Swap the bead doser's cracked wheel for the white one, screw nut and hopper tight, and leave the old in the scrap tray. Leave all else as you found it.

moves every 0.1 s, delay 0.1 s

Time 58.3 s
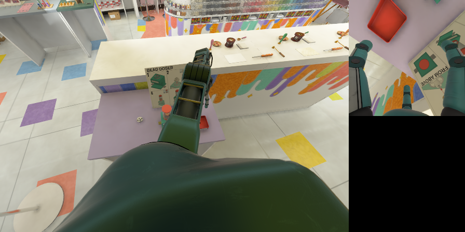C561 R542648372500600500464500593148t500416653i573542653m427542653e519571328

hold
R500497500
R500490500e500490500
R500483500e500483500
R500481500e499482499
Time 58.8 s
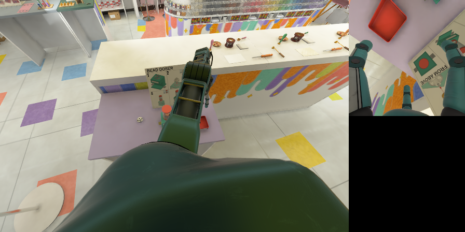C561 R542648372500600500464500593148t500416653i573542653m427542653e519571328

R500486499e500486500
Re500493499
hold
hold
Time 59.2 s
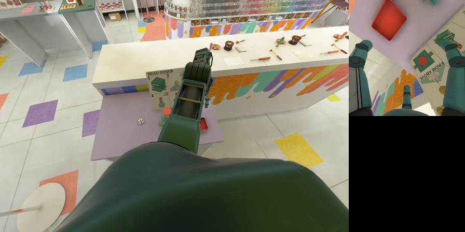C560 R542648372500600500464500593148t500416653i573542653m427542653e519571328

hold
hold
R496496510502490502500t500503500i497498500m503498500
R492492520505481504500t500509500i493496500m507496500
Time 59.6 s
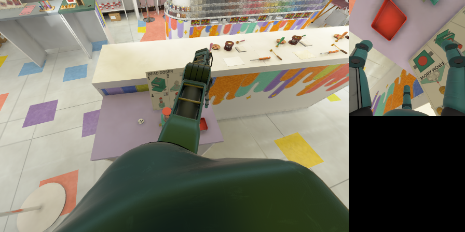C561 R542648372500600500463500593148t500416653i573542653m427542653e519571328

R488491523506475505500t500512500i490494500m510494500
R487490522505474504500t500510500i491495500m509495500
R487492516503478503500t500507500i491495500m509495500
R492495509502488501500t500505500i491495500m509495500
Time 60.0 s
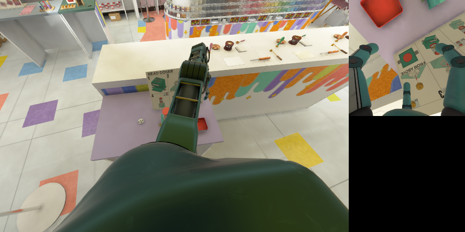C561 R537645381492600505434491574126t500429653i562536653m438536653e516570329

Rt500505500i491495500m509495500
Rt500506500i491495500m509495500
Rt500507500i491495500m509495500
Rt500508500i490494500m510494500
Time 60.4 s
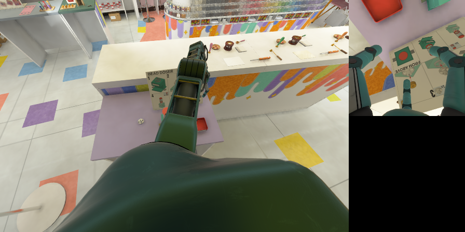C561 R536644383491599506429490570105t500436653i551529653m449529653e514568329

Rt500508500i490494500m510494500
Rt500508500i496498500m504498500
Rt500508500i497498500m504498500
Rt500508500
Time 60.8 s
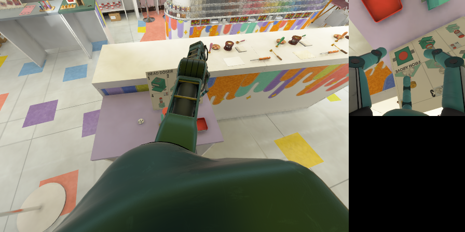C561 R536644383491599506429490570084t500446653i542524653m458524653e515568329

Rt500501499i494497499m506497499
Rt500510498i483490496m516491496
Rt500501500i499499500m501500500
R500496500t500502501i505503501m495503501e500495499
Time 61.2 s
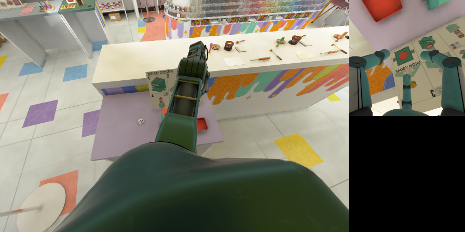C561 R536644383491599506429489570063t500454652i532518651m468519651e515568329

R500488500e501488499
R500480500e500480500
R500478499e500478500
R500482499e500482500
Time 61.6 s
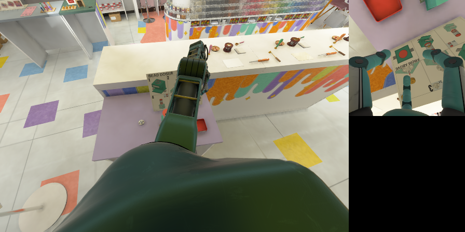C561 R536643383491599506429489570076t500453653i540523653m460523653e515568329

R500490500
hold
R500500500
hold
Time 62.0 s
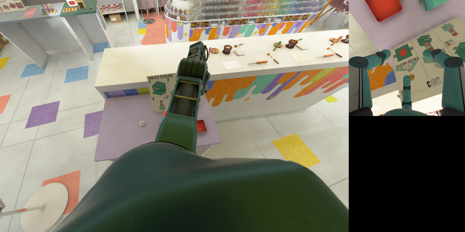C561 R536644383491599506429490570076t500453653i540523653m460523653e515568329

hold
hold
R499500500
R498501501500498500500
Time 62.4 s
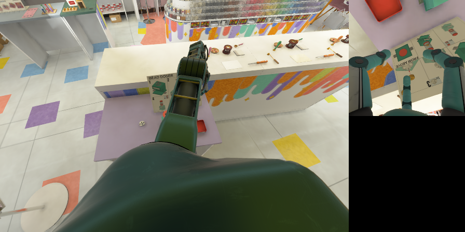C561 R536644383491599506429489570076t500453653i540523653m460523653e515567329

R495502503500497501500
R493502506501495501500
R490504507501493501500
R486505507501491501500
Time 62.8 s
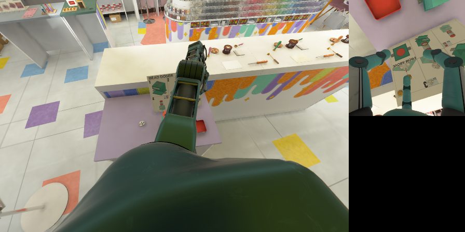C561 R534644384490599506426488566076t500453653i540523653m460523653e514569329

R483506508501490501500e489520498
R481505509501488501500e488524497
R479507508501486501500e486527496
R476507507502485500500e485529497
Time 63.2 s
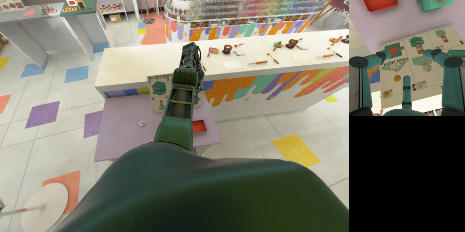C561 R526646388488599506416486553076t500453653i540523653m460523653e510577329

R474507505502484500500
R472508502501483501500
R471507498501482501500
R470507495501481500500
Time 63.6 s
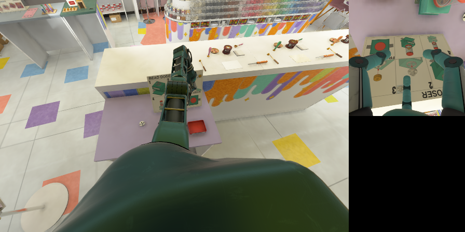C561 R516650389486599504406485532076t500453653i540523653m460523653e503589327

R470507491502480499500
R471505488501480499500
R471505484501480499500
R472503481501480498500
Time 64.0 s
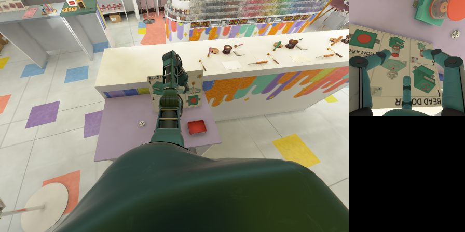C561 R503652385486599502401486504076t500453653i540523653m460523653e496604321

R474503477501480498500
R477502475501481498500
R480502473501482497500
R482501471501483497500
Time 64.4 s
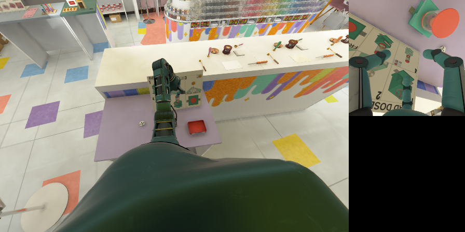C561 R493654375489599500404489476076t500453653i540523653m460523653e490617311

R484499470500483497500
R487499470500484497500
R489499471500486497500
R491498472500487497500
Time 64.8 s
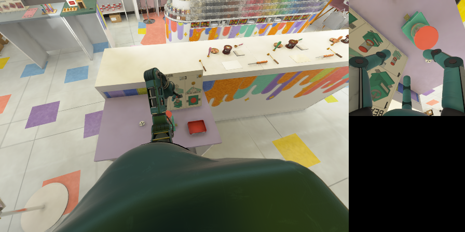C561 R487653363494600499412494454076t500453653i540523653m460523653e486627300

R494497474500488497500
R496498477500490498500
R497499480500492498500
R497498484500493498500
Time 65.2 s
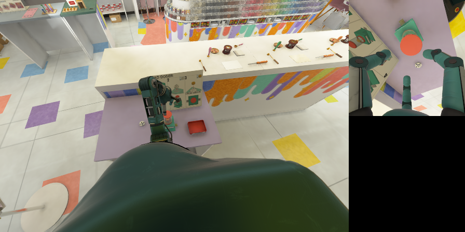C561 R485653353498600500420498440076t500453653i540523653m460523653e485633292

R498498488500495498500
R499499492500497499500
R500500495500498500500
hold
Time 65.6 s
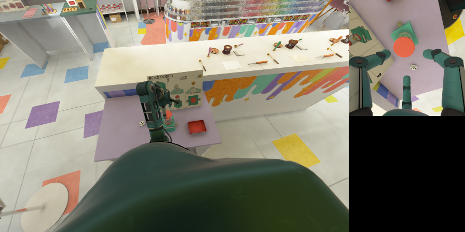C561 R484652348500600500424500435076t500453653i540523653m460523653e485636287

hold
R508511502500505500500t500502500i499499500m501499500
R515522503500511500500t500503499i497498499m503498499
R514530502500515500500t500509498i489494498m511494498
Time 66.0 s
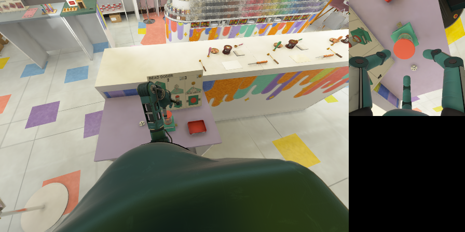C561 R486655348500600500422500438075t500454653i540523653m460523653e485636287

R507531501500516500500t500503499i497498499m503498499
R502527501500513500500t500499501i501501501m499501501
R500520500500510500500t500496501
R500510500
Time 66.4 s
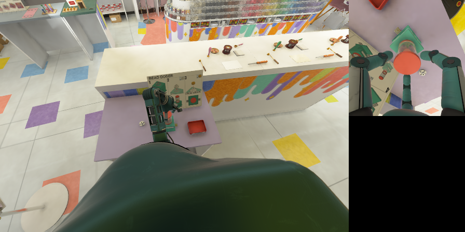C561 R489666349500600500411500455067t500458652i536521652m464521652e487638284

hold
R500500500
hold
Rt500503500i497498500m503498500
Rt500505500i495497500m505497500
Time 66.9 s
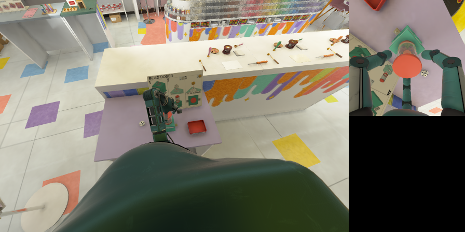C561 R489668349500600500410500457070t500456653i538522653m463522653e487639283

R499500500500499499500t500505500
Rt500505500i495497500m505497500
R500500500500498500500t500505500i495497500m505497500
R501500500500497500500t500505500i495497500m505497500
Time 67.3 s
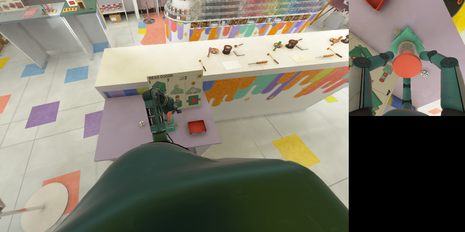C561 R489668349500600500410500457060t500461653i533519653m467519653e487639283

R501500500500495500500t500501499i498499499m502499499
R500500500500489500500t500507498i490494497m510494497
R500500500500481500500t500514496i482490493m518489493
R500500500500466500500t500519494i476486490m524486490
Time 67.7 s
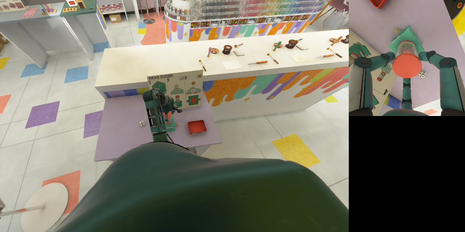C561 R489668349500600500414500449055t500464652i531518653m469518653e488639282

R501499499500452500500m522487490
R501499499500445500500i476486490
R501499500500447500500
R501499500501465501500
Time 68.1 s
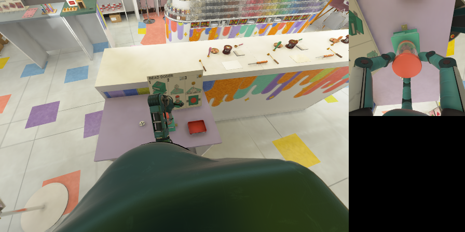C561 R489668348501600499458500409053t500465652i530518653m471517652e491642276

R501499500501486501500
hold
hold
Rt500513496i482489493m516491494
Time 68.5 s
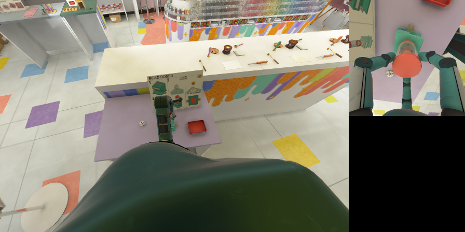C561 R489668348500600500488500401053t500465652i530518653m471517652e493643274

R500499501t500505499i494496498m506497498
Rt500499500i501500500m499500500
R499499502t500499500
R498498503t500498500i501501500m499501500
R496496503t500498500i501501500m499501500
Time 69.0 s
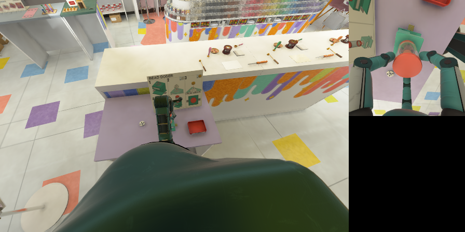C560 R488668349500600500488500401057t500463652i533519653m469518653e493643274

R494494504t500494500i504502500m494503500
R494494506t500494500i505503499m493504500
R499495512500503500500t500495500
R505497519500507500500
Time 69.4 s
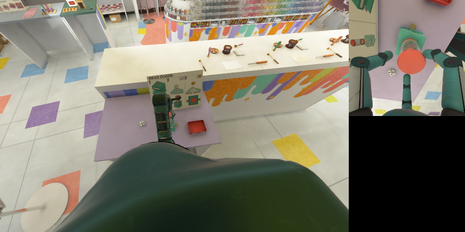C561 R487666351500600500487500401072t500458652i542524653m464521653e492642276

R505499523500508500500i497498498
R502500525500508500500i495497499
R496500524500509500500i494496499
R489499522500509500500i493496499
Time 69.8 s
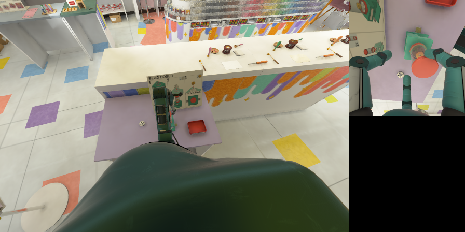C561 R488665360500600500476500403075t500456652i542525652m462522653e491639284

R483499516500508499500i493496499
R479500510500508499500
R477500502500509500500i496498500
R478500494500509500500
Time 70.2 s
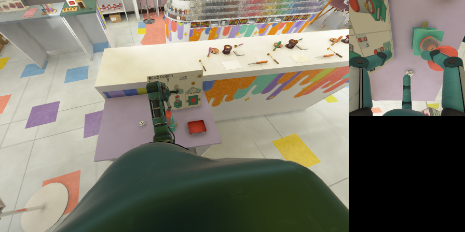C561 R482665366501600500464500407070t500456652i536521651m462522653e488634290

R483501487500509500500i500500501
R488501481500508500500i502501501
R493501477500506500500i504502501
R498501475500504500500i506503502
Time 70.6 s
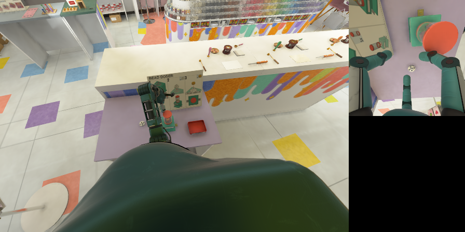C561 R475665361500600500454500411067t500456652i532519651m462522653e484635289

R506501475i507504502
R513501476i508505502
R520500482i508504501
R526500488i507504501
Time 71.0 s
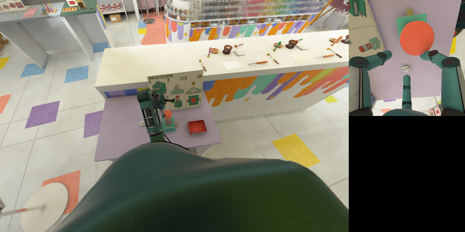C560 R477665352500600500451500413070t500456652i536521653m462522653e485639282

R530503493i505503500
R530506496
R520505497i498499499
Ri496498499
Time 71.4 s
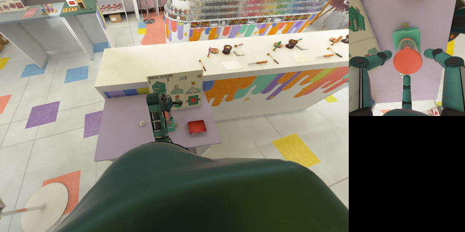C561 R488666349500600500451500413075t500456652i542525653m462522653e489641277

R500500499
hold
hold
hold
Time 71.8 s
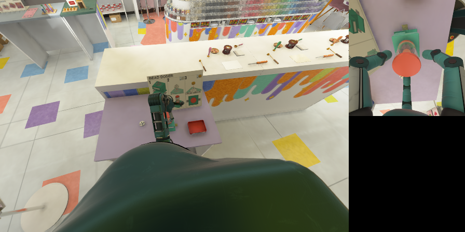C560 R489666348500600500452500413072t500456652i539522652m462522653e491642277

R508496510500508500500
R514493516500514500500
R511494505500512500500
R505498486
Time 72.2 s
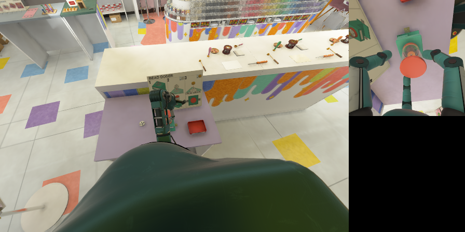C561 R492665352500600500441500419072t500456652i539522652m461522653e491640281

R498500475
R494500475
R487500487m505497499
R481500503
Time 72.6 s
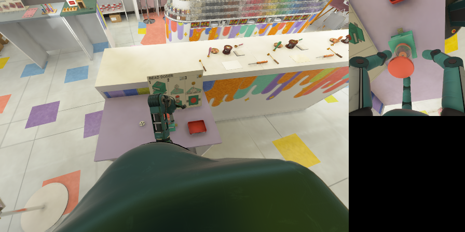C560 R491664344500600500439500420073t500456652i539522652m460523653e491642276

R480500515m501499500
R481500519
R495500517t500505499
R511499514t500502500
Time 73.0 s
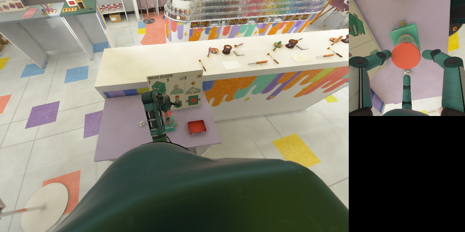C561 R484664349501600500440500420072t500455652i539522652m462522652e487640279

R523499510
R525499507t500499500i495497500
R518500496i494497500
R507501483
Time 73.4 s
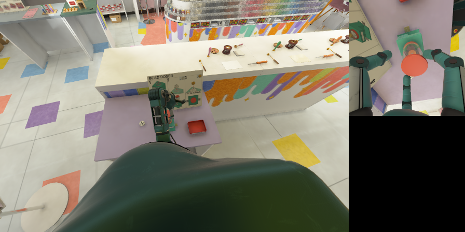C560 R492664353500600500440500420072t500456652i539523652m462522652e490639283

R498501475i499500500
R494501475500501499500i501500500
R492504492500507500500m505497499
R491508512500513500500
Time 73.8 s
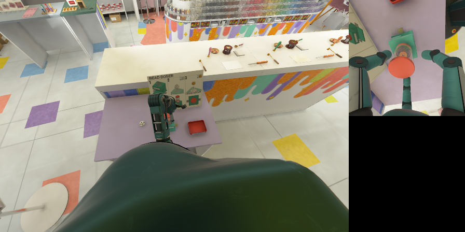C560 R492664344501600501438501421072t500455652i538522652m461523653e491642276

R494507517499511500500
Rm500500501
hold
Rm499500500
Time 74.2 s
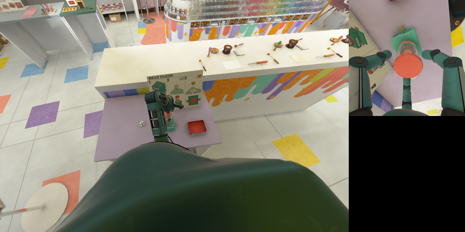C561 R489667348500600500429500429072t500455652i538522652m462522652e489640279

hold
hold
hold
R500501501
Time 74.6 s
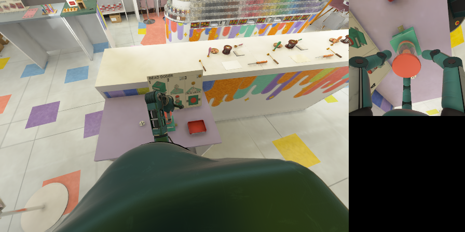C560 R489666349500600500429500429072t500455652i538522652m462522652e489640280

hold
hold
hold
Rt500505500i496498500m504498500
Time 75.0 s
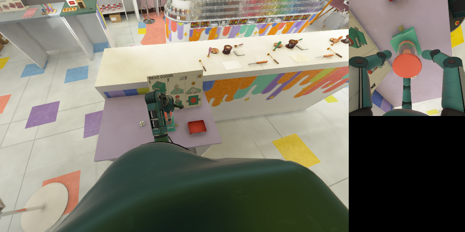C561 R489667348500600500429500429072t500455652i538522652m462522652e489640279

R501500500500499500500
R500500500500498500500i496497500m504498500
R500500500500498500500t500505500i496497500m504498500
R500500500500498500500i496497500m504498500
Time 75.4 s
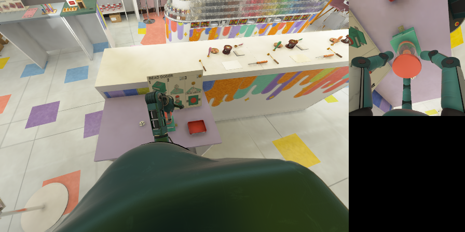C561 R489667348500600500431500428063t500460652i534520653m465520652e489641279

R500500500500498500500t500504500i496497500m504498500
R500500500500496500500t500504500i496497500m504498500
R500500500500491500500t500501500i499499500m501500500
R500500500500480500500t500505499i493496498m507496498
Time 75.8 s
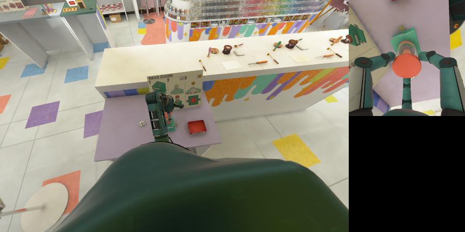C561 R489667348500600500434500425056t500464653i531518653m468519653e489641279

R500500500500468500500t500510497i486492495m513492496
R500499499500462501500t500514496i482490493m517490494
R500499499501463501500
R500498500501476500500i484491494
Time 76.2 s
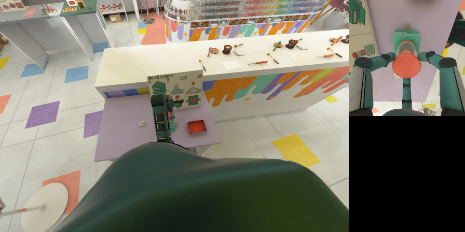C561 R489667348500600500474500404054t500465652i530517652m469518652e492642276

R500496499
hold
hold
R500499499500500500500
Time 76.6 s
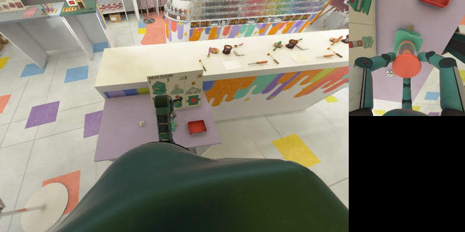C561 R489666348501600500488500401054t500465652i530517652m469518652e493643274

hold
hold
hold
R500500500
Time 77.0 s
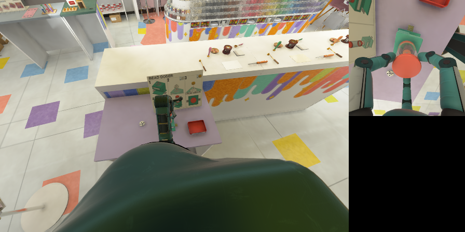C561 R489667348500600500488500401053t500465652i530517652m469518652e493643274

hold
hold
hold
R500499499t500512496i485491495m515491495
R500498499t500506498i493496498m507496498
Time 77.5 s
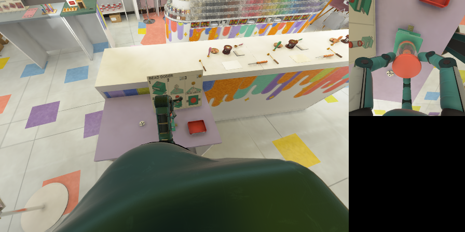C561 R489667349500600500488500401053t500465652i530517652m469518652e493643274

R500496499500501500500t500499500i500500501m500500501
R500496499500502500500i501500500m499501500
R500497500500503500500t500499500i501501500m499501500
R500499500500505500500t500498500i502501499m499501499
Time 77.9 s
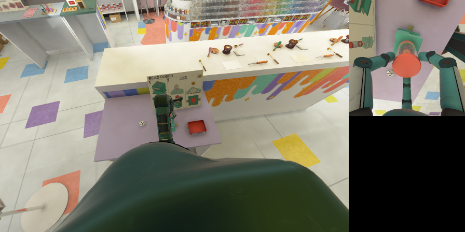C561 R489666348500600500486500401057t500463653i531518653m468519653e493643274

R500500500500508500500t500497500i503502500m497501500
R500501500500519500500i502501500
R500502500500530500500i502501500m499501500
R500502500500536500500
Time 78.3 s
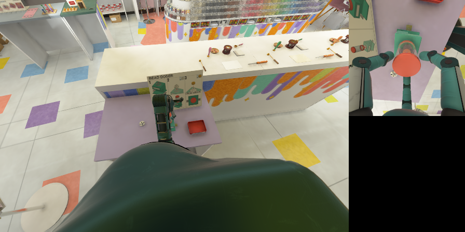C561 R489666348500600500472500404062t500460653i533519653m465520652e492642276

R500501500500537500500
R500501500500538500500
R500501500500535500500
R500500500500522500500i501500500
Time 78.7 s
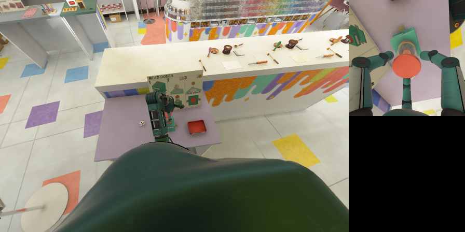C561 R489666348500600500427500431063t500460653i534520653m465520652e489640279

R500500500500509500500
hold
hold
hold
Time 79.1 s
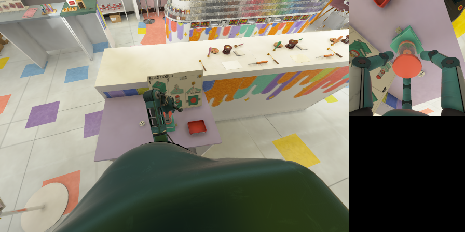C561 R489666348500600501415500448064t500460653i535520653m465520652e488639282

hold
R499500501
hold
hold
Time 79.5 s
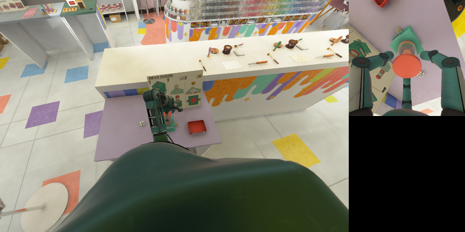C561 R489666348500600501415500447064t500460653i535520653m465520652e488639282

hold
R500500500500499500500t500505500i496497500m504498500
R500501500500498500500
R500501500500495500500t500505500i496497500m504498500
R500500500500490500500t500501500i496497500m504498500
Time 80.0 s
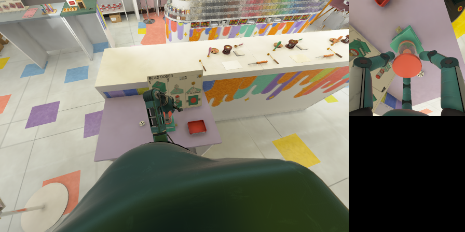C561 R489667349500600500416500446058t500463653i532519653m467519652e488639282

R500500500500473500500t500505498i494497498m506497498
R500500500500455500500t500510497i488493496m512493496
R500500500500445500500t500515496i483490494m517490494
R500499500500447500500t500514496i483490494
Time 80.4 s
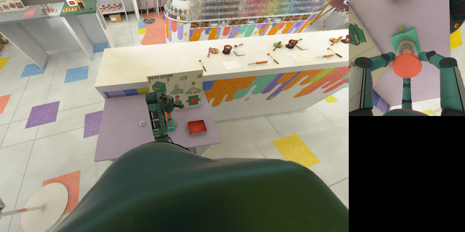C561 R489667348500600500441500419054t500465652i531518652m469518652e490641278

R500497500501465500500
R500496500
Ri484491494
hold
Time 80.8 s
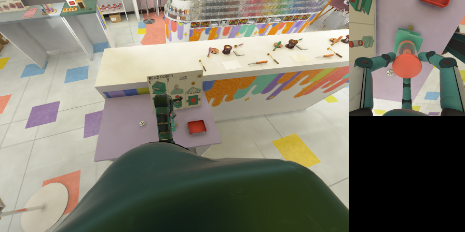C561 R489666349500600500488500401053t500465652i530517652m469518652e493643275

hold
hold
R501489500500503500500
R499477498500507500500
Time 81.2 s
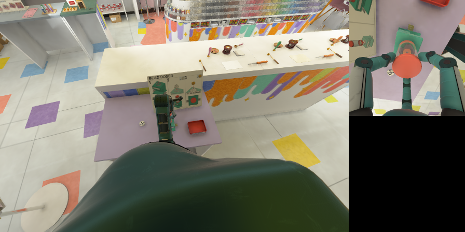C561 R489666349500600500488500401053t500465652i530517652m469518652e493642275

R489472493500511500500
R478476485500515500500
R468494477499516500500
R462514473499517500500
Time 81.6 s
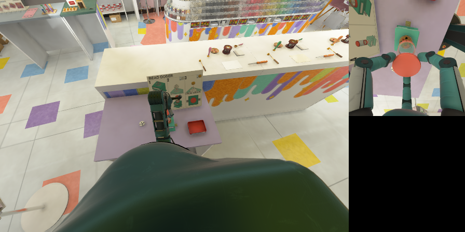C561 R485656345500600501473501404053t500465652i529517652m469518652e490641278

R461528472499517500500
R464534473500517500500
R468539476500517500500
R471542479499516500500
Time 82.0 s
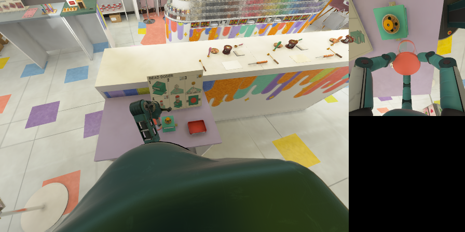C560 R470665334500600500451500413052t500466652i529517652m469518652e485644269

R477542484499515500500
R483539488500514500500i486492495m516489494
R491532493500511501500
R496523497500507501500m516489494
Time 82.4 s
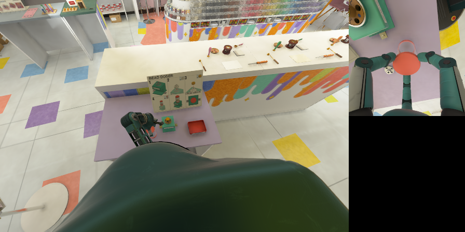C561 R460682327501600500433501426052t500466652i529517652m469518652e484645263

R499514500500504501500m516489494
R500510500500503500500m515489494
Rm515489494
R499510501
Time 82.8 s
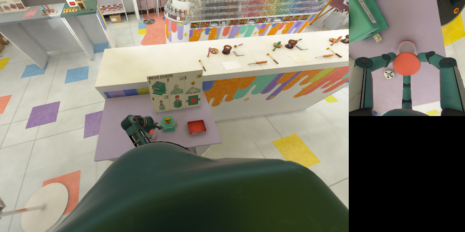C560 R458688328500600501427501431052t500466652i529517651m469518652e483645264

hold
hold
R499501502
hold
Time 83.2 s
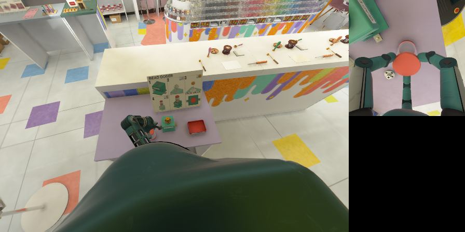C560 R458688327500600501427501432052t500466652i529517651m470518651e483645264

R499502502500500500500
hold
hold
hold
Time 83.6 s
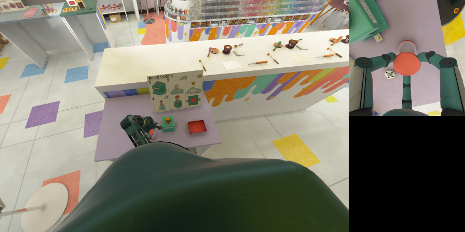C560 R459687327501600501427501432052t500466652i529517651m470518651e484645263

hold
R500500501
hold
hold
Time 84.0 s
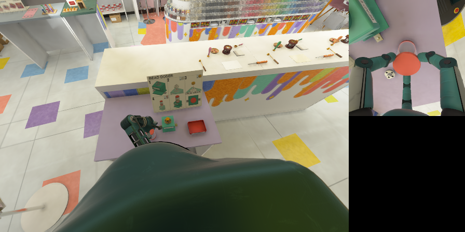C560 R458687327500600501427501432052t500466652i529517651m470518651e483645263

hold
R500500500
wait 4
R500506500t500507498i492495498m509495498
R500510499499499500500t500501500i499500500m501499500
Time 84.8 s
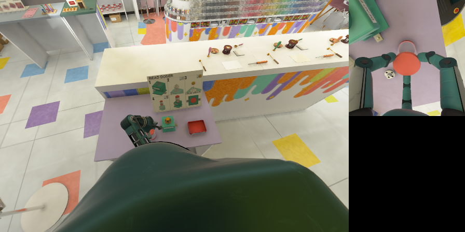C561 R459687327500600501427501432052t500466652i529517651m469518651e484645263

R500510499t500499500i501500500m499500500
R500509499499500500500t500499500i502501500m499501500
R500505500t500499500i502501500m499501500
R500499500t500498500i503501500m499501500
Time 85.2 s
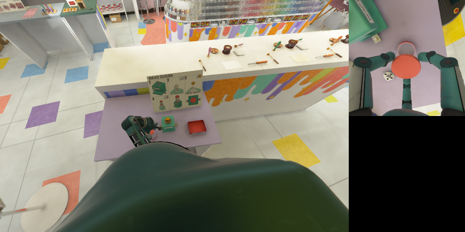C561 R458690326500600500427500431057t500463652i531518651m467519652e484645262

R500493500t500493500i506503501m494503500
R500488499t500493500i506503501
R500482500t500495500i505503501m496502501
R500479501
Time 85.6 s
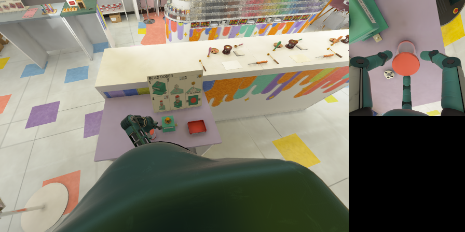C560 R459687326500600500427500432069t500456652i536521652m462522652e484645263

R500485501
hold
hold
hold
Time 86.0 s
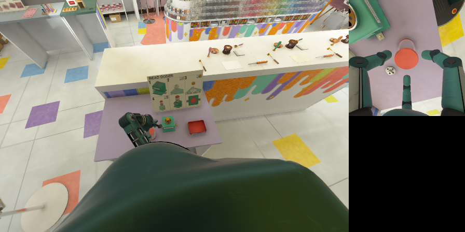C561 R459681326500600500427500431071t500456652i538522652m462522653e483645264

R511489508500505500500t500505500i495497500m505497500
R523479517500509500500t500511500i490494500m510494500
R533479525500510500500t500512500i490494500m510494500
R538486528500510500500t500512500i490494500m511494500
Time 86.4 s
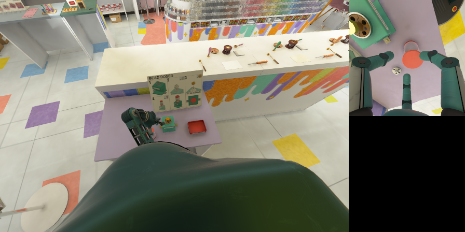C560 R465676331500600500422500438057t500463652i532518652m468519653e483644267

R541491530500511500500t500502500i497498499m503498499
R541495529500511500500t500506498i491495497m509495497
R539502527500511499500t500503500i498499500m503498500
R534509524500510499500t500505499i495497499m505497499
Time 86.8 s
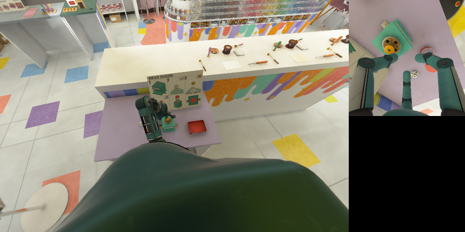C561 R481673343499600500413499450038t500471651i523513651m476514651e485641276

R522516516501508499500t500499501i502501501m498501501
R509519507501506500500t500501500i498499500m502499500
R501517501501504500500t500505498i493496497m508496497
R499512499501503499500t500501500i499500500m501499500
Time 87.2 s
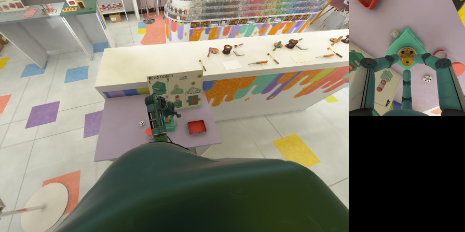C561 R489679349499600500408499460035t500473652i522513651m478513652e488640280

R499506499t500498501i503502501m497502501
Rt500497502i505503503
hold
hold
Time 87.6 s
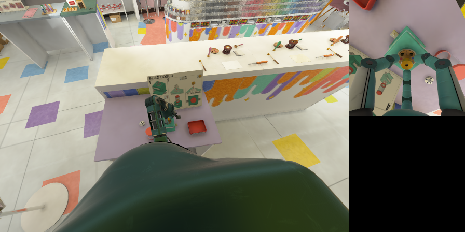C561 R489682349500600501408501462036t500473652i523513652m477513652e488640279

Rt500505500i496497500m503498501
R500500500500499500500
R500500500500498500500t500505500i495497500m504498500
R500500500500498500500t500505500i495497500m505497500
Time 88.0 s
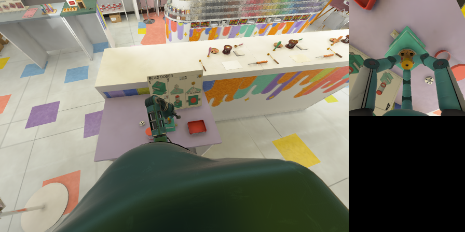C561 R489682349500600501408501461030t500477652i520511653m479512653e488640279

R500500500500498500500t500505500i495497500m505497500
R500500500499498500500t500505500i495497500m505497500
R500500500500497500500t500505500i499500500m505497500
R500500500500495500500t500505498i493496497m507496497
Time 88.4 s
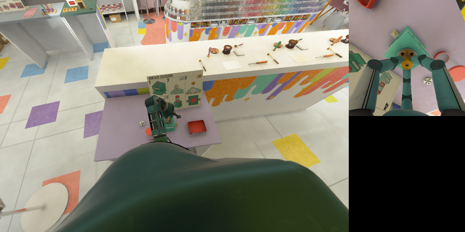C561 R489682349500600500409500458021t500482653i517510654m483510653e488640279

R500501499500489500500t500512494i483490490m516491491
R500501500500482500500t500517490i476486485m523487485
R500500500500467501500t500514492i481489488m518490488
R500500500500453501500t500516491i479488487m519489487
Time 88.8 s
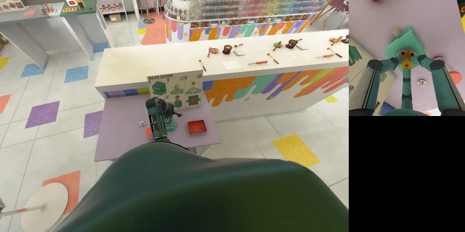C561 R489682348500600500419500441018t500483652i515509653m485509652e489641277

R501500500500445500500t500518490i478487485m521488486
R501499501501447500500t500520490i477486485m522487486
R500499501501466500500t500520489i476486484m523487485
R500499501501487500500
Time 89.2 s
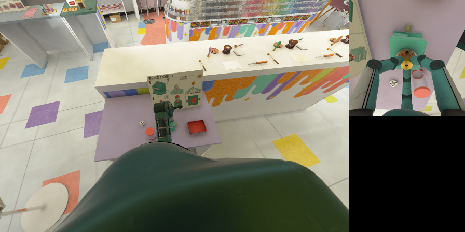C560 R489682348500600500479500402017t500483652i514508652m485508652e493644270

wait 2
Rt500515492i482489489m518489489
Rt500505498i493496497m506496497
R499500502t500499500i501500500m499500500
R498501503t500499500
R494501505t500498500i501501500m499501500
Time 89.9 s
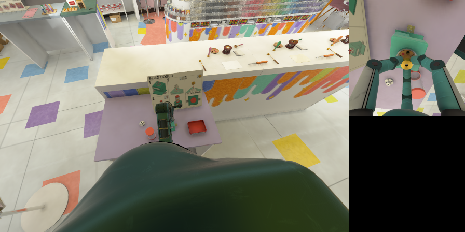C560 R489682349500600500484500401020t500482652i516509653m484509652e493645269

R492501509t500498500i501500499m498501500
R493501517500501500500t500495500i502501499m495503500
R495501523500502500500
R493501523500503501500i495497497
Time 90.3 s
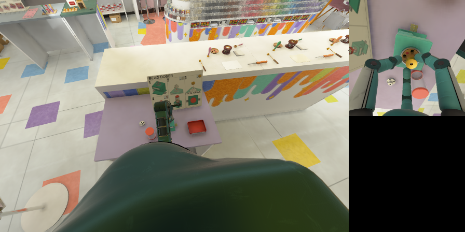C560 R487682352501600500483500401031t500479652i526515654m482510652e492644272

R489501517500503501500i492495496
R485501503500503500500t500499500i492496496
R485500490500503500500
R490500478500503500500i498499500
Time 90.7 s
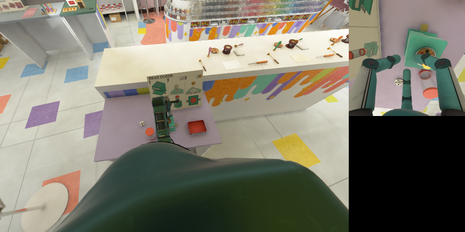C561 R483682358500600501480501402031t500476652i520512651m479512652e491641277

R496502473499503500500i502501502
R504503475499504500500i506504504
R510503482i510506505
R516503496499503500500i511506505
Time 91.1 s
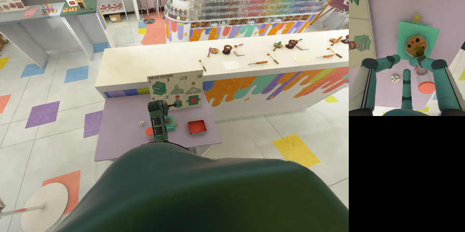C560 R481681351500600501477501403026t500475652i513508648m479512652e491644272

R516501511499503500500i508505503
R512500521500503500500i505503502
R507499525500503500500
R499500523i495497499
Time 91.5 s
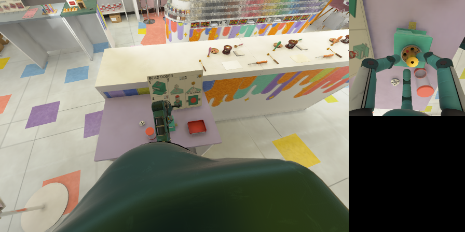C560 R486682352500600500473500404039t500475652i529517655m479512652e492643273

R492500517500502500500i492495498
R486500504501503500500i490494497
R484499492501503500500i493496498
R486500480500503500500i494497498
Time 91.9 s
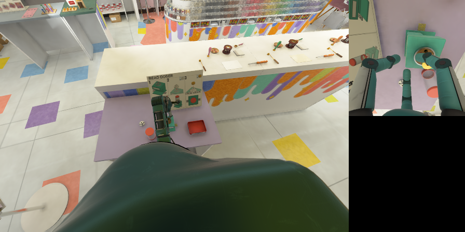C561 R485682358500600500470500405035t500475652i524514654m479512652e490641278

R492502472499503500500
R500503473499503500500i505503502
R508503480499503500500i509505504
R515502496500503500500i511506504
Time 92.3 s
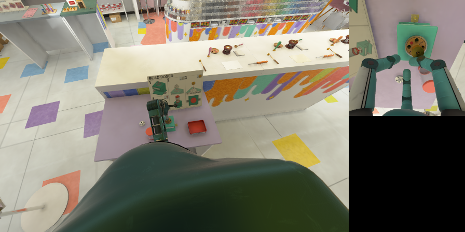C560 R482681351500600501467501406026t500475652i513507649m479512652e491643273

R518501510500503501500
R514500520500503500500i503502501
R508499524500503500500
R500499523500502500500i493496498
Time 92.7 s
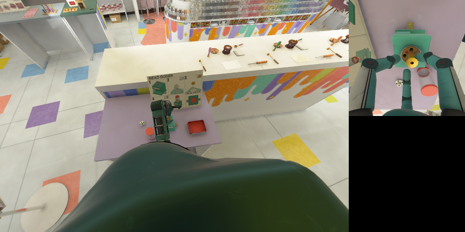C560 R487682352500600500463500407038t500475652i528516654m479512652e491643274

R493499519500502500500i491495497
R486500507501502500500i490494497
R483500494501503500500i492496498
R485500481500503500500
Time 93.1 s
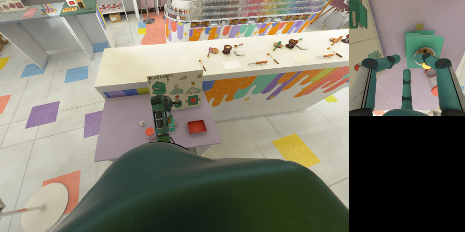C561 R486682359500600500460500408033t500475652i522512652m479512652e490640279

R490502474499503500500
R498503474499503500500i506504503
R506503480499503500500i510506504
R514502494500503500500i512507505
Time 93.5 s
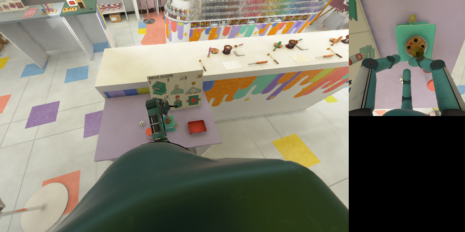C560 R482681352500600500457501410025t500475652i512507649m479512652e490642275

R518501508i510505503
R517500518500502500500i506503502
R512500523500502500500
R503500523500502500500i496497499
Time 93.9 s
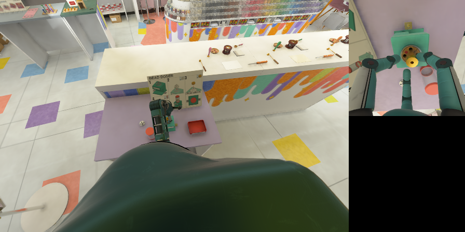C560 R487682353500600500453500411038t500475652i529517655m479512652e491643275

R495500519500502500500i493496498
R487499508501503500500i491495497
R483499495501503500500i493496498
R483499483500503501500i495497498
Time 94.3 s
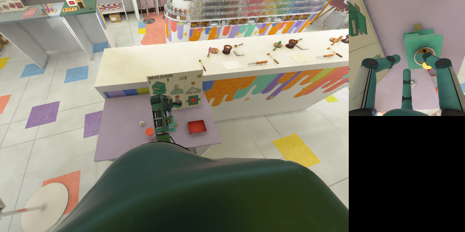C561 R487682359501600500451500413035t500475652i524514653m479512652e490640280

R487501475499503500500
R495503474499503500500i506503502
R504503478499503500500i510506504
R517502485500503500500i511506505
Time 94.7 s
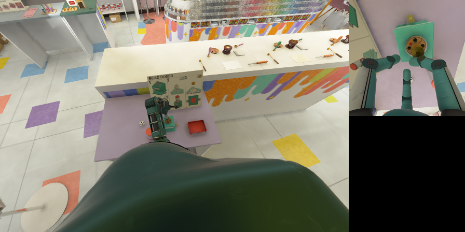C560 R482681353500600501448500415026t500475652i513507648m479512652e489642276

R524500493500502500500
R517499498i501501501
R506499499
hold
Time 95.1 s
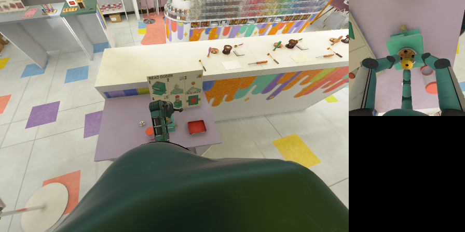C561 R488681349500600500445500416034t500475652i523513653m479512652e491643272

hold
R498501507
R498502514
R501501519
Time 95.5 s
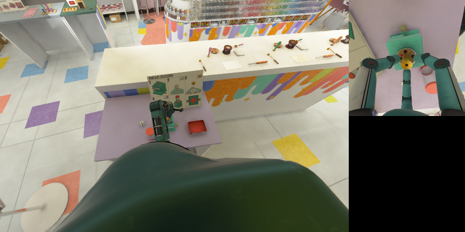C560 R489681349500600500445500416033t500475652i522513653m479512652e491643273

R503500521i497498499
R500500522
R495500519i492495497
R487499509i491495496
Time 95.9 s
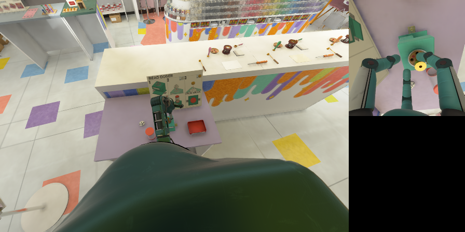C560 R489682357500600500445500416037t500475652i527516654m479512652e490641280

R482499496
R481500484i497498499
R486502476500501500500
R494503475i506503503
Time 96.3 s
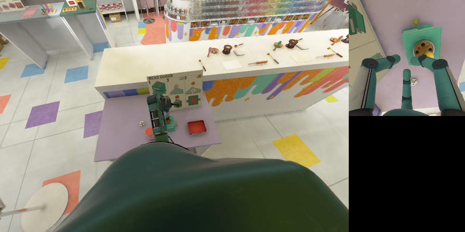C561 R484681357500600500446500416026t500475652i513508648m479512652e488640280

R503503479i510505505
R513502491i511506505
R519501505i508505503
R518500516i505503502
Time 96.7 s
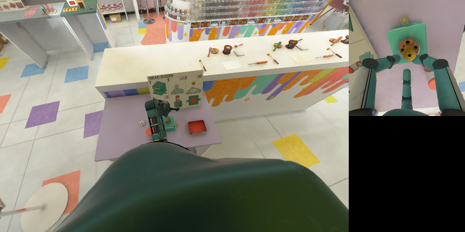C560 R484681350500600500445500417031t500475652i520512652m479512652e490643274

R514500522
R505500523i495497499
R496500519i492495497
R487499508i491495497
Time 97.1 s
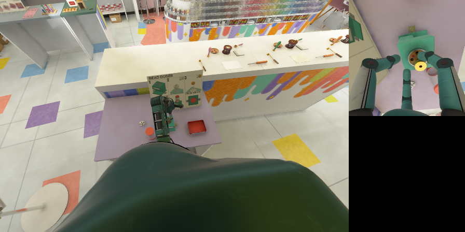C560 R489682357500600500445500417039t500475652i530517655m479512652e490641280

R482499496i493496497
R482499484
R485501476
R494502475i505503502
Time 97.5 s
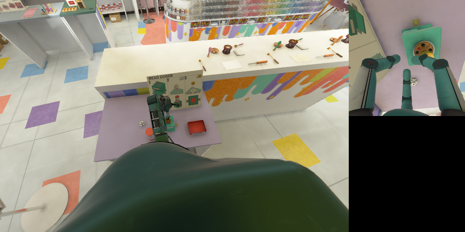C561 R484681357500600501445501416028t500475652i515509649m479512652e488640280

R504503479i507504504
R516501487i505503503
R522499493
R516499497
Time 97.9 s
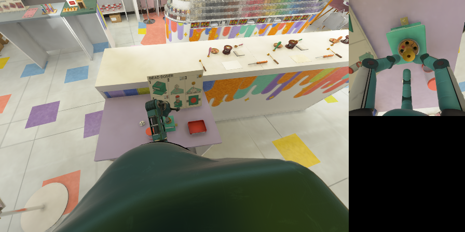C560 R485681350500600500445501417032t500475652i520512652m479512652e490643273

R506499498
hold
R499500500
R500500500t500502500i497498499m502499500
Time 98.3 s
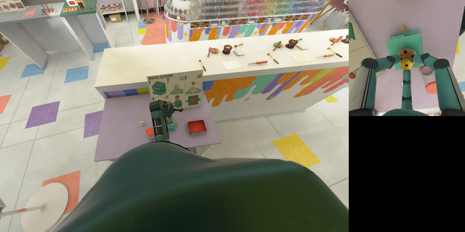C561 R489681348500600500445500417032t500475652i521512653m479512652e491643272

R501499501500501500500t500504500i495497499m504498500
R501498500t500504500
R500498500500499500500t500504500i496498500m504498500
R500499500500497500500t500504500i497498500m504498500
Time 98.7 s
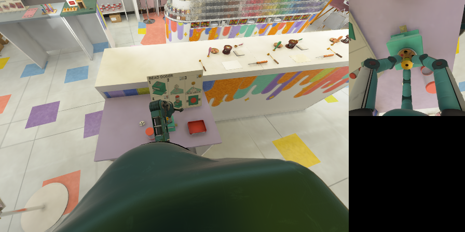C561 R489681348500600500444500417025t500479652i518510652m482511652e491643272

R500500500500494500500t500504500i496498500m504498500
R500500500500489500500t500501500i499499500m501499500
R500500500500472500500t500504498i493496497m507496497
R500499500500459500500t500509495i488493493m512493493
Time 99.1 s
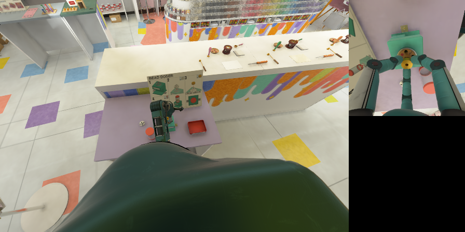C561 R489680349500600500452500412021t500481653i516509653m484510653e492644271

R500498500500468500500t500512494i485491491m515491491
R500496500t500511495
hold
R500499500500500500500t500510496
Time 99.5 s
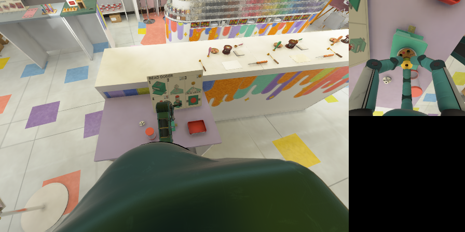C561 R489680348500600500490500400018t500482652i515508652m484509652e493644269

R500500500
hold
R500499500
R500493500500501500500
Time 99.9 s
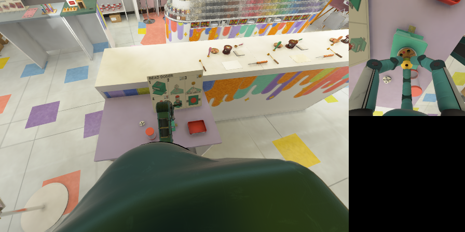C561 R489679348500600500490500400018t500482652i515508652m484509652e494644269

R501487498500503500500
R509489490500505500500
R519496480500506500500
R528509471500508500500
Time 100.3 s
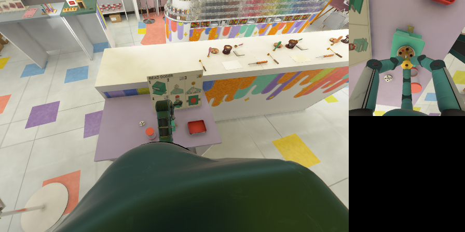C561 R490676347500600500487500401018t500482652i515508652m484509652e494644269

R532519466500509500500
R532528465500509500500
R530532468500509500500
R527537471500510500500
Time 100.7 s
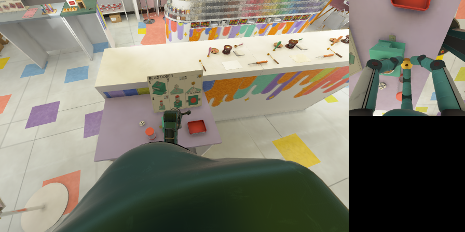C560 R502682334500600500475500403018t500482652i515508652m485509652e496647255

R525540474500510499500
R520540479500509499500t500510495i487493493
R513537486500507500500
R507530492500505500500
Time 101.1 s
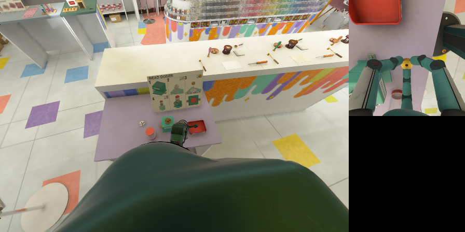C561 R513698323500600500462500408018t500482652i515508652m485509652e496648242

R503522497500504499500
R501514500500503499500
R500509500
R500504500
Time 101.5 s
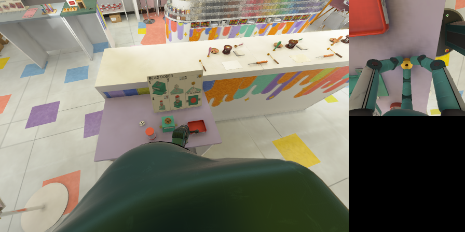C561 R515708321500600500456500410018t500482652i515509652m484509652e495647241

hold
hold
R500500500
hold
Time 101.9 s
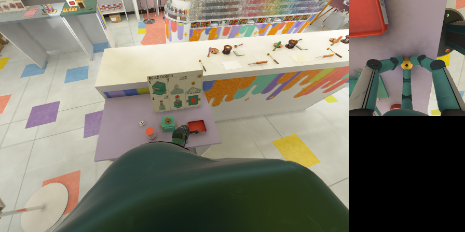C560 R515709322500600500456500410018t500483652i515509652m485509652e495648241

hold
hold
R500500500
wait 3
R500501500t500507497i490495495m510494494
R500502500500499500500t500502499i497499499m503498499
R500501500500500500500t500499500i501500500m499500500
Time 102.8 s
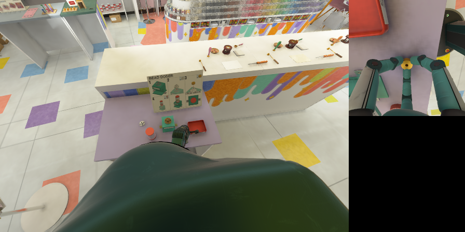C561 R515709321500600500456500410018t500482652i515509652m484509652e495648241

Rt500499500i501501500
R499500500t500498500i502501500m499501500
R499498500t500498500i502501500m498501500
R500493500500501500500t500495500i505503500m495503500
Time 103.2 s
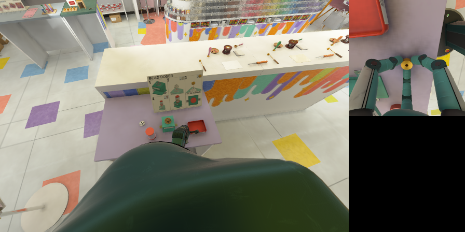C561 R515709321500600500456500410022t500480652i517510652m483510652e495648241

R500487500500502500500
R496477503500504500500
R492469508500505500500
R486463517500506500500
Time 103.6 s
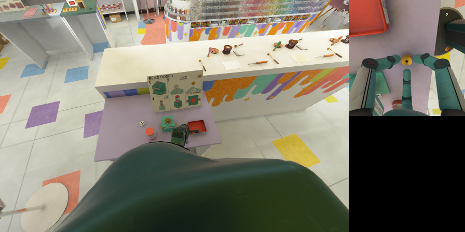C561 R514704322500600500453500412032t500476652i521512652m478512652e496648241

R479461523500507500500
R474461528500508500500
R472464530499508500500
R470468532499507501500
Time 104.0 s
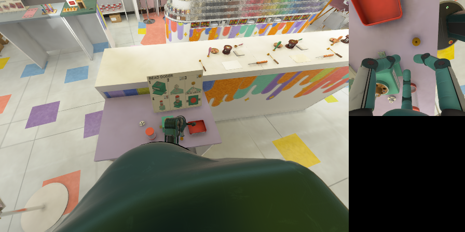C561 R506688330500600501445501417033t500475652i522512652m478513652e496648251

R468473533499507501500
R468484533500507500500
R471497530500507500500
R482512519500506500500
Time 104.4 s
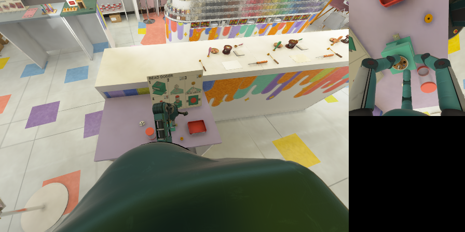C561 R493677344500600500436500423033t500475652i522512652m478513652e492644270

R494520507500504500500
R500520500500503500500
R501514499
R500507500
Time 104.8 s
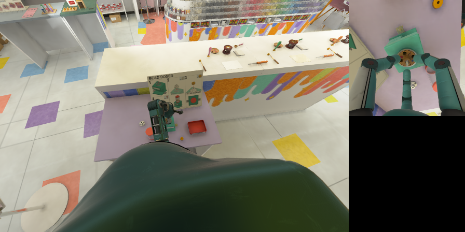C561 R489683348501600500431500428033t500475652i522512652m478513652e490643274

hold
hold
R500500500
Rt500501500i498499500m502499500
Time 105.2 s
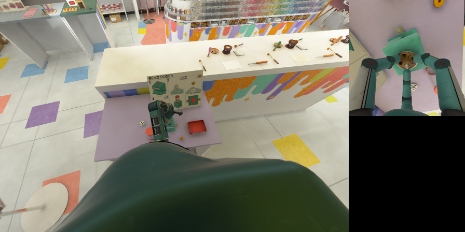C561 R489685349501600500431500428033t500475652i522512652m478513652e490643273

Rt500504500i496498500m504498500
hold
Rt500504500i496498500m504498500
Rt500504500i496498500m504498500
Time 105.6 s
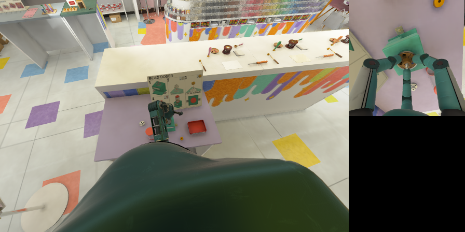C561 R489685349500600500431500428027t500479652i519511652m481511652e490643273

Ri496498500m504498500
Rt500504500i496498500m504498500
Rt500504500i496498500m504498500
Ri496498500m504498500
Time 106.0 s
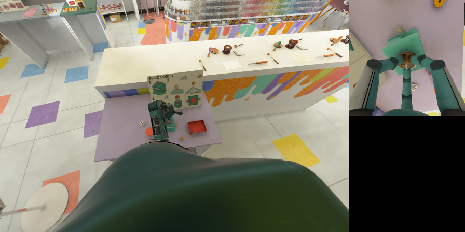C561 R489685348501600500431500428018t500483652i515509652m485509652e490643273

Rt500501500i497498499m503498499
Rt500504498i493496496m507496496
Rt500508496i488493493m512493493
R500499500t500509495i488493493m512493493
R500492500
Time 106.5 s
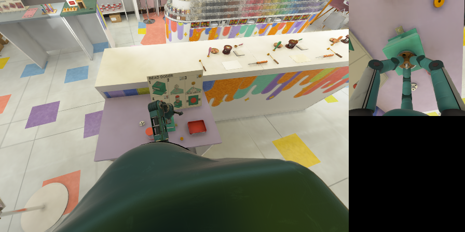C561 R489685348500600500431500428015t500484652i513508652m487508652e490643273

R501483500m511494494
R504473500
R510469499
R527478498
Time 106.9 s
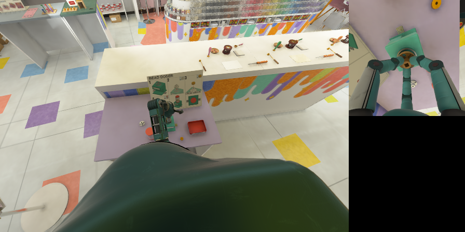C561 R489679348500600500431500428014t500484652i513508652m487508652e490642275

R545493497
R554504496
R555509495
R553512495
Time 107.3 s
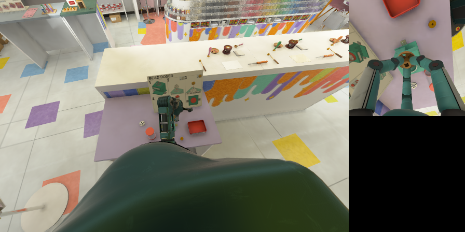C561 R505674347500600500431500428014t500484652i513508652m487508652e495643274

R552515495
R551518496
R550521496
R547524496
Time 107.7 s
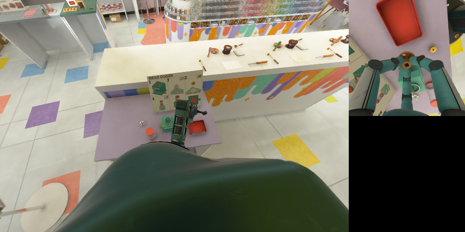C561 R527680346500600500431500428014t500484652i513508652m487508652e502643272

R541527497
R528527498
R514524499
R504514499
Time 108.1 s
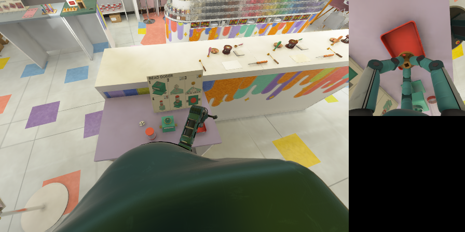C561 R543691344500600499431499428014t500484652i513508652m487508652e506643271

R500505500
R500500500
hold
hold
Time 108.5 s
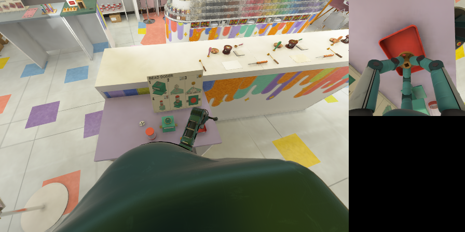C561 R545695344500600500431500428014t500484652i513508652m487508652e507643271

hold
R500512501
R500523502
R500525502
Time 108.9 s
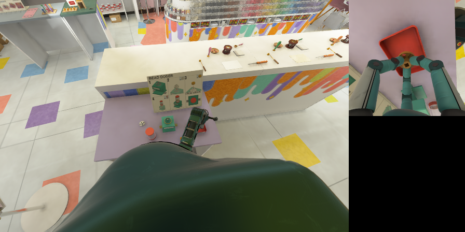C561 R545696344500600500431500428014t500484652i513508652m487508652e507643271

R500518501
R500513500
R500509500
Ri489492493m510493494
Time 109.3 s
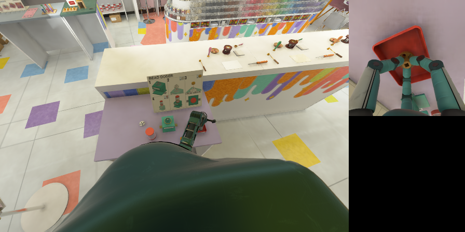C561 R545705345500600500431500428014t500484652i513508652m487508652e507643271

R500501500i489492493m510493494
Ri489492493m510493494
Ri489492493m510493494
Rt500506498i492494496m508495496
Rt500502499i497498499m503498499
Rt500499500i501500500m499500500
Rt500499500m499501500
R500500500t500498500i501501500m498501500
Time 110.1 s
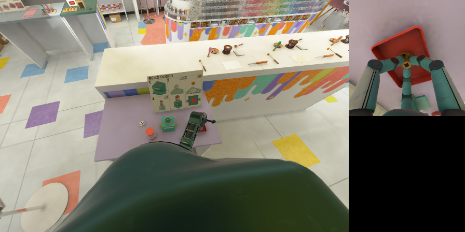C560 R545706345501600500431500428017t500483652i514508652m486508652e507643272

R500499500t500498500i502501500m498501500
R500497500t500494500i506503500m494503500
R499492500t500492500i508505500m493504500
R499486500
R497474500m496502500
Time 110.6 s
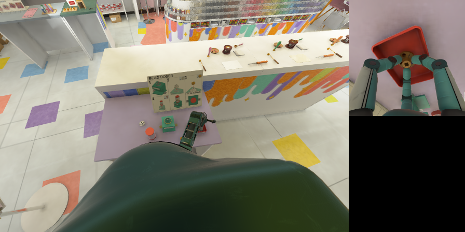C561 R545704345500600500431500428028t500477652i519511652m481511652e507643271

R492464501
R480460502
R468462502
R456468503
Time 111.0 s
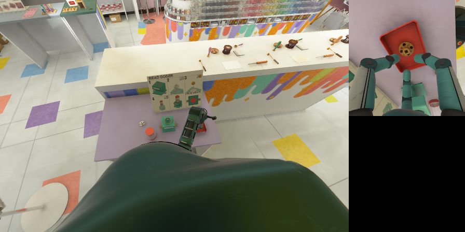C561 R541691345501600500431501428036t500474652i523513652m477513652e505643271

R450475504
R447482505
R446486505
R446489505
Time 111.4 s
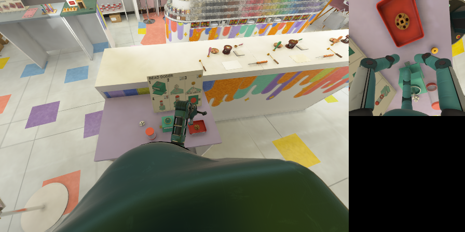C561 R521680347501600500431501428036t500474652i523513652m477513652e500644272

R445492504
R445496504500500501500
R444498504
R444500505
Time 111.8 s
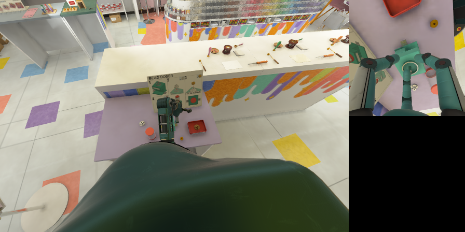C561 R498676348501600500431501428036t500474652i523513652m477513652e493643274

R444502505
R445504505
R445506504
R445509504
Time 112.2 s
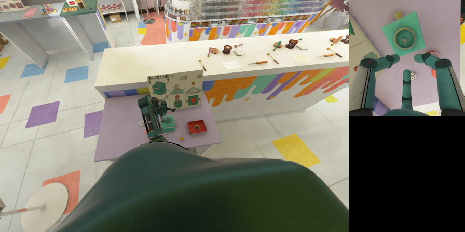C561 R475677350501600500431501428036t500474652i523513652m477513652e484640278

R445511504
R447515504
R449519504
R453525504
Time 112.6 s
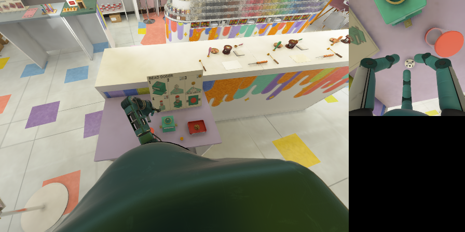C561 R453682352501600500431501428036t500474652i523513652m477513652e474636283

R460530503
R474531502
R488527501
R497515500
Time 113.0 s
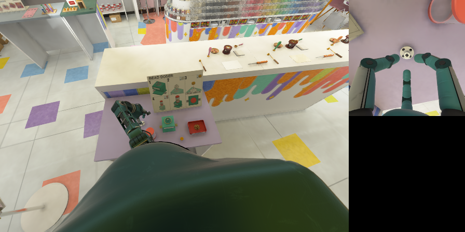C561 R437694353501600500431501428036t500474652i523513652m477513652e464629288

R500505500
hold
hold
R501507501t500502500i498499500m501499500
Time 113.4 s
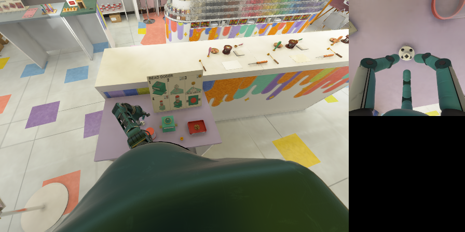C561 R435698353500600500431500428036t500474652i523513652m477513652e463628289

R502515501i496498499m503498499
R502518501t500501500i499499500m501499500
R502516500t500502500i497498499m503498499
R501512500t500505498i493496497m507496497
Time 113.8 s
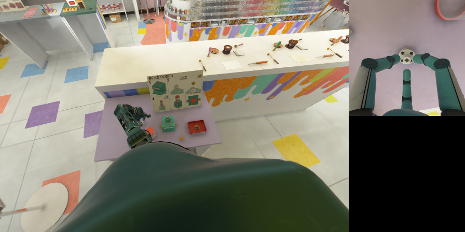C561 R436702353500600500431500428032t500475652i521512652m479512652e462627290

R500509500t500501500i498499500m501499500
Rt500498501i503502501m498501501
Ri505503502
hold
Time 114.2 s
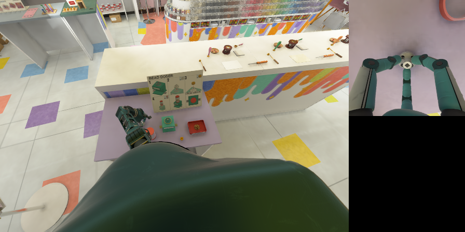C561 R436706353500600500431500428027t500477652i518511651m481511651e461626291

hold
Rt500505500i496498500m503498500
hold
Rt500505500
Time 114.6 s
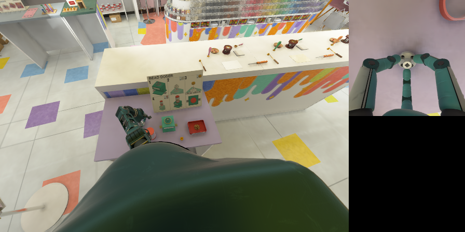C561 R436706353500600500431500428029t500478653i520512652m481511652e461626291

Rt500505500i496498500m503498500
Rt500505500i496498500m503498500
Rt500505500i496498500m503498500
Rt500505500i496498500m503498500
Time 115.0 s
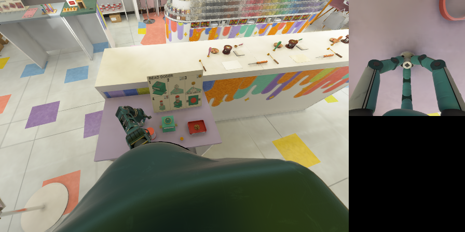C561 R436706353500600500431500428018t500484653i515509652m484509652e461626291

Rt500501500i499500500m499500500
Rt500504498i495497497m504497498
Rt500507496i490494495m509495495
Rt500510495i488493493m513493493
hold
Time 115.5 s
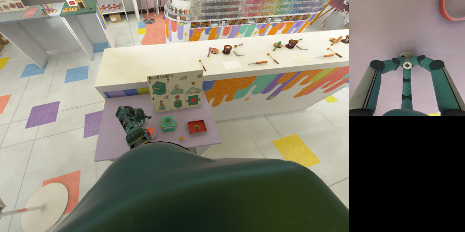C561 R436706353500600500431500428015t500486652i514508652m485509652e461626291

R501495500500501500500
R502485500500503500500
R509475499500504500500
R521467498500506500500
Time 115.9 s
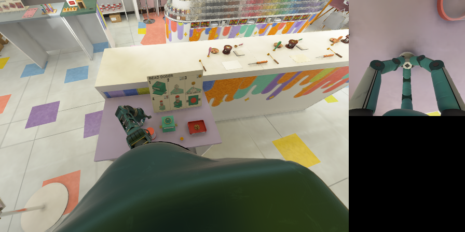C561 R437704353500600500429500429014t500486652i513508652m486508651e462627290

R533465497500507500500
R541465496500508500500
R544469495499508500500
R546471496499508500500
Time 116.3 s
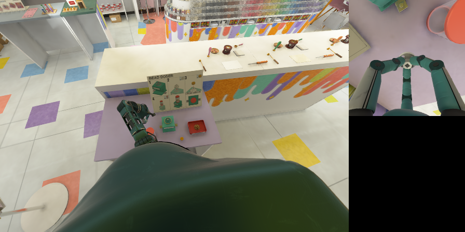C561 R448690352500600501423500436014t500486652i513508652m486508651e471634285

R547473496499508499500
R549475496499508499500
R549478495500507499500
R550480496500507500500
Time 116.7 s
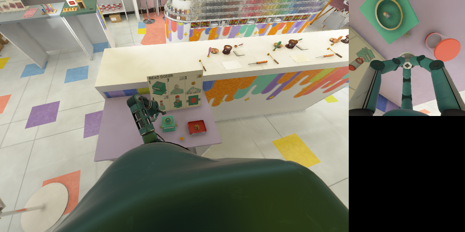C561 R467678350500600500416500445014t500486652i513508652m486508651e479637283

R545485496500507499500
R537493497499506499500
R525502497499504499500
R512508499500503500500
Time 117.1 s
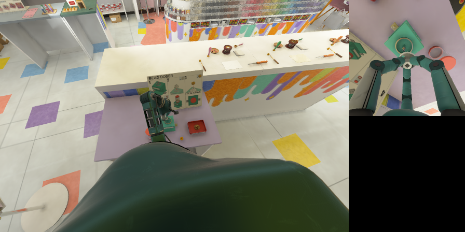C561 R486672349500600500411500454014t500486652i513508652m486508651e486639282

R502509500
R499505500500501499500
hold
hold
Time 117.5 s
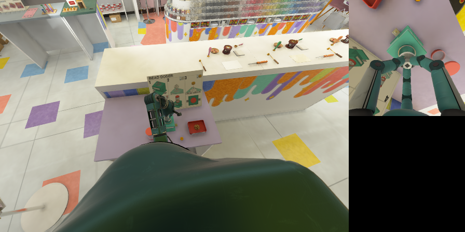C561 R489675348500600500410500456014t500486652i513508652m486508651e488640280

hold
R501500500500499500500
R501502500500497500500
R501503500500497500500
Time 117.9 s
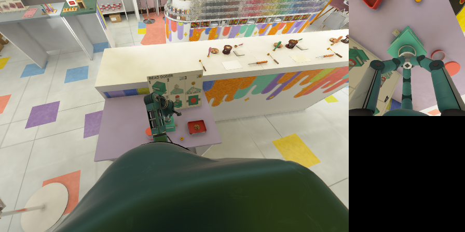C561 R489675348500600500410500455014t500486652i513508652m486508651e488640280

R501504500
R500505500
R500506500
R500506500i489495494
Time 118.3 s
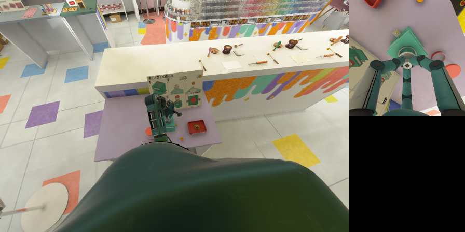C561 R489677349500600500411500454014t500486652i513508652m486508651e488640280

R500505500i489495494
R500505500i489495494
R500505500i488495494
R500506499i488495494
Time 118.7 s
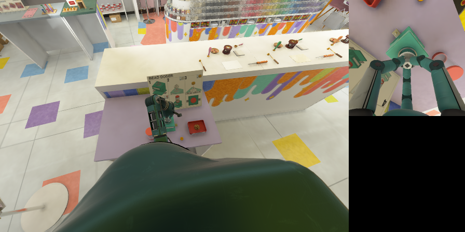C561 R489679349500600500411500454014t500486652i514508652m486508651e488641279

R500505500i488495494
R500505500i488495494
R500505500i488495494
R500505500i488495494
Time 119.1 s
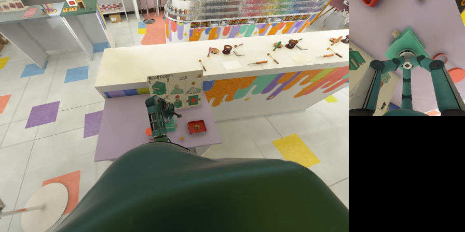C561 R489682348500600500411500454014t500486652i513508652m486508651e488641278

R500505500i488495494
R500505500i488495494
R500506500i488495494
R500505500i488495494
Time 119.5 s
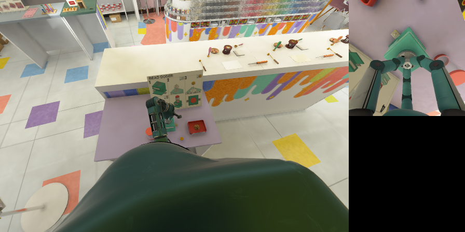C561 R489684348500600500411500454014t500486652i513508652m486508651e489641278

R500505500i488495494
R500504500i488495494
Ri488495494
Ri488495495m511494495
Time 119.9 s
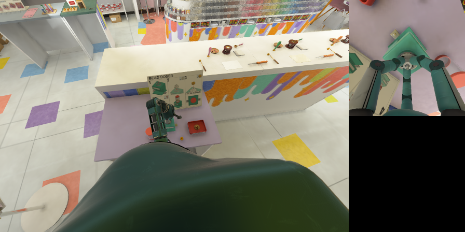C560 R489685349500600500411500454014t500486652i513508652m486508651e489641278

Ri488496495
Ri488496495
R500502500500499500500t500504498i494498497m506497497
Rt500500499i500500499m500500499
Rt500499500i501500500m499500500
R500501500t500498500i501501500m499501500
R500500500t500498500i502501500m498501500
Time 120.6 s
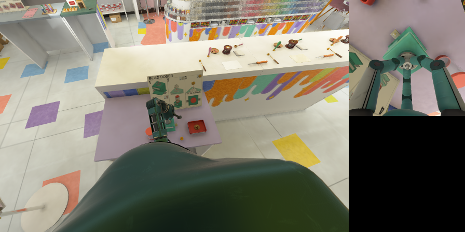C560 R489685349500600500412501453016t500485652i515508652m484509651e489641278

R500499500t500497500i502501500m498501500
R500495499t500489500i508505500m492505500
R500490499500497500500m493504501
R501482499500494500500m496503501
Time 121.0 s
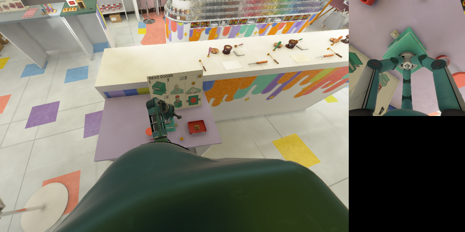C561 R489685348500600500412500453024t500481652i518510652m482511651e489641277

R503474497500491500500i502501501
R511477488500489500500
R523491475500486500500
R532507466499484500500
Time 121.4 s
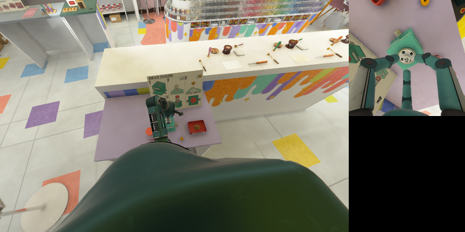C561 R491676346500600501418501443037t500473652i523513653m477513652e490642276

R533518464500484500500
R532525466500484500500
R529530468500484500500
R526533472500484500500
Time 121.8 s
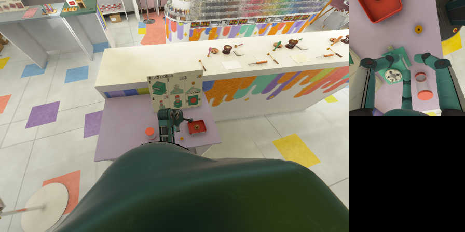C560 R504682333500600500433500426036t500473652i523513653m477513652e495647258

R522536476500485500500
R517535482500487500500
R510530489501490500500
R504520495501494499500
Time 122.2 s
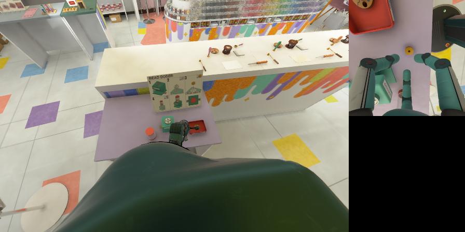C561 R514696323500600500451499413036t500473652i523513653m477513652e496648243

R501509499
R500502500500499500500
hold
hold
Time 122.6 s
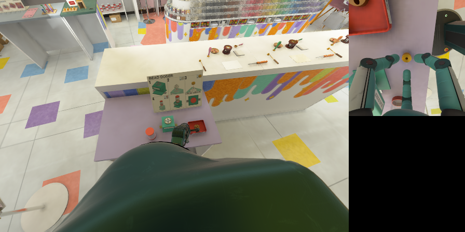C561 R515701321500600500456500410036t500473652i523513653m477513652e495648240

R500500500
R500505500
R499514501
R499519501
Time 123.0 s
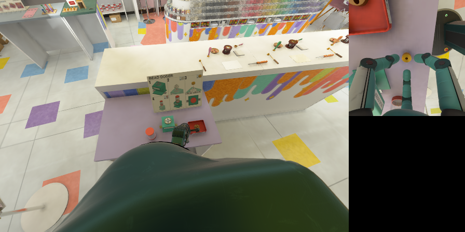C561 R515702321500600500456500410036t500473652i523513653m477513652e495648240

R499517501
R500511500
hold
hold
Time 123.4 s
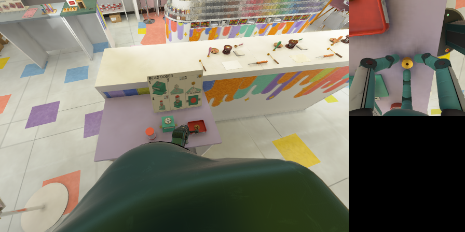C561 R514709322500600500456500410036t500473652i523513653m477513652e495648241

hold
hold
Rt500504501i495497500m504498500
hold
Rt500504500m504497500
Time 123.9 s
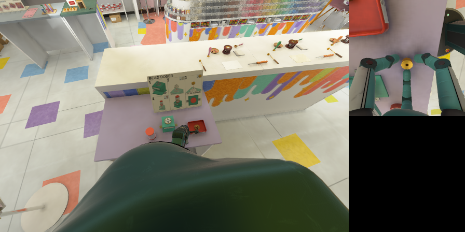C561 R515709322500600500456500410035t500474652i522513653m478513652e495648241

Rt500506500i495497500m504497500
Rt500506500i495497500m504497500
Rt500505500i495497500m504497500
Rt500501500i499499500m502499500
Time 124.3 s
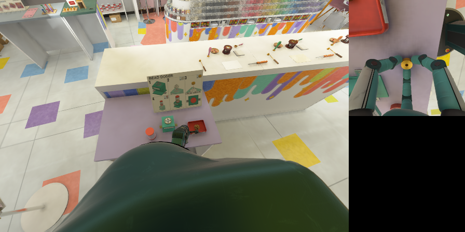C561 R515709322500600500456500410022t500480653i516509653m483510653e495648241

Rt500504498i494497497m505497497
Rt500508496i490494494m510494494
Rt500511495i486492493m513492493
R499495501500499500500i487493493
R499485501500498500500
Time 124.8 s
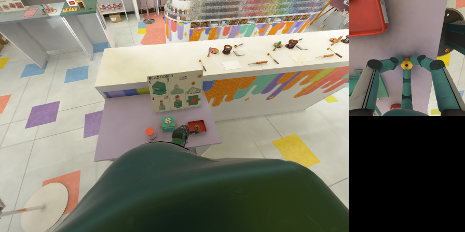C561 R514709321500600500456500410019t500482652i515509652m484509652e495648241

R496472504500496500500
R491462509500494500500
R485457517500492500500
R480458523500491500500
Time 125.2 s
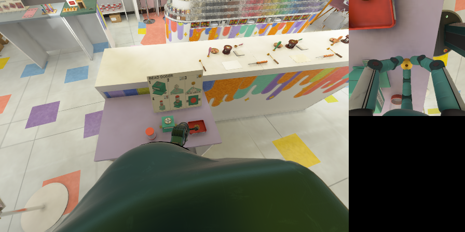C560 R512699323500600501461500408018t500482652i515508652m484509652e496648242

R475462527499491500500
R471465530499492500500
R470469532500492500500
R469473534500492500500
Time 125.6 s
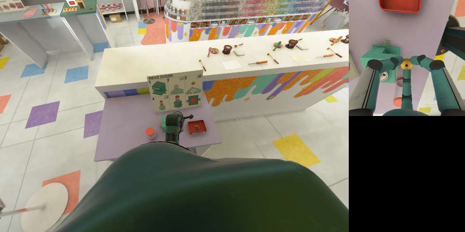C561 R503683334500600500473500404018t500482652i514508652m484509652e496647255

R470481531500492501500
R475491526500493501500
R484502517500495501500
R493508508500497500500
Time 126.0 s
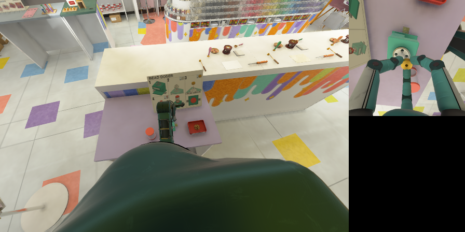C561 R491675346500600500483500401018t500482652i514508652m484509652e494644269

R498509502
hold
hold
hold
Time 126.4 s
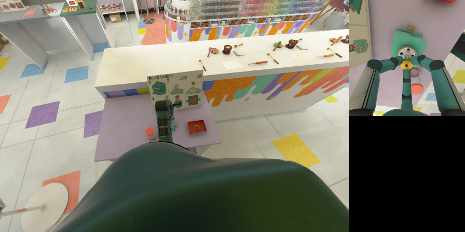C561 R489677349500600500486500401018t500482652i514508652m484509652e493644270

hold
R501501499
R502502499
R501504499
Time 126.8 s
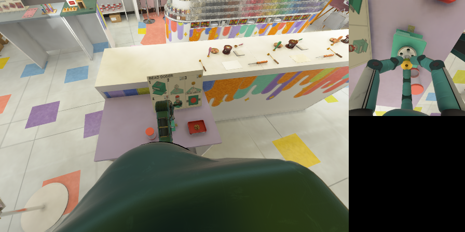C561 R489678348500600500486500401018t500482652i514508652m484509652e493644270

R500505499
R500505500
R500504500
R500504500
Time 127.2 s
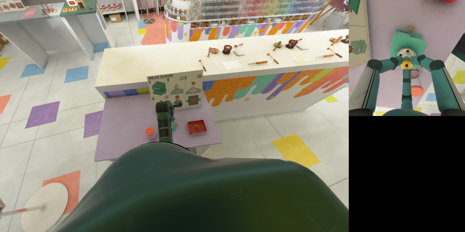C561 R489680348500600500486500401018t500482652i514508652m484509652e494644269

R500504500
hold
hold
R500501500500507500500
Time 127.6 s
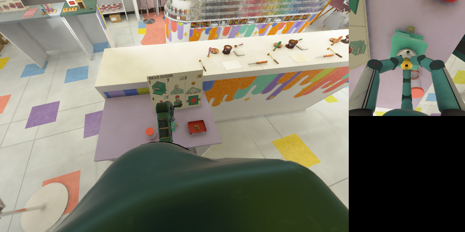C561 R489681348500600500486500401018t500482652i514508652m484509652e494644269

R500501500500518500500
R500501499500534500500
R499502500500548500500
R499502500500556500500i488494494
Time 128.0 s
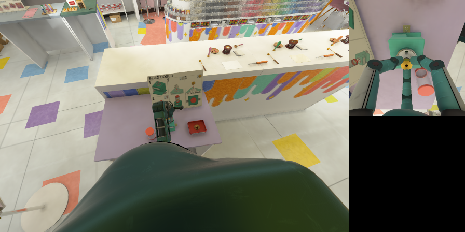C560 R489681348500600500454500411018t500482652i514508652m484509652e492644270

R499501501500554500500
R499501501500535500500
R499501501499514499500
hold
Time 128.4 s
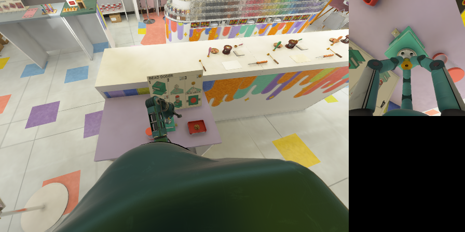C560 R489681348500600501411500454018t500483652i514508652m484509652e489641278

hold
Rt500507497i491496496m509494495
R500502502t500502499i497499499m503498499
R500502503t500499500i501500500m499500500
R500502504m499501500
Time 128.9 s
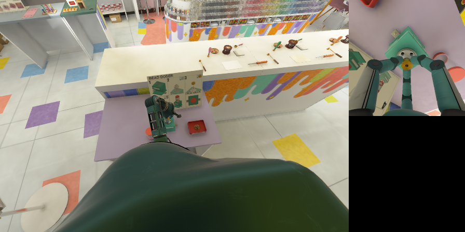C560 R489681349501600500411501455020t500482652i515509653m484509652e488641279

R500502508t500498500i501501500m498501500
R499501512500499501500t500497500i501500499m498501500
R491500516500497501500t500494500i502501499m496503500
R484500519501495500500i499500498
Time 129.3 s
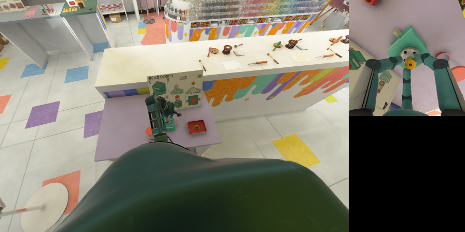C560 R489681351500600499411500454030t500479652i524514654m482511652e488640281

R485500521501494500500i495497497
R493500520501494500500i492495496
R506500514501494500500i491495496
R516500506500494500500i494496497
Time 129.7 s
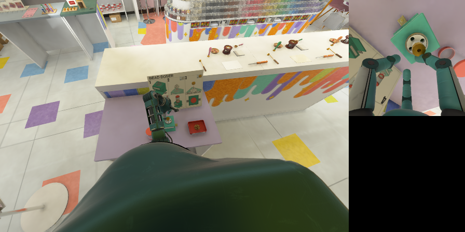C561 R485681358500600500415500448034t500475652i523513652m479512652e486637286

R523500495500494500500i497498499
R523501486500493500500
R517502481500493500500i506503504
R506503482500494500500i509505505
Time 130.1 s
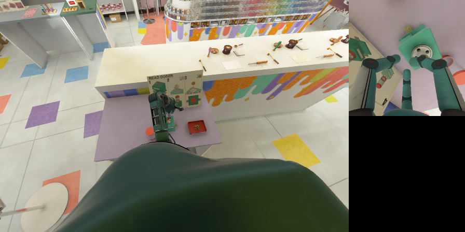C561 R492681357501600500420501441026t500475652i513507648m479512652e488638284

R492502487500494500500i510506505
R481500495500494500500i507504503
R476500502500494500500i503502501
R475500508500494501500
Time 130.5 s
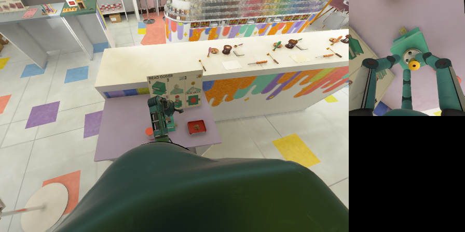C560 R489682352501600500425500434037t500475652i527516654m479512652e489641279

R480500514500494501500i494496498
R488500517500494500500i491495497
R502500515500494500500i490494497
R514500509501494500500i492495498
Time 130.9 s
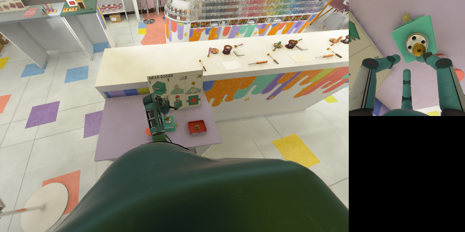C560 R482682357501600500431500428035t500475652i525514653m479512652e487639282

R523499501501494500500i494497498
R526501493500493500500i500500501
R521502487499493500500i505503502
R512503484500494500500i509505504
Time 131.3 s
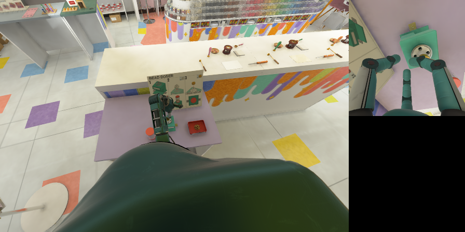C561 R490681357500600500437500422025t500475652i512507648m479512652e489640281

R497502485500494500500i510506504
R483500489500494500500i508504503
R476500496500494500500
R474501502500495501500
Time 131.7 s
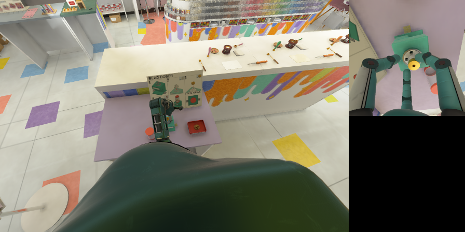C560 R488682352501600500444500417037t500475652i527515654m479512652e490642276

R478500509500495501500i495497499
R485500513500494500500i492495498
R498499515501494500500i491495497
R511500513501494500500i492495497
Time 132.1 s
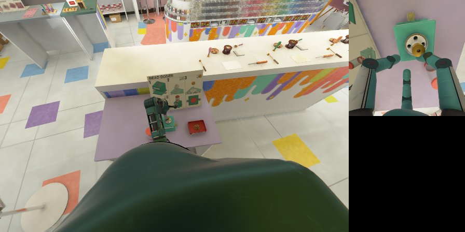C560 R480682355501600500451500413036t500475652i525515654m478512652e488641278

R522499508501494500500i494496497
R528500501500494500500
R526502493499494500500i505503502
R517503488500494500500i508505504
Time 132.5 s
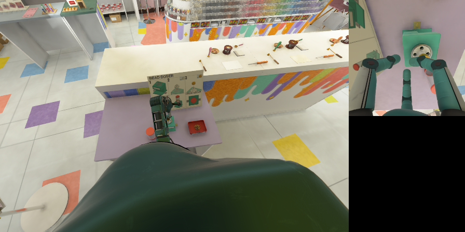C561 R487681357500600500458500409026t500475652i512507648m478512652e490641278

R500503485500494500500i510506505
R485500486500494500500i505503502
R477500490500494500500
R474500495500494501500
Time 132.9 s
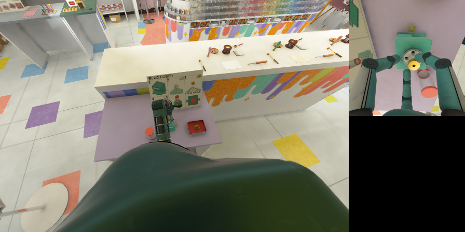C560 R487682352501600500466500406037t500475652i527515654m478512652e491643274

R477500503500494501500i493496498
R482500510500494500500i491495497
R495500514500494500500i490494497
R508500516500494500500i493496498
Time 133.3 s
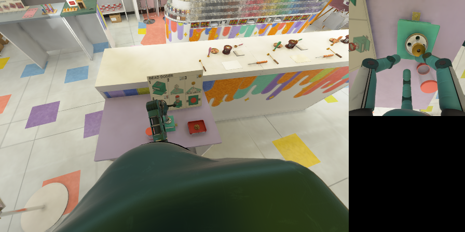C560 R479682353501600500474500403034t500475652i523513653m478512652e490643274

R519499512501495500500i495497499
R525501506500494500500i501501501
R524502498500494501500i505503503
R519502491500494501500i509505504
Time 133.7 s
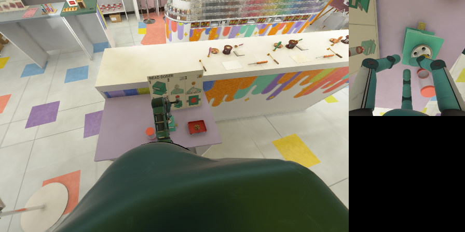C561 R485681356500600500482500402025t500475652i512507649m478512652e491642276

R510501481500494500500i510506504
R503500476500495500500i509505503
R499499482500497500500i506504502
R500499493i502501500
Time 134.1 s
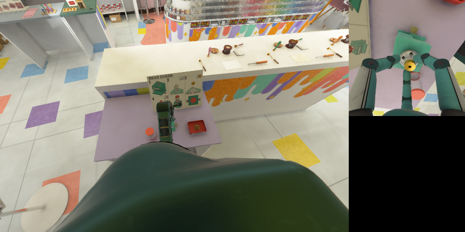C561 R489682349500600500490500401034t500475652i522513653m478512652e494644270

Ri499499499
hold
hold
Ri499499500
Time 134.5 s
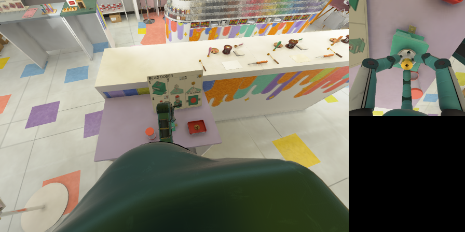C561 R489682348500600500490500400034t500475652i523513653m478512652e494645268

R496500501
R490501503
R485502504
R480502502
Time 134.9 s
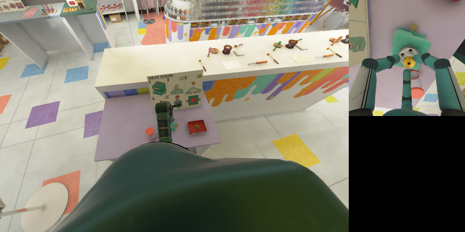C560 R487682349500600500490500400035t500475652i524514653m478512652e493644269

R478501501
R479500505i492495497
R487499511i490494497
R499500517i491495497
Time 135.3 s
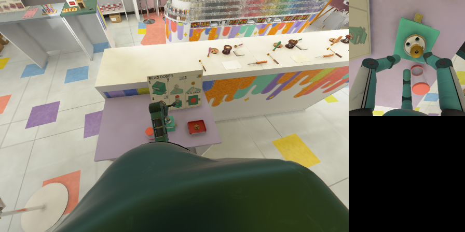C560 R479682350500600500490500401035t500475652i524514653m478512652e491644271

R512500518i494496498
R523500514
R527502505i503502501
R524503496i507504503
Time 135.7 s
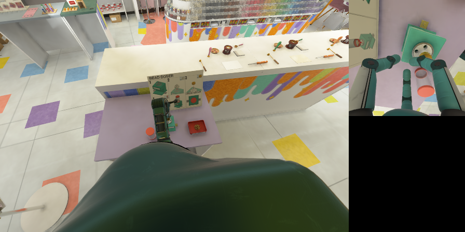C561 R484682356500600500490500401026t500475652i512507648m478512652e492642275

R516502487i509505504
R507500477i509505504
R501498478i507504502
R500499487i504502501
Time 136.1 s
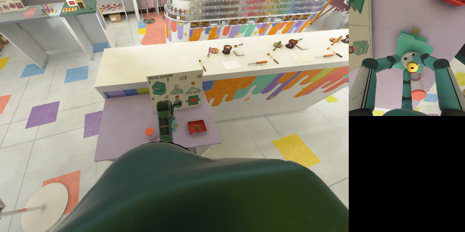C561 R489682350500600500490500400033t500475652i521512653m478512652e493644271

Ri500500499
R501501501i498499499
hold
hold
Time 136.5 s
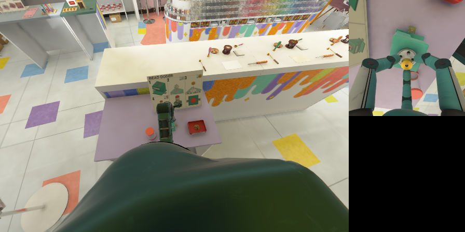C561 R489682348500600500490500400034t500475652i522513652m478512652e494645268

Rt500502500i498499500m502499500
R499500500500501500500t500505500i496498500m504498500
R499500500500502500500
R500500501500503500500t500505500i496498500m504498500
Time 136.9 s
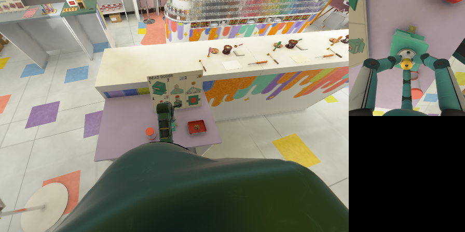C560 R489682349500600500489500401028t500478652i520511652m481511652e494645269

R500500500500504500500t500505500i496498500m504498500
R500500500500509500500t500505500i496498500m504498500
R500500499500523500500t500499500i496498500m500500499
R500500499499538500500t500508496i490494495m511494494
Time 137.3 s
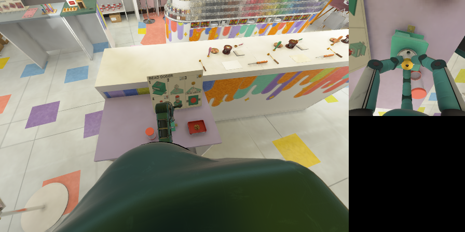C561 R489682349500600500479500402021t500482653i517510653m483510653e493644268

R500500500500547500500t500518490i479488487m522488487
R500500500500548500500t500527485i473484479m529483480
R499499500500548500500
R499499501500545499500t500524486i474485481
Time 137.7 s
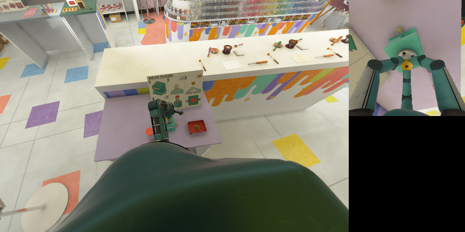C561 R489682348499600500424500435017t500484652i514508651m485509651e490643273

R499499501500530499500i475485482
Rt500522487
hold
hold
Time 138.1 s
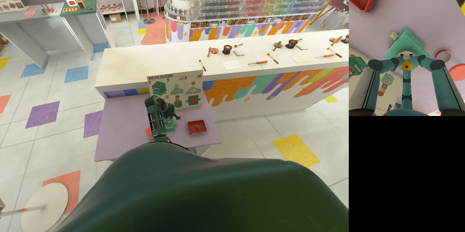C560 R489682348501600501407501464017t500484652i514508651m484509652e488640279

Rt500512494i486492492m516491491
Rt500501500i499500500m501500500
Rt500499500i501500500m499500500
R499498501t500499500i501500500m499501500
R499498501t500499499i501500499m498501499
R499497501t500498499i501501499m498501500
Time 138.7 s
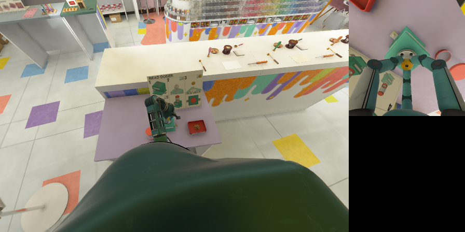C561 R489682348501600501407501465022t500482652i517510652m482510652e488640280

R500493500500498500500t500491499i507504499m493504500
R499489499500495500500t500483500i514508500m489507500
R492484494500492500500t500481501i517510501m485509501
R483482487499488500500t500484501i515509501m485508500
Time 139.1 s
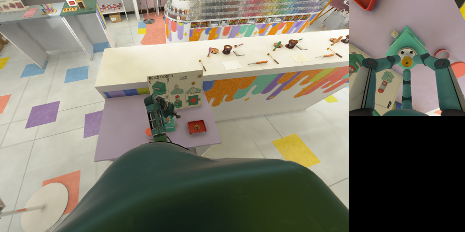C561 R489679348500600501408501462037t500473652i523513651m477514652e488640280

R473486480499485500500
R464492474500483500500
R460498471500482500500t500498500m498501500
R460503470500481500500
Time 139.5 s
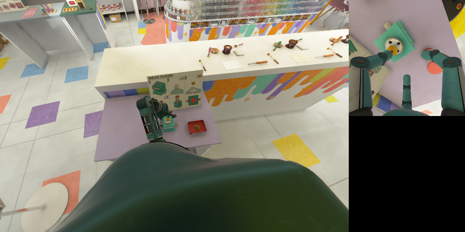C561 R478673341501600501417501444069t500457653i537521652m463522652e485642274

R462508472499482501500
R465511475499483501500
R475515482499486501500
R485517489500490501500
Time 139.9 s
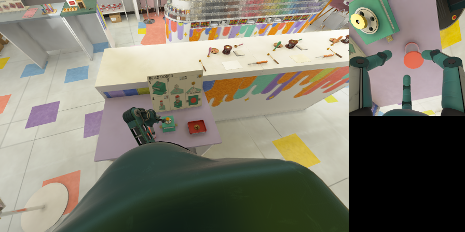C560 R463676330501600500434501425071t500456653i538522652m462522652e484644265

R493512495500495501500
R498504499500498500500
hold
hold
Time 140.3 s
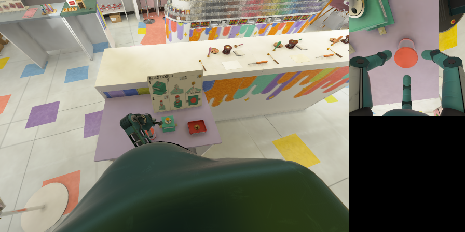C561 R458681326500600500442500419071t500456653i538522652m462522652e485645262

hold
hold
R499507501
R499515502
R499518502
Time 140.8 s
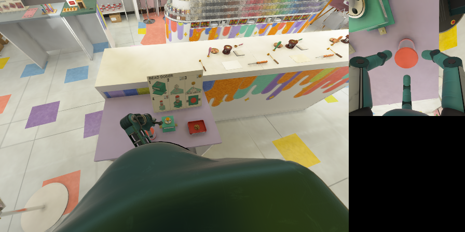C561 R458681327500600500442500419071t500456653i538522652m462522652e485645262

R500516501
R500513500
R500510499
R500505500
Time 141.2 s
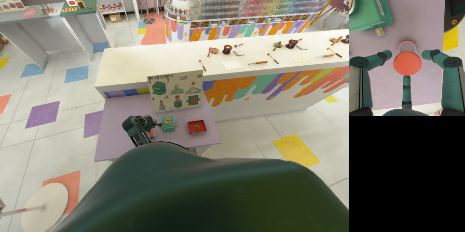C561 R458688327500600500442500419071t500456653i538522652m462522652e485646261

hold
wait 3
Rt500503500i498499500m502499500
Rt500505500i496498500m504498500
Rt500505500m504498500
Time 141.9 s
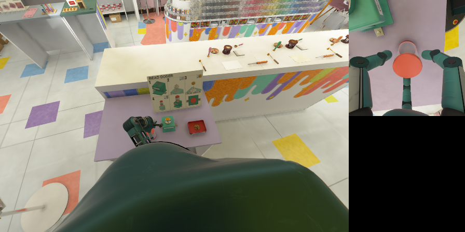C561 R458689327500600500442500419070t500457653i538522652m462522652e486646260

Rt500505500i496498500m504498500
Rt500505500i496498500m504498500
Rt500505500i496498500m504498500
Rt500505500i496498500m504498500
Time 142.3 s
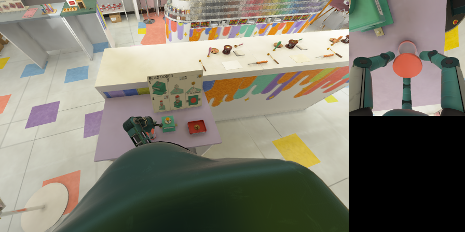C561 R458689327500600500442500419059t500463653i533519652m467519652e486646260

Rt500501500i501500500m504498500
Rt500504499i495497499m504498499
Rt500509497i488493497m510494497
Rt500514495i482490494m516491494
Rt500514495i482490493m517490493
R500498500i483490494
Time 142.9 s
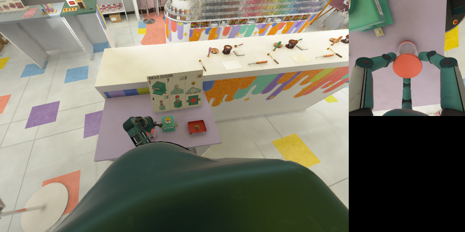C561 R458689327500600500442500419054t500466652i532518653m469518652e486646260

R501490500500498500500t500513496m516491494
R502479501500496500500
R506468504500493500500
R512460509500491500500
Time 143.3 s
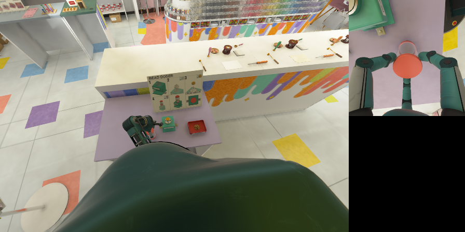C561 R459685327500600500444500417053t500466652i531518652m470517652e486646261

R520457514500490500500
R525459517500489500500
R530462520500489500500
R532465522500489500500
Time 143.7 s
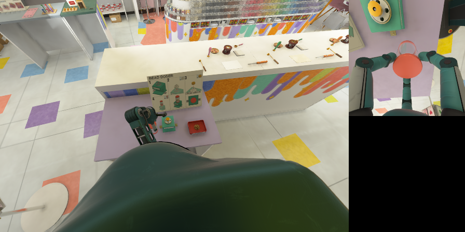C561 R466669332500600500456500410053t500466652i531518652m470517652e485644266

R535469524500489500500
R536475525500489499500
R536488525500490499500
R533502523500490500500
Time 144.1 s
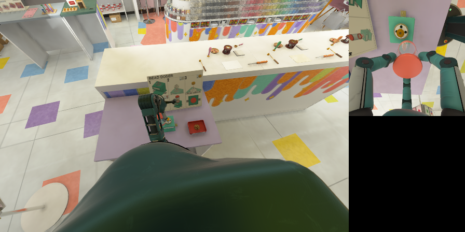C561 R480656342500600500471500404053t500466652i531518652m470517652e488641277

R521516514500491500500
R508523505500493500500
R500522500501496500500
R499515499501497500500
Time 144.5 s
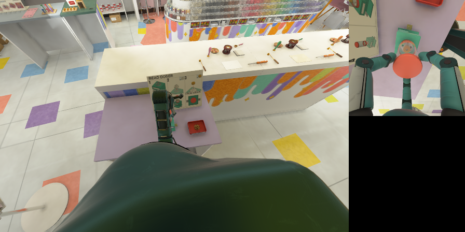C561 R489661348500600499484499401053t500466652i531518652m470517652e492641278

hold
R500502500
hold
hold
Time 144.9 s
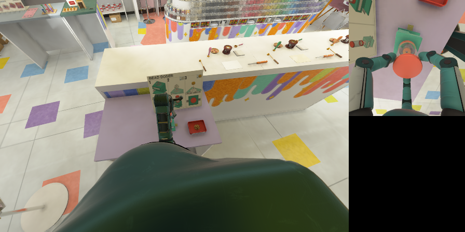C561 R489665349500600500486500401053t500466652i531518652m470517652e493642276

R499501500
R499503500
R500504500
R500505500500501500500
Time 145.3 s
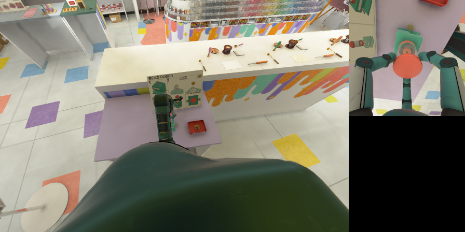C561 R489665349500600500486500401053t500466652i531518652m470517652e493642275

R500504500500505500500
R500503500500511500500
R500501500500520500500
R500501499500530500500
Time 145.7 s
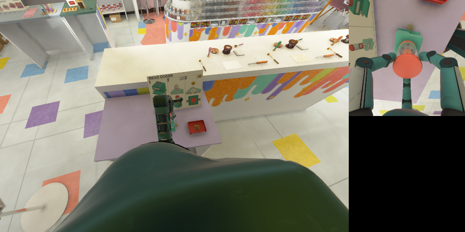C561 R489667349500600500479500402053t500466652i531518652m470517652e492642275

R500501499500541500500
R500501499500550500500
R500501499499554500500
R500500499499551500500
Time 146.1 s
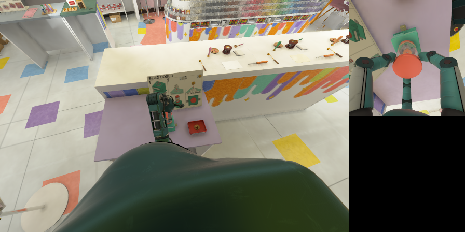C561 R489667349500600501431500428053t500466652i531518652m470517652e489641279

R499498499500533500500
R499497499
hold
hold
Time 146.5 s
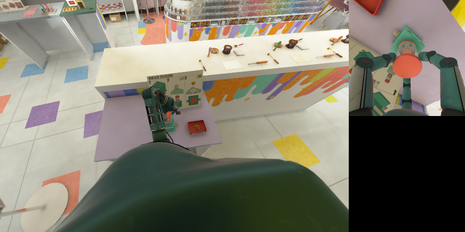C561 R489667348500600500405500469053t500466652i531518652m470517652e487638284

R499497500t500507498i491495497m509496497
Rt500501500i500500501m501500500
R500497501t500499500i501500500m499500500
R500497502500500500500t500499500i501501500m499501500
R500497503t500498499i501501499m498501499
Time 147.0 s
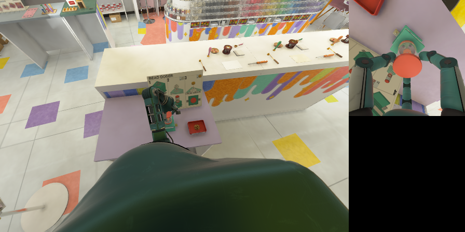C561 R489667348500600500405500468056t500465653i533519653m468518652e486637285

R500496504t500497500i501501500m498501500
R501495506t500492500i505503499m494504500
R501495508500499500500i505503499
R493497510500496500500i504502499
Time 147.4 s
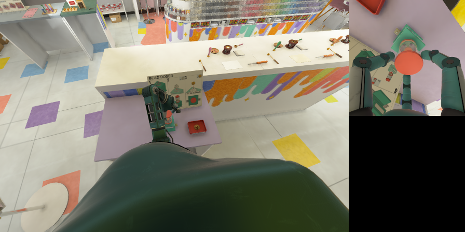C560 R489665350500600500405500469064t500461652i538522653m466520652e486636287

R484499511500493500500
R480500514500492500500
R482500517500492500500i497498500
R487501521500491500500i495497500
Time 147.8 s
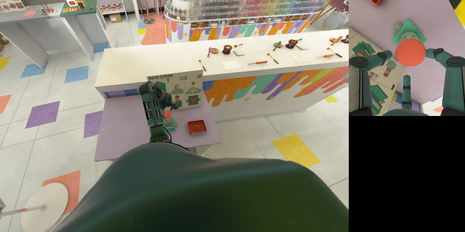C560 R484664355500600500408500461075t500456652i544525652m462522652e484634290

R493501523500491500500
R502500524501492500500i494496500
R510500522501492500500
R516500516500491500500i495497499
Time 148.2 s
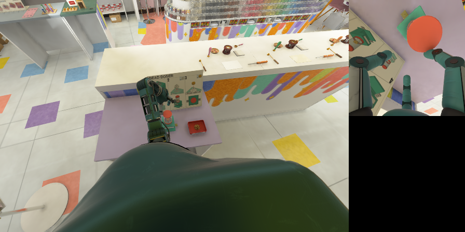C561 R481664364500600500413500450073t500456652i541524652m462522652e482630296

R520501509500491500500i498499500
R523501501501491500500
R522501494501491500500i502501501
R519502487500491500500i504502501
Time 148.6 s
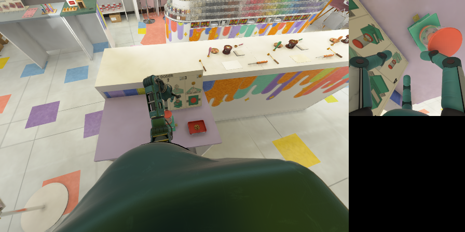C561 R488664368500600500420500440068t500456652i535520652m462522652e486630297

R516502483500492500500i506503501
R510502479500492500500i507504501
R504502475500492500500i508505501
R496501475500491500500i507504501
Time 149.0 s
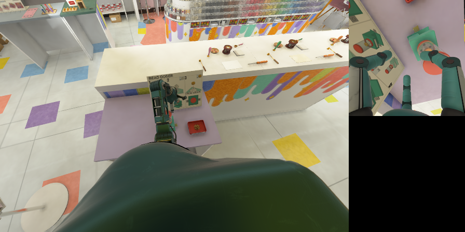C561 R494665363500600500428501431069t500456652i535520652m462522652e489634291

R489501476500492500500i506504500
R483500481500492500500i504502500
R479500486499492500500i502501500
R477500491499492500500
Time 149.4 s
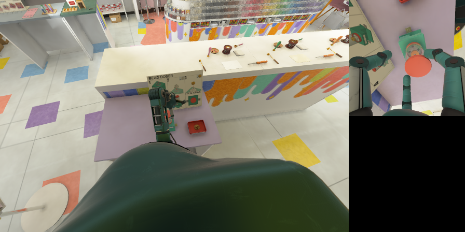C560 R491665354500600501437501422075t500456652i543525653m462522652e490639283

R477501495500492500500i497498500
R477501500500491501500i495497500
R477500504500491501500
R478500510500492500500i494497499
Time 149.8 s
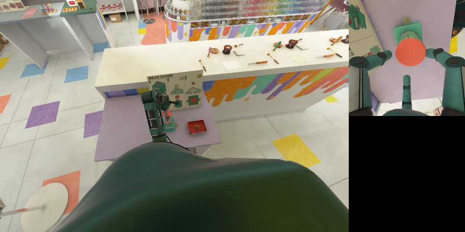C561 R481665351500600500447500415075t500456652i544525653m462522652e487640280

R481500516500492500500i494496499
R487501521500492500500i494496499
R494501524500491500500i494497499
R504501522500491500500i496498500
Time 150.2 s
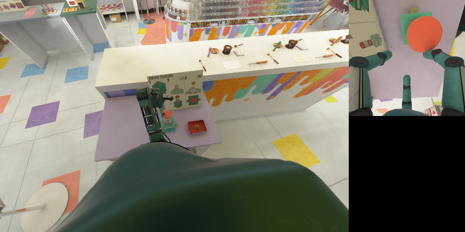C560 R474665356500600500457500410072t500456652i540523652m462522652e484637285

R512500519500491501500
R518500514501492501500
R522501508501492500500i503502501
R523501501500491500500i504502501
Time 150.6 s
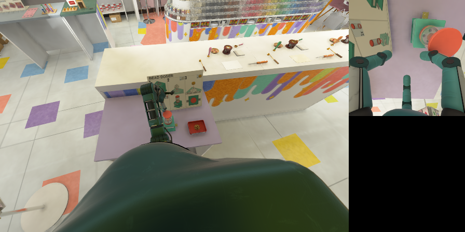C561 R476665364500600500469500405068t500456652i534520652m462522652e486635289

R524501496500491500500i506503501
R523501489500491500500i507504501
R520502482500492500500i508504501
R513501477500494500500i506504501
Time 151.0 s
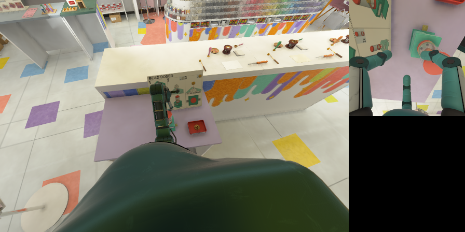C561 R485665363500600500481500402069t500456652i536521652m462522652e490637287

R507501474500496500500i503502500
R502503471i498499500
R500506472
R499505482
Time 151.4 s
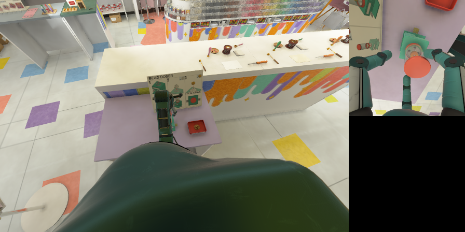C561 R489666353500600501488501401073t500456652i541524653m462522652e493641279

R500502493
hold
hold
hold
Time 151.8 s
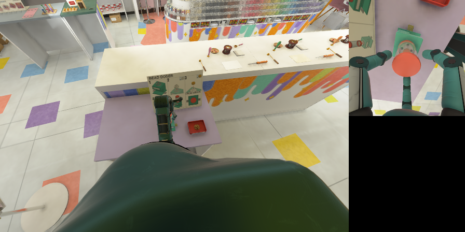C560 R489667348500600500487500401072t500456652i539523653m462522652e493643274

hold
R500501500t500505500i495497499m504498500
R500503500
Rt500505500i495497500
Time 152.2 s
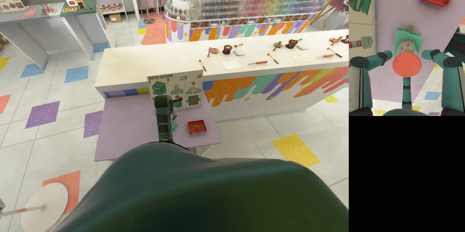C561 R489668349500600500487500401068t500458652i537521652m463521652e493643274

R500501500500501500500t500505500i496498500m504498500
R500500500500502500500t500505500i496498500m504498500
R500500500500503500500t500505500i496498500m504498500
R500500500500504500500t500501500i496498500m504498500
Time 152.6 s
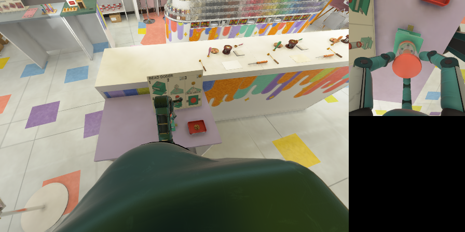C561 R489668348500600500486500401057t500464653i532519652m468519652e493643274

R500500500500508500500t500503499i497498499
R500500500500520500500t500508497i490494497m509495497
R500500500500533500500t500514496i484491495m515491495
R499500500500540500500t500514496i483490494m517490494
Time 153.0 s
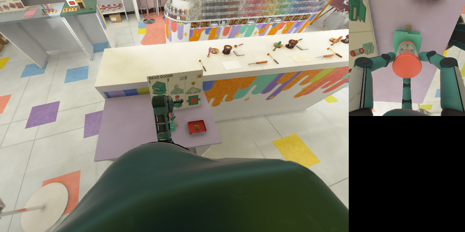C561 R489668349500600500466500406055t500465652i531518652m469518652e492643275

R500499500500539500500m516491494
R500499500500525500500
hold
hold
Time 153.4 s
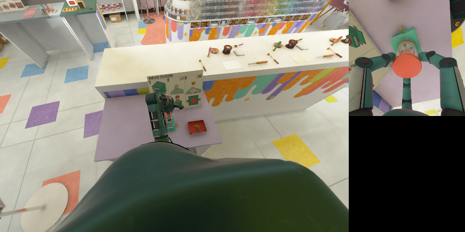C561 R489668348500600500430500428053t500465652i530518652m470518652e489641278

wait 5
Rt500507498i492495498m508495498
R500499500500501500500t500499500i499500500m501500500
R500498500500502500500i501500500m499500500
Rt500499500i501501500m499501500
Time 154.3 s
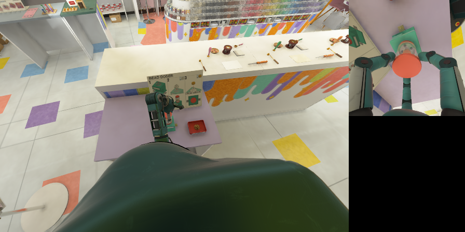C561 R489668348500600500431500428056t500464652i531518653m469518652e489641279

R500498501t500498500i502501500m499501500
R500497500t500497500i502501500m498501500
R500492500t500492500i508504500m493504500
R500486500t500487500i512507500m488507500
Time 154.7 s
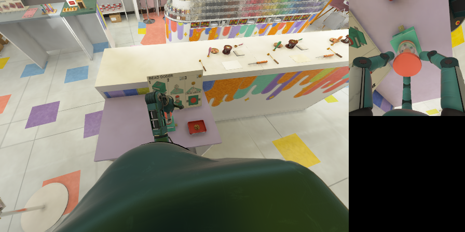C561 R489667349500600500429500429061t500461653i533519653m467519652e489641279

R500474500t500487500i512507500m488507500
R500465500
R500462500
R500467500
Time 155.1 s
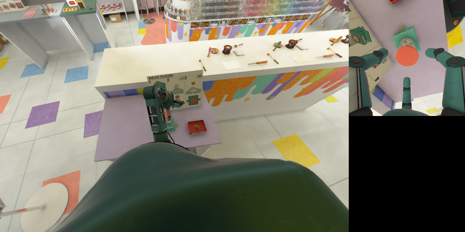C561 R489655349500600501429500429088t500447653i545526653m455526653e488638284

R500480500
hold
hold
R500500500
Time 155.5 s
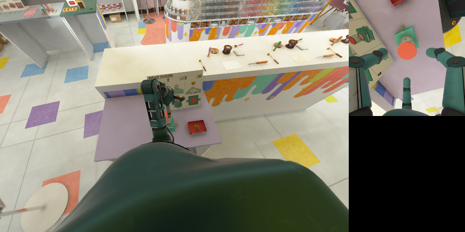C561 R489648349500600500429500429090t500447653i546527653m454527652e487636289

hold
hold
hold
hold
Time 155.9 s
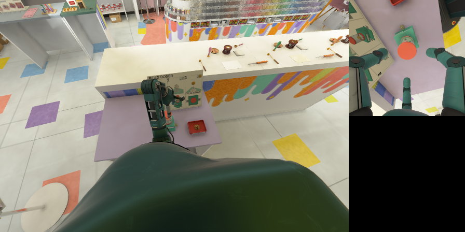C561 R489648349500600500429500429090t500447653i546527653m454527652e487635289

hold
hold
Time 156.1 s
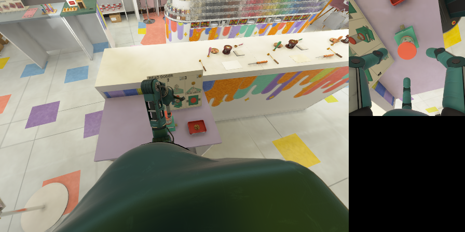C561 R489648349500600500429500429090t500447653i546527653m454527652e487635289

hold
hold
hold
hold
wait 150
done
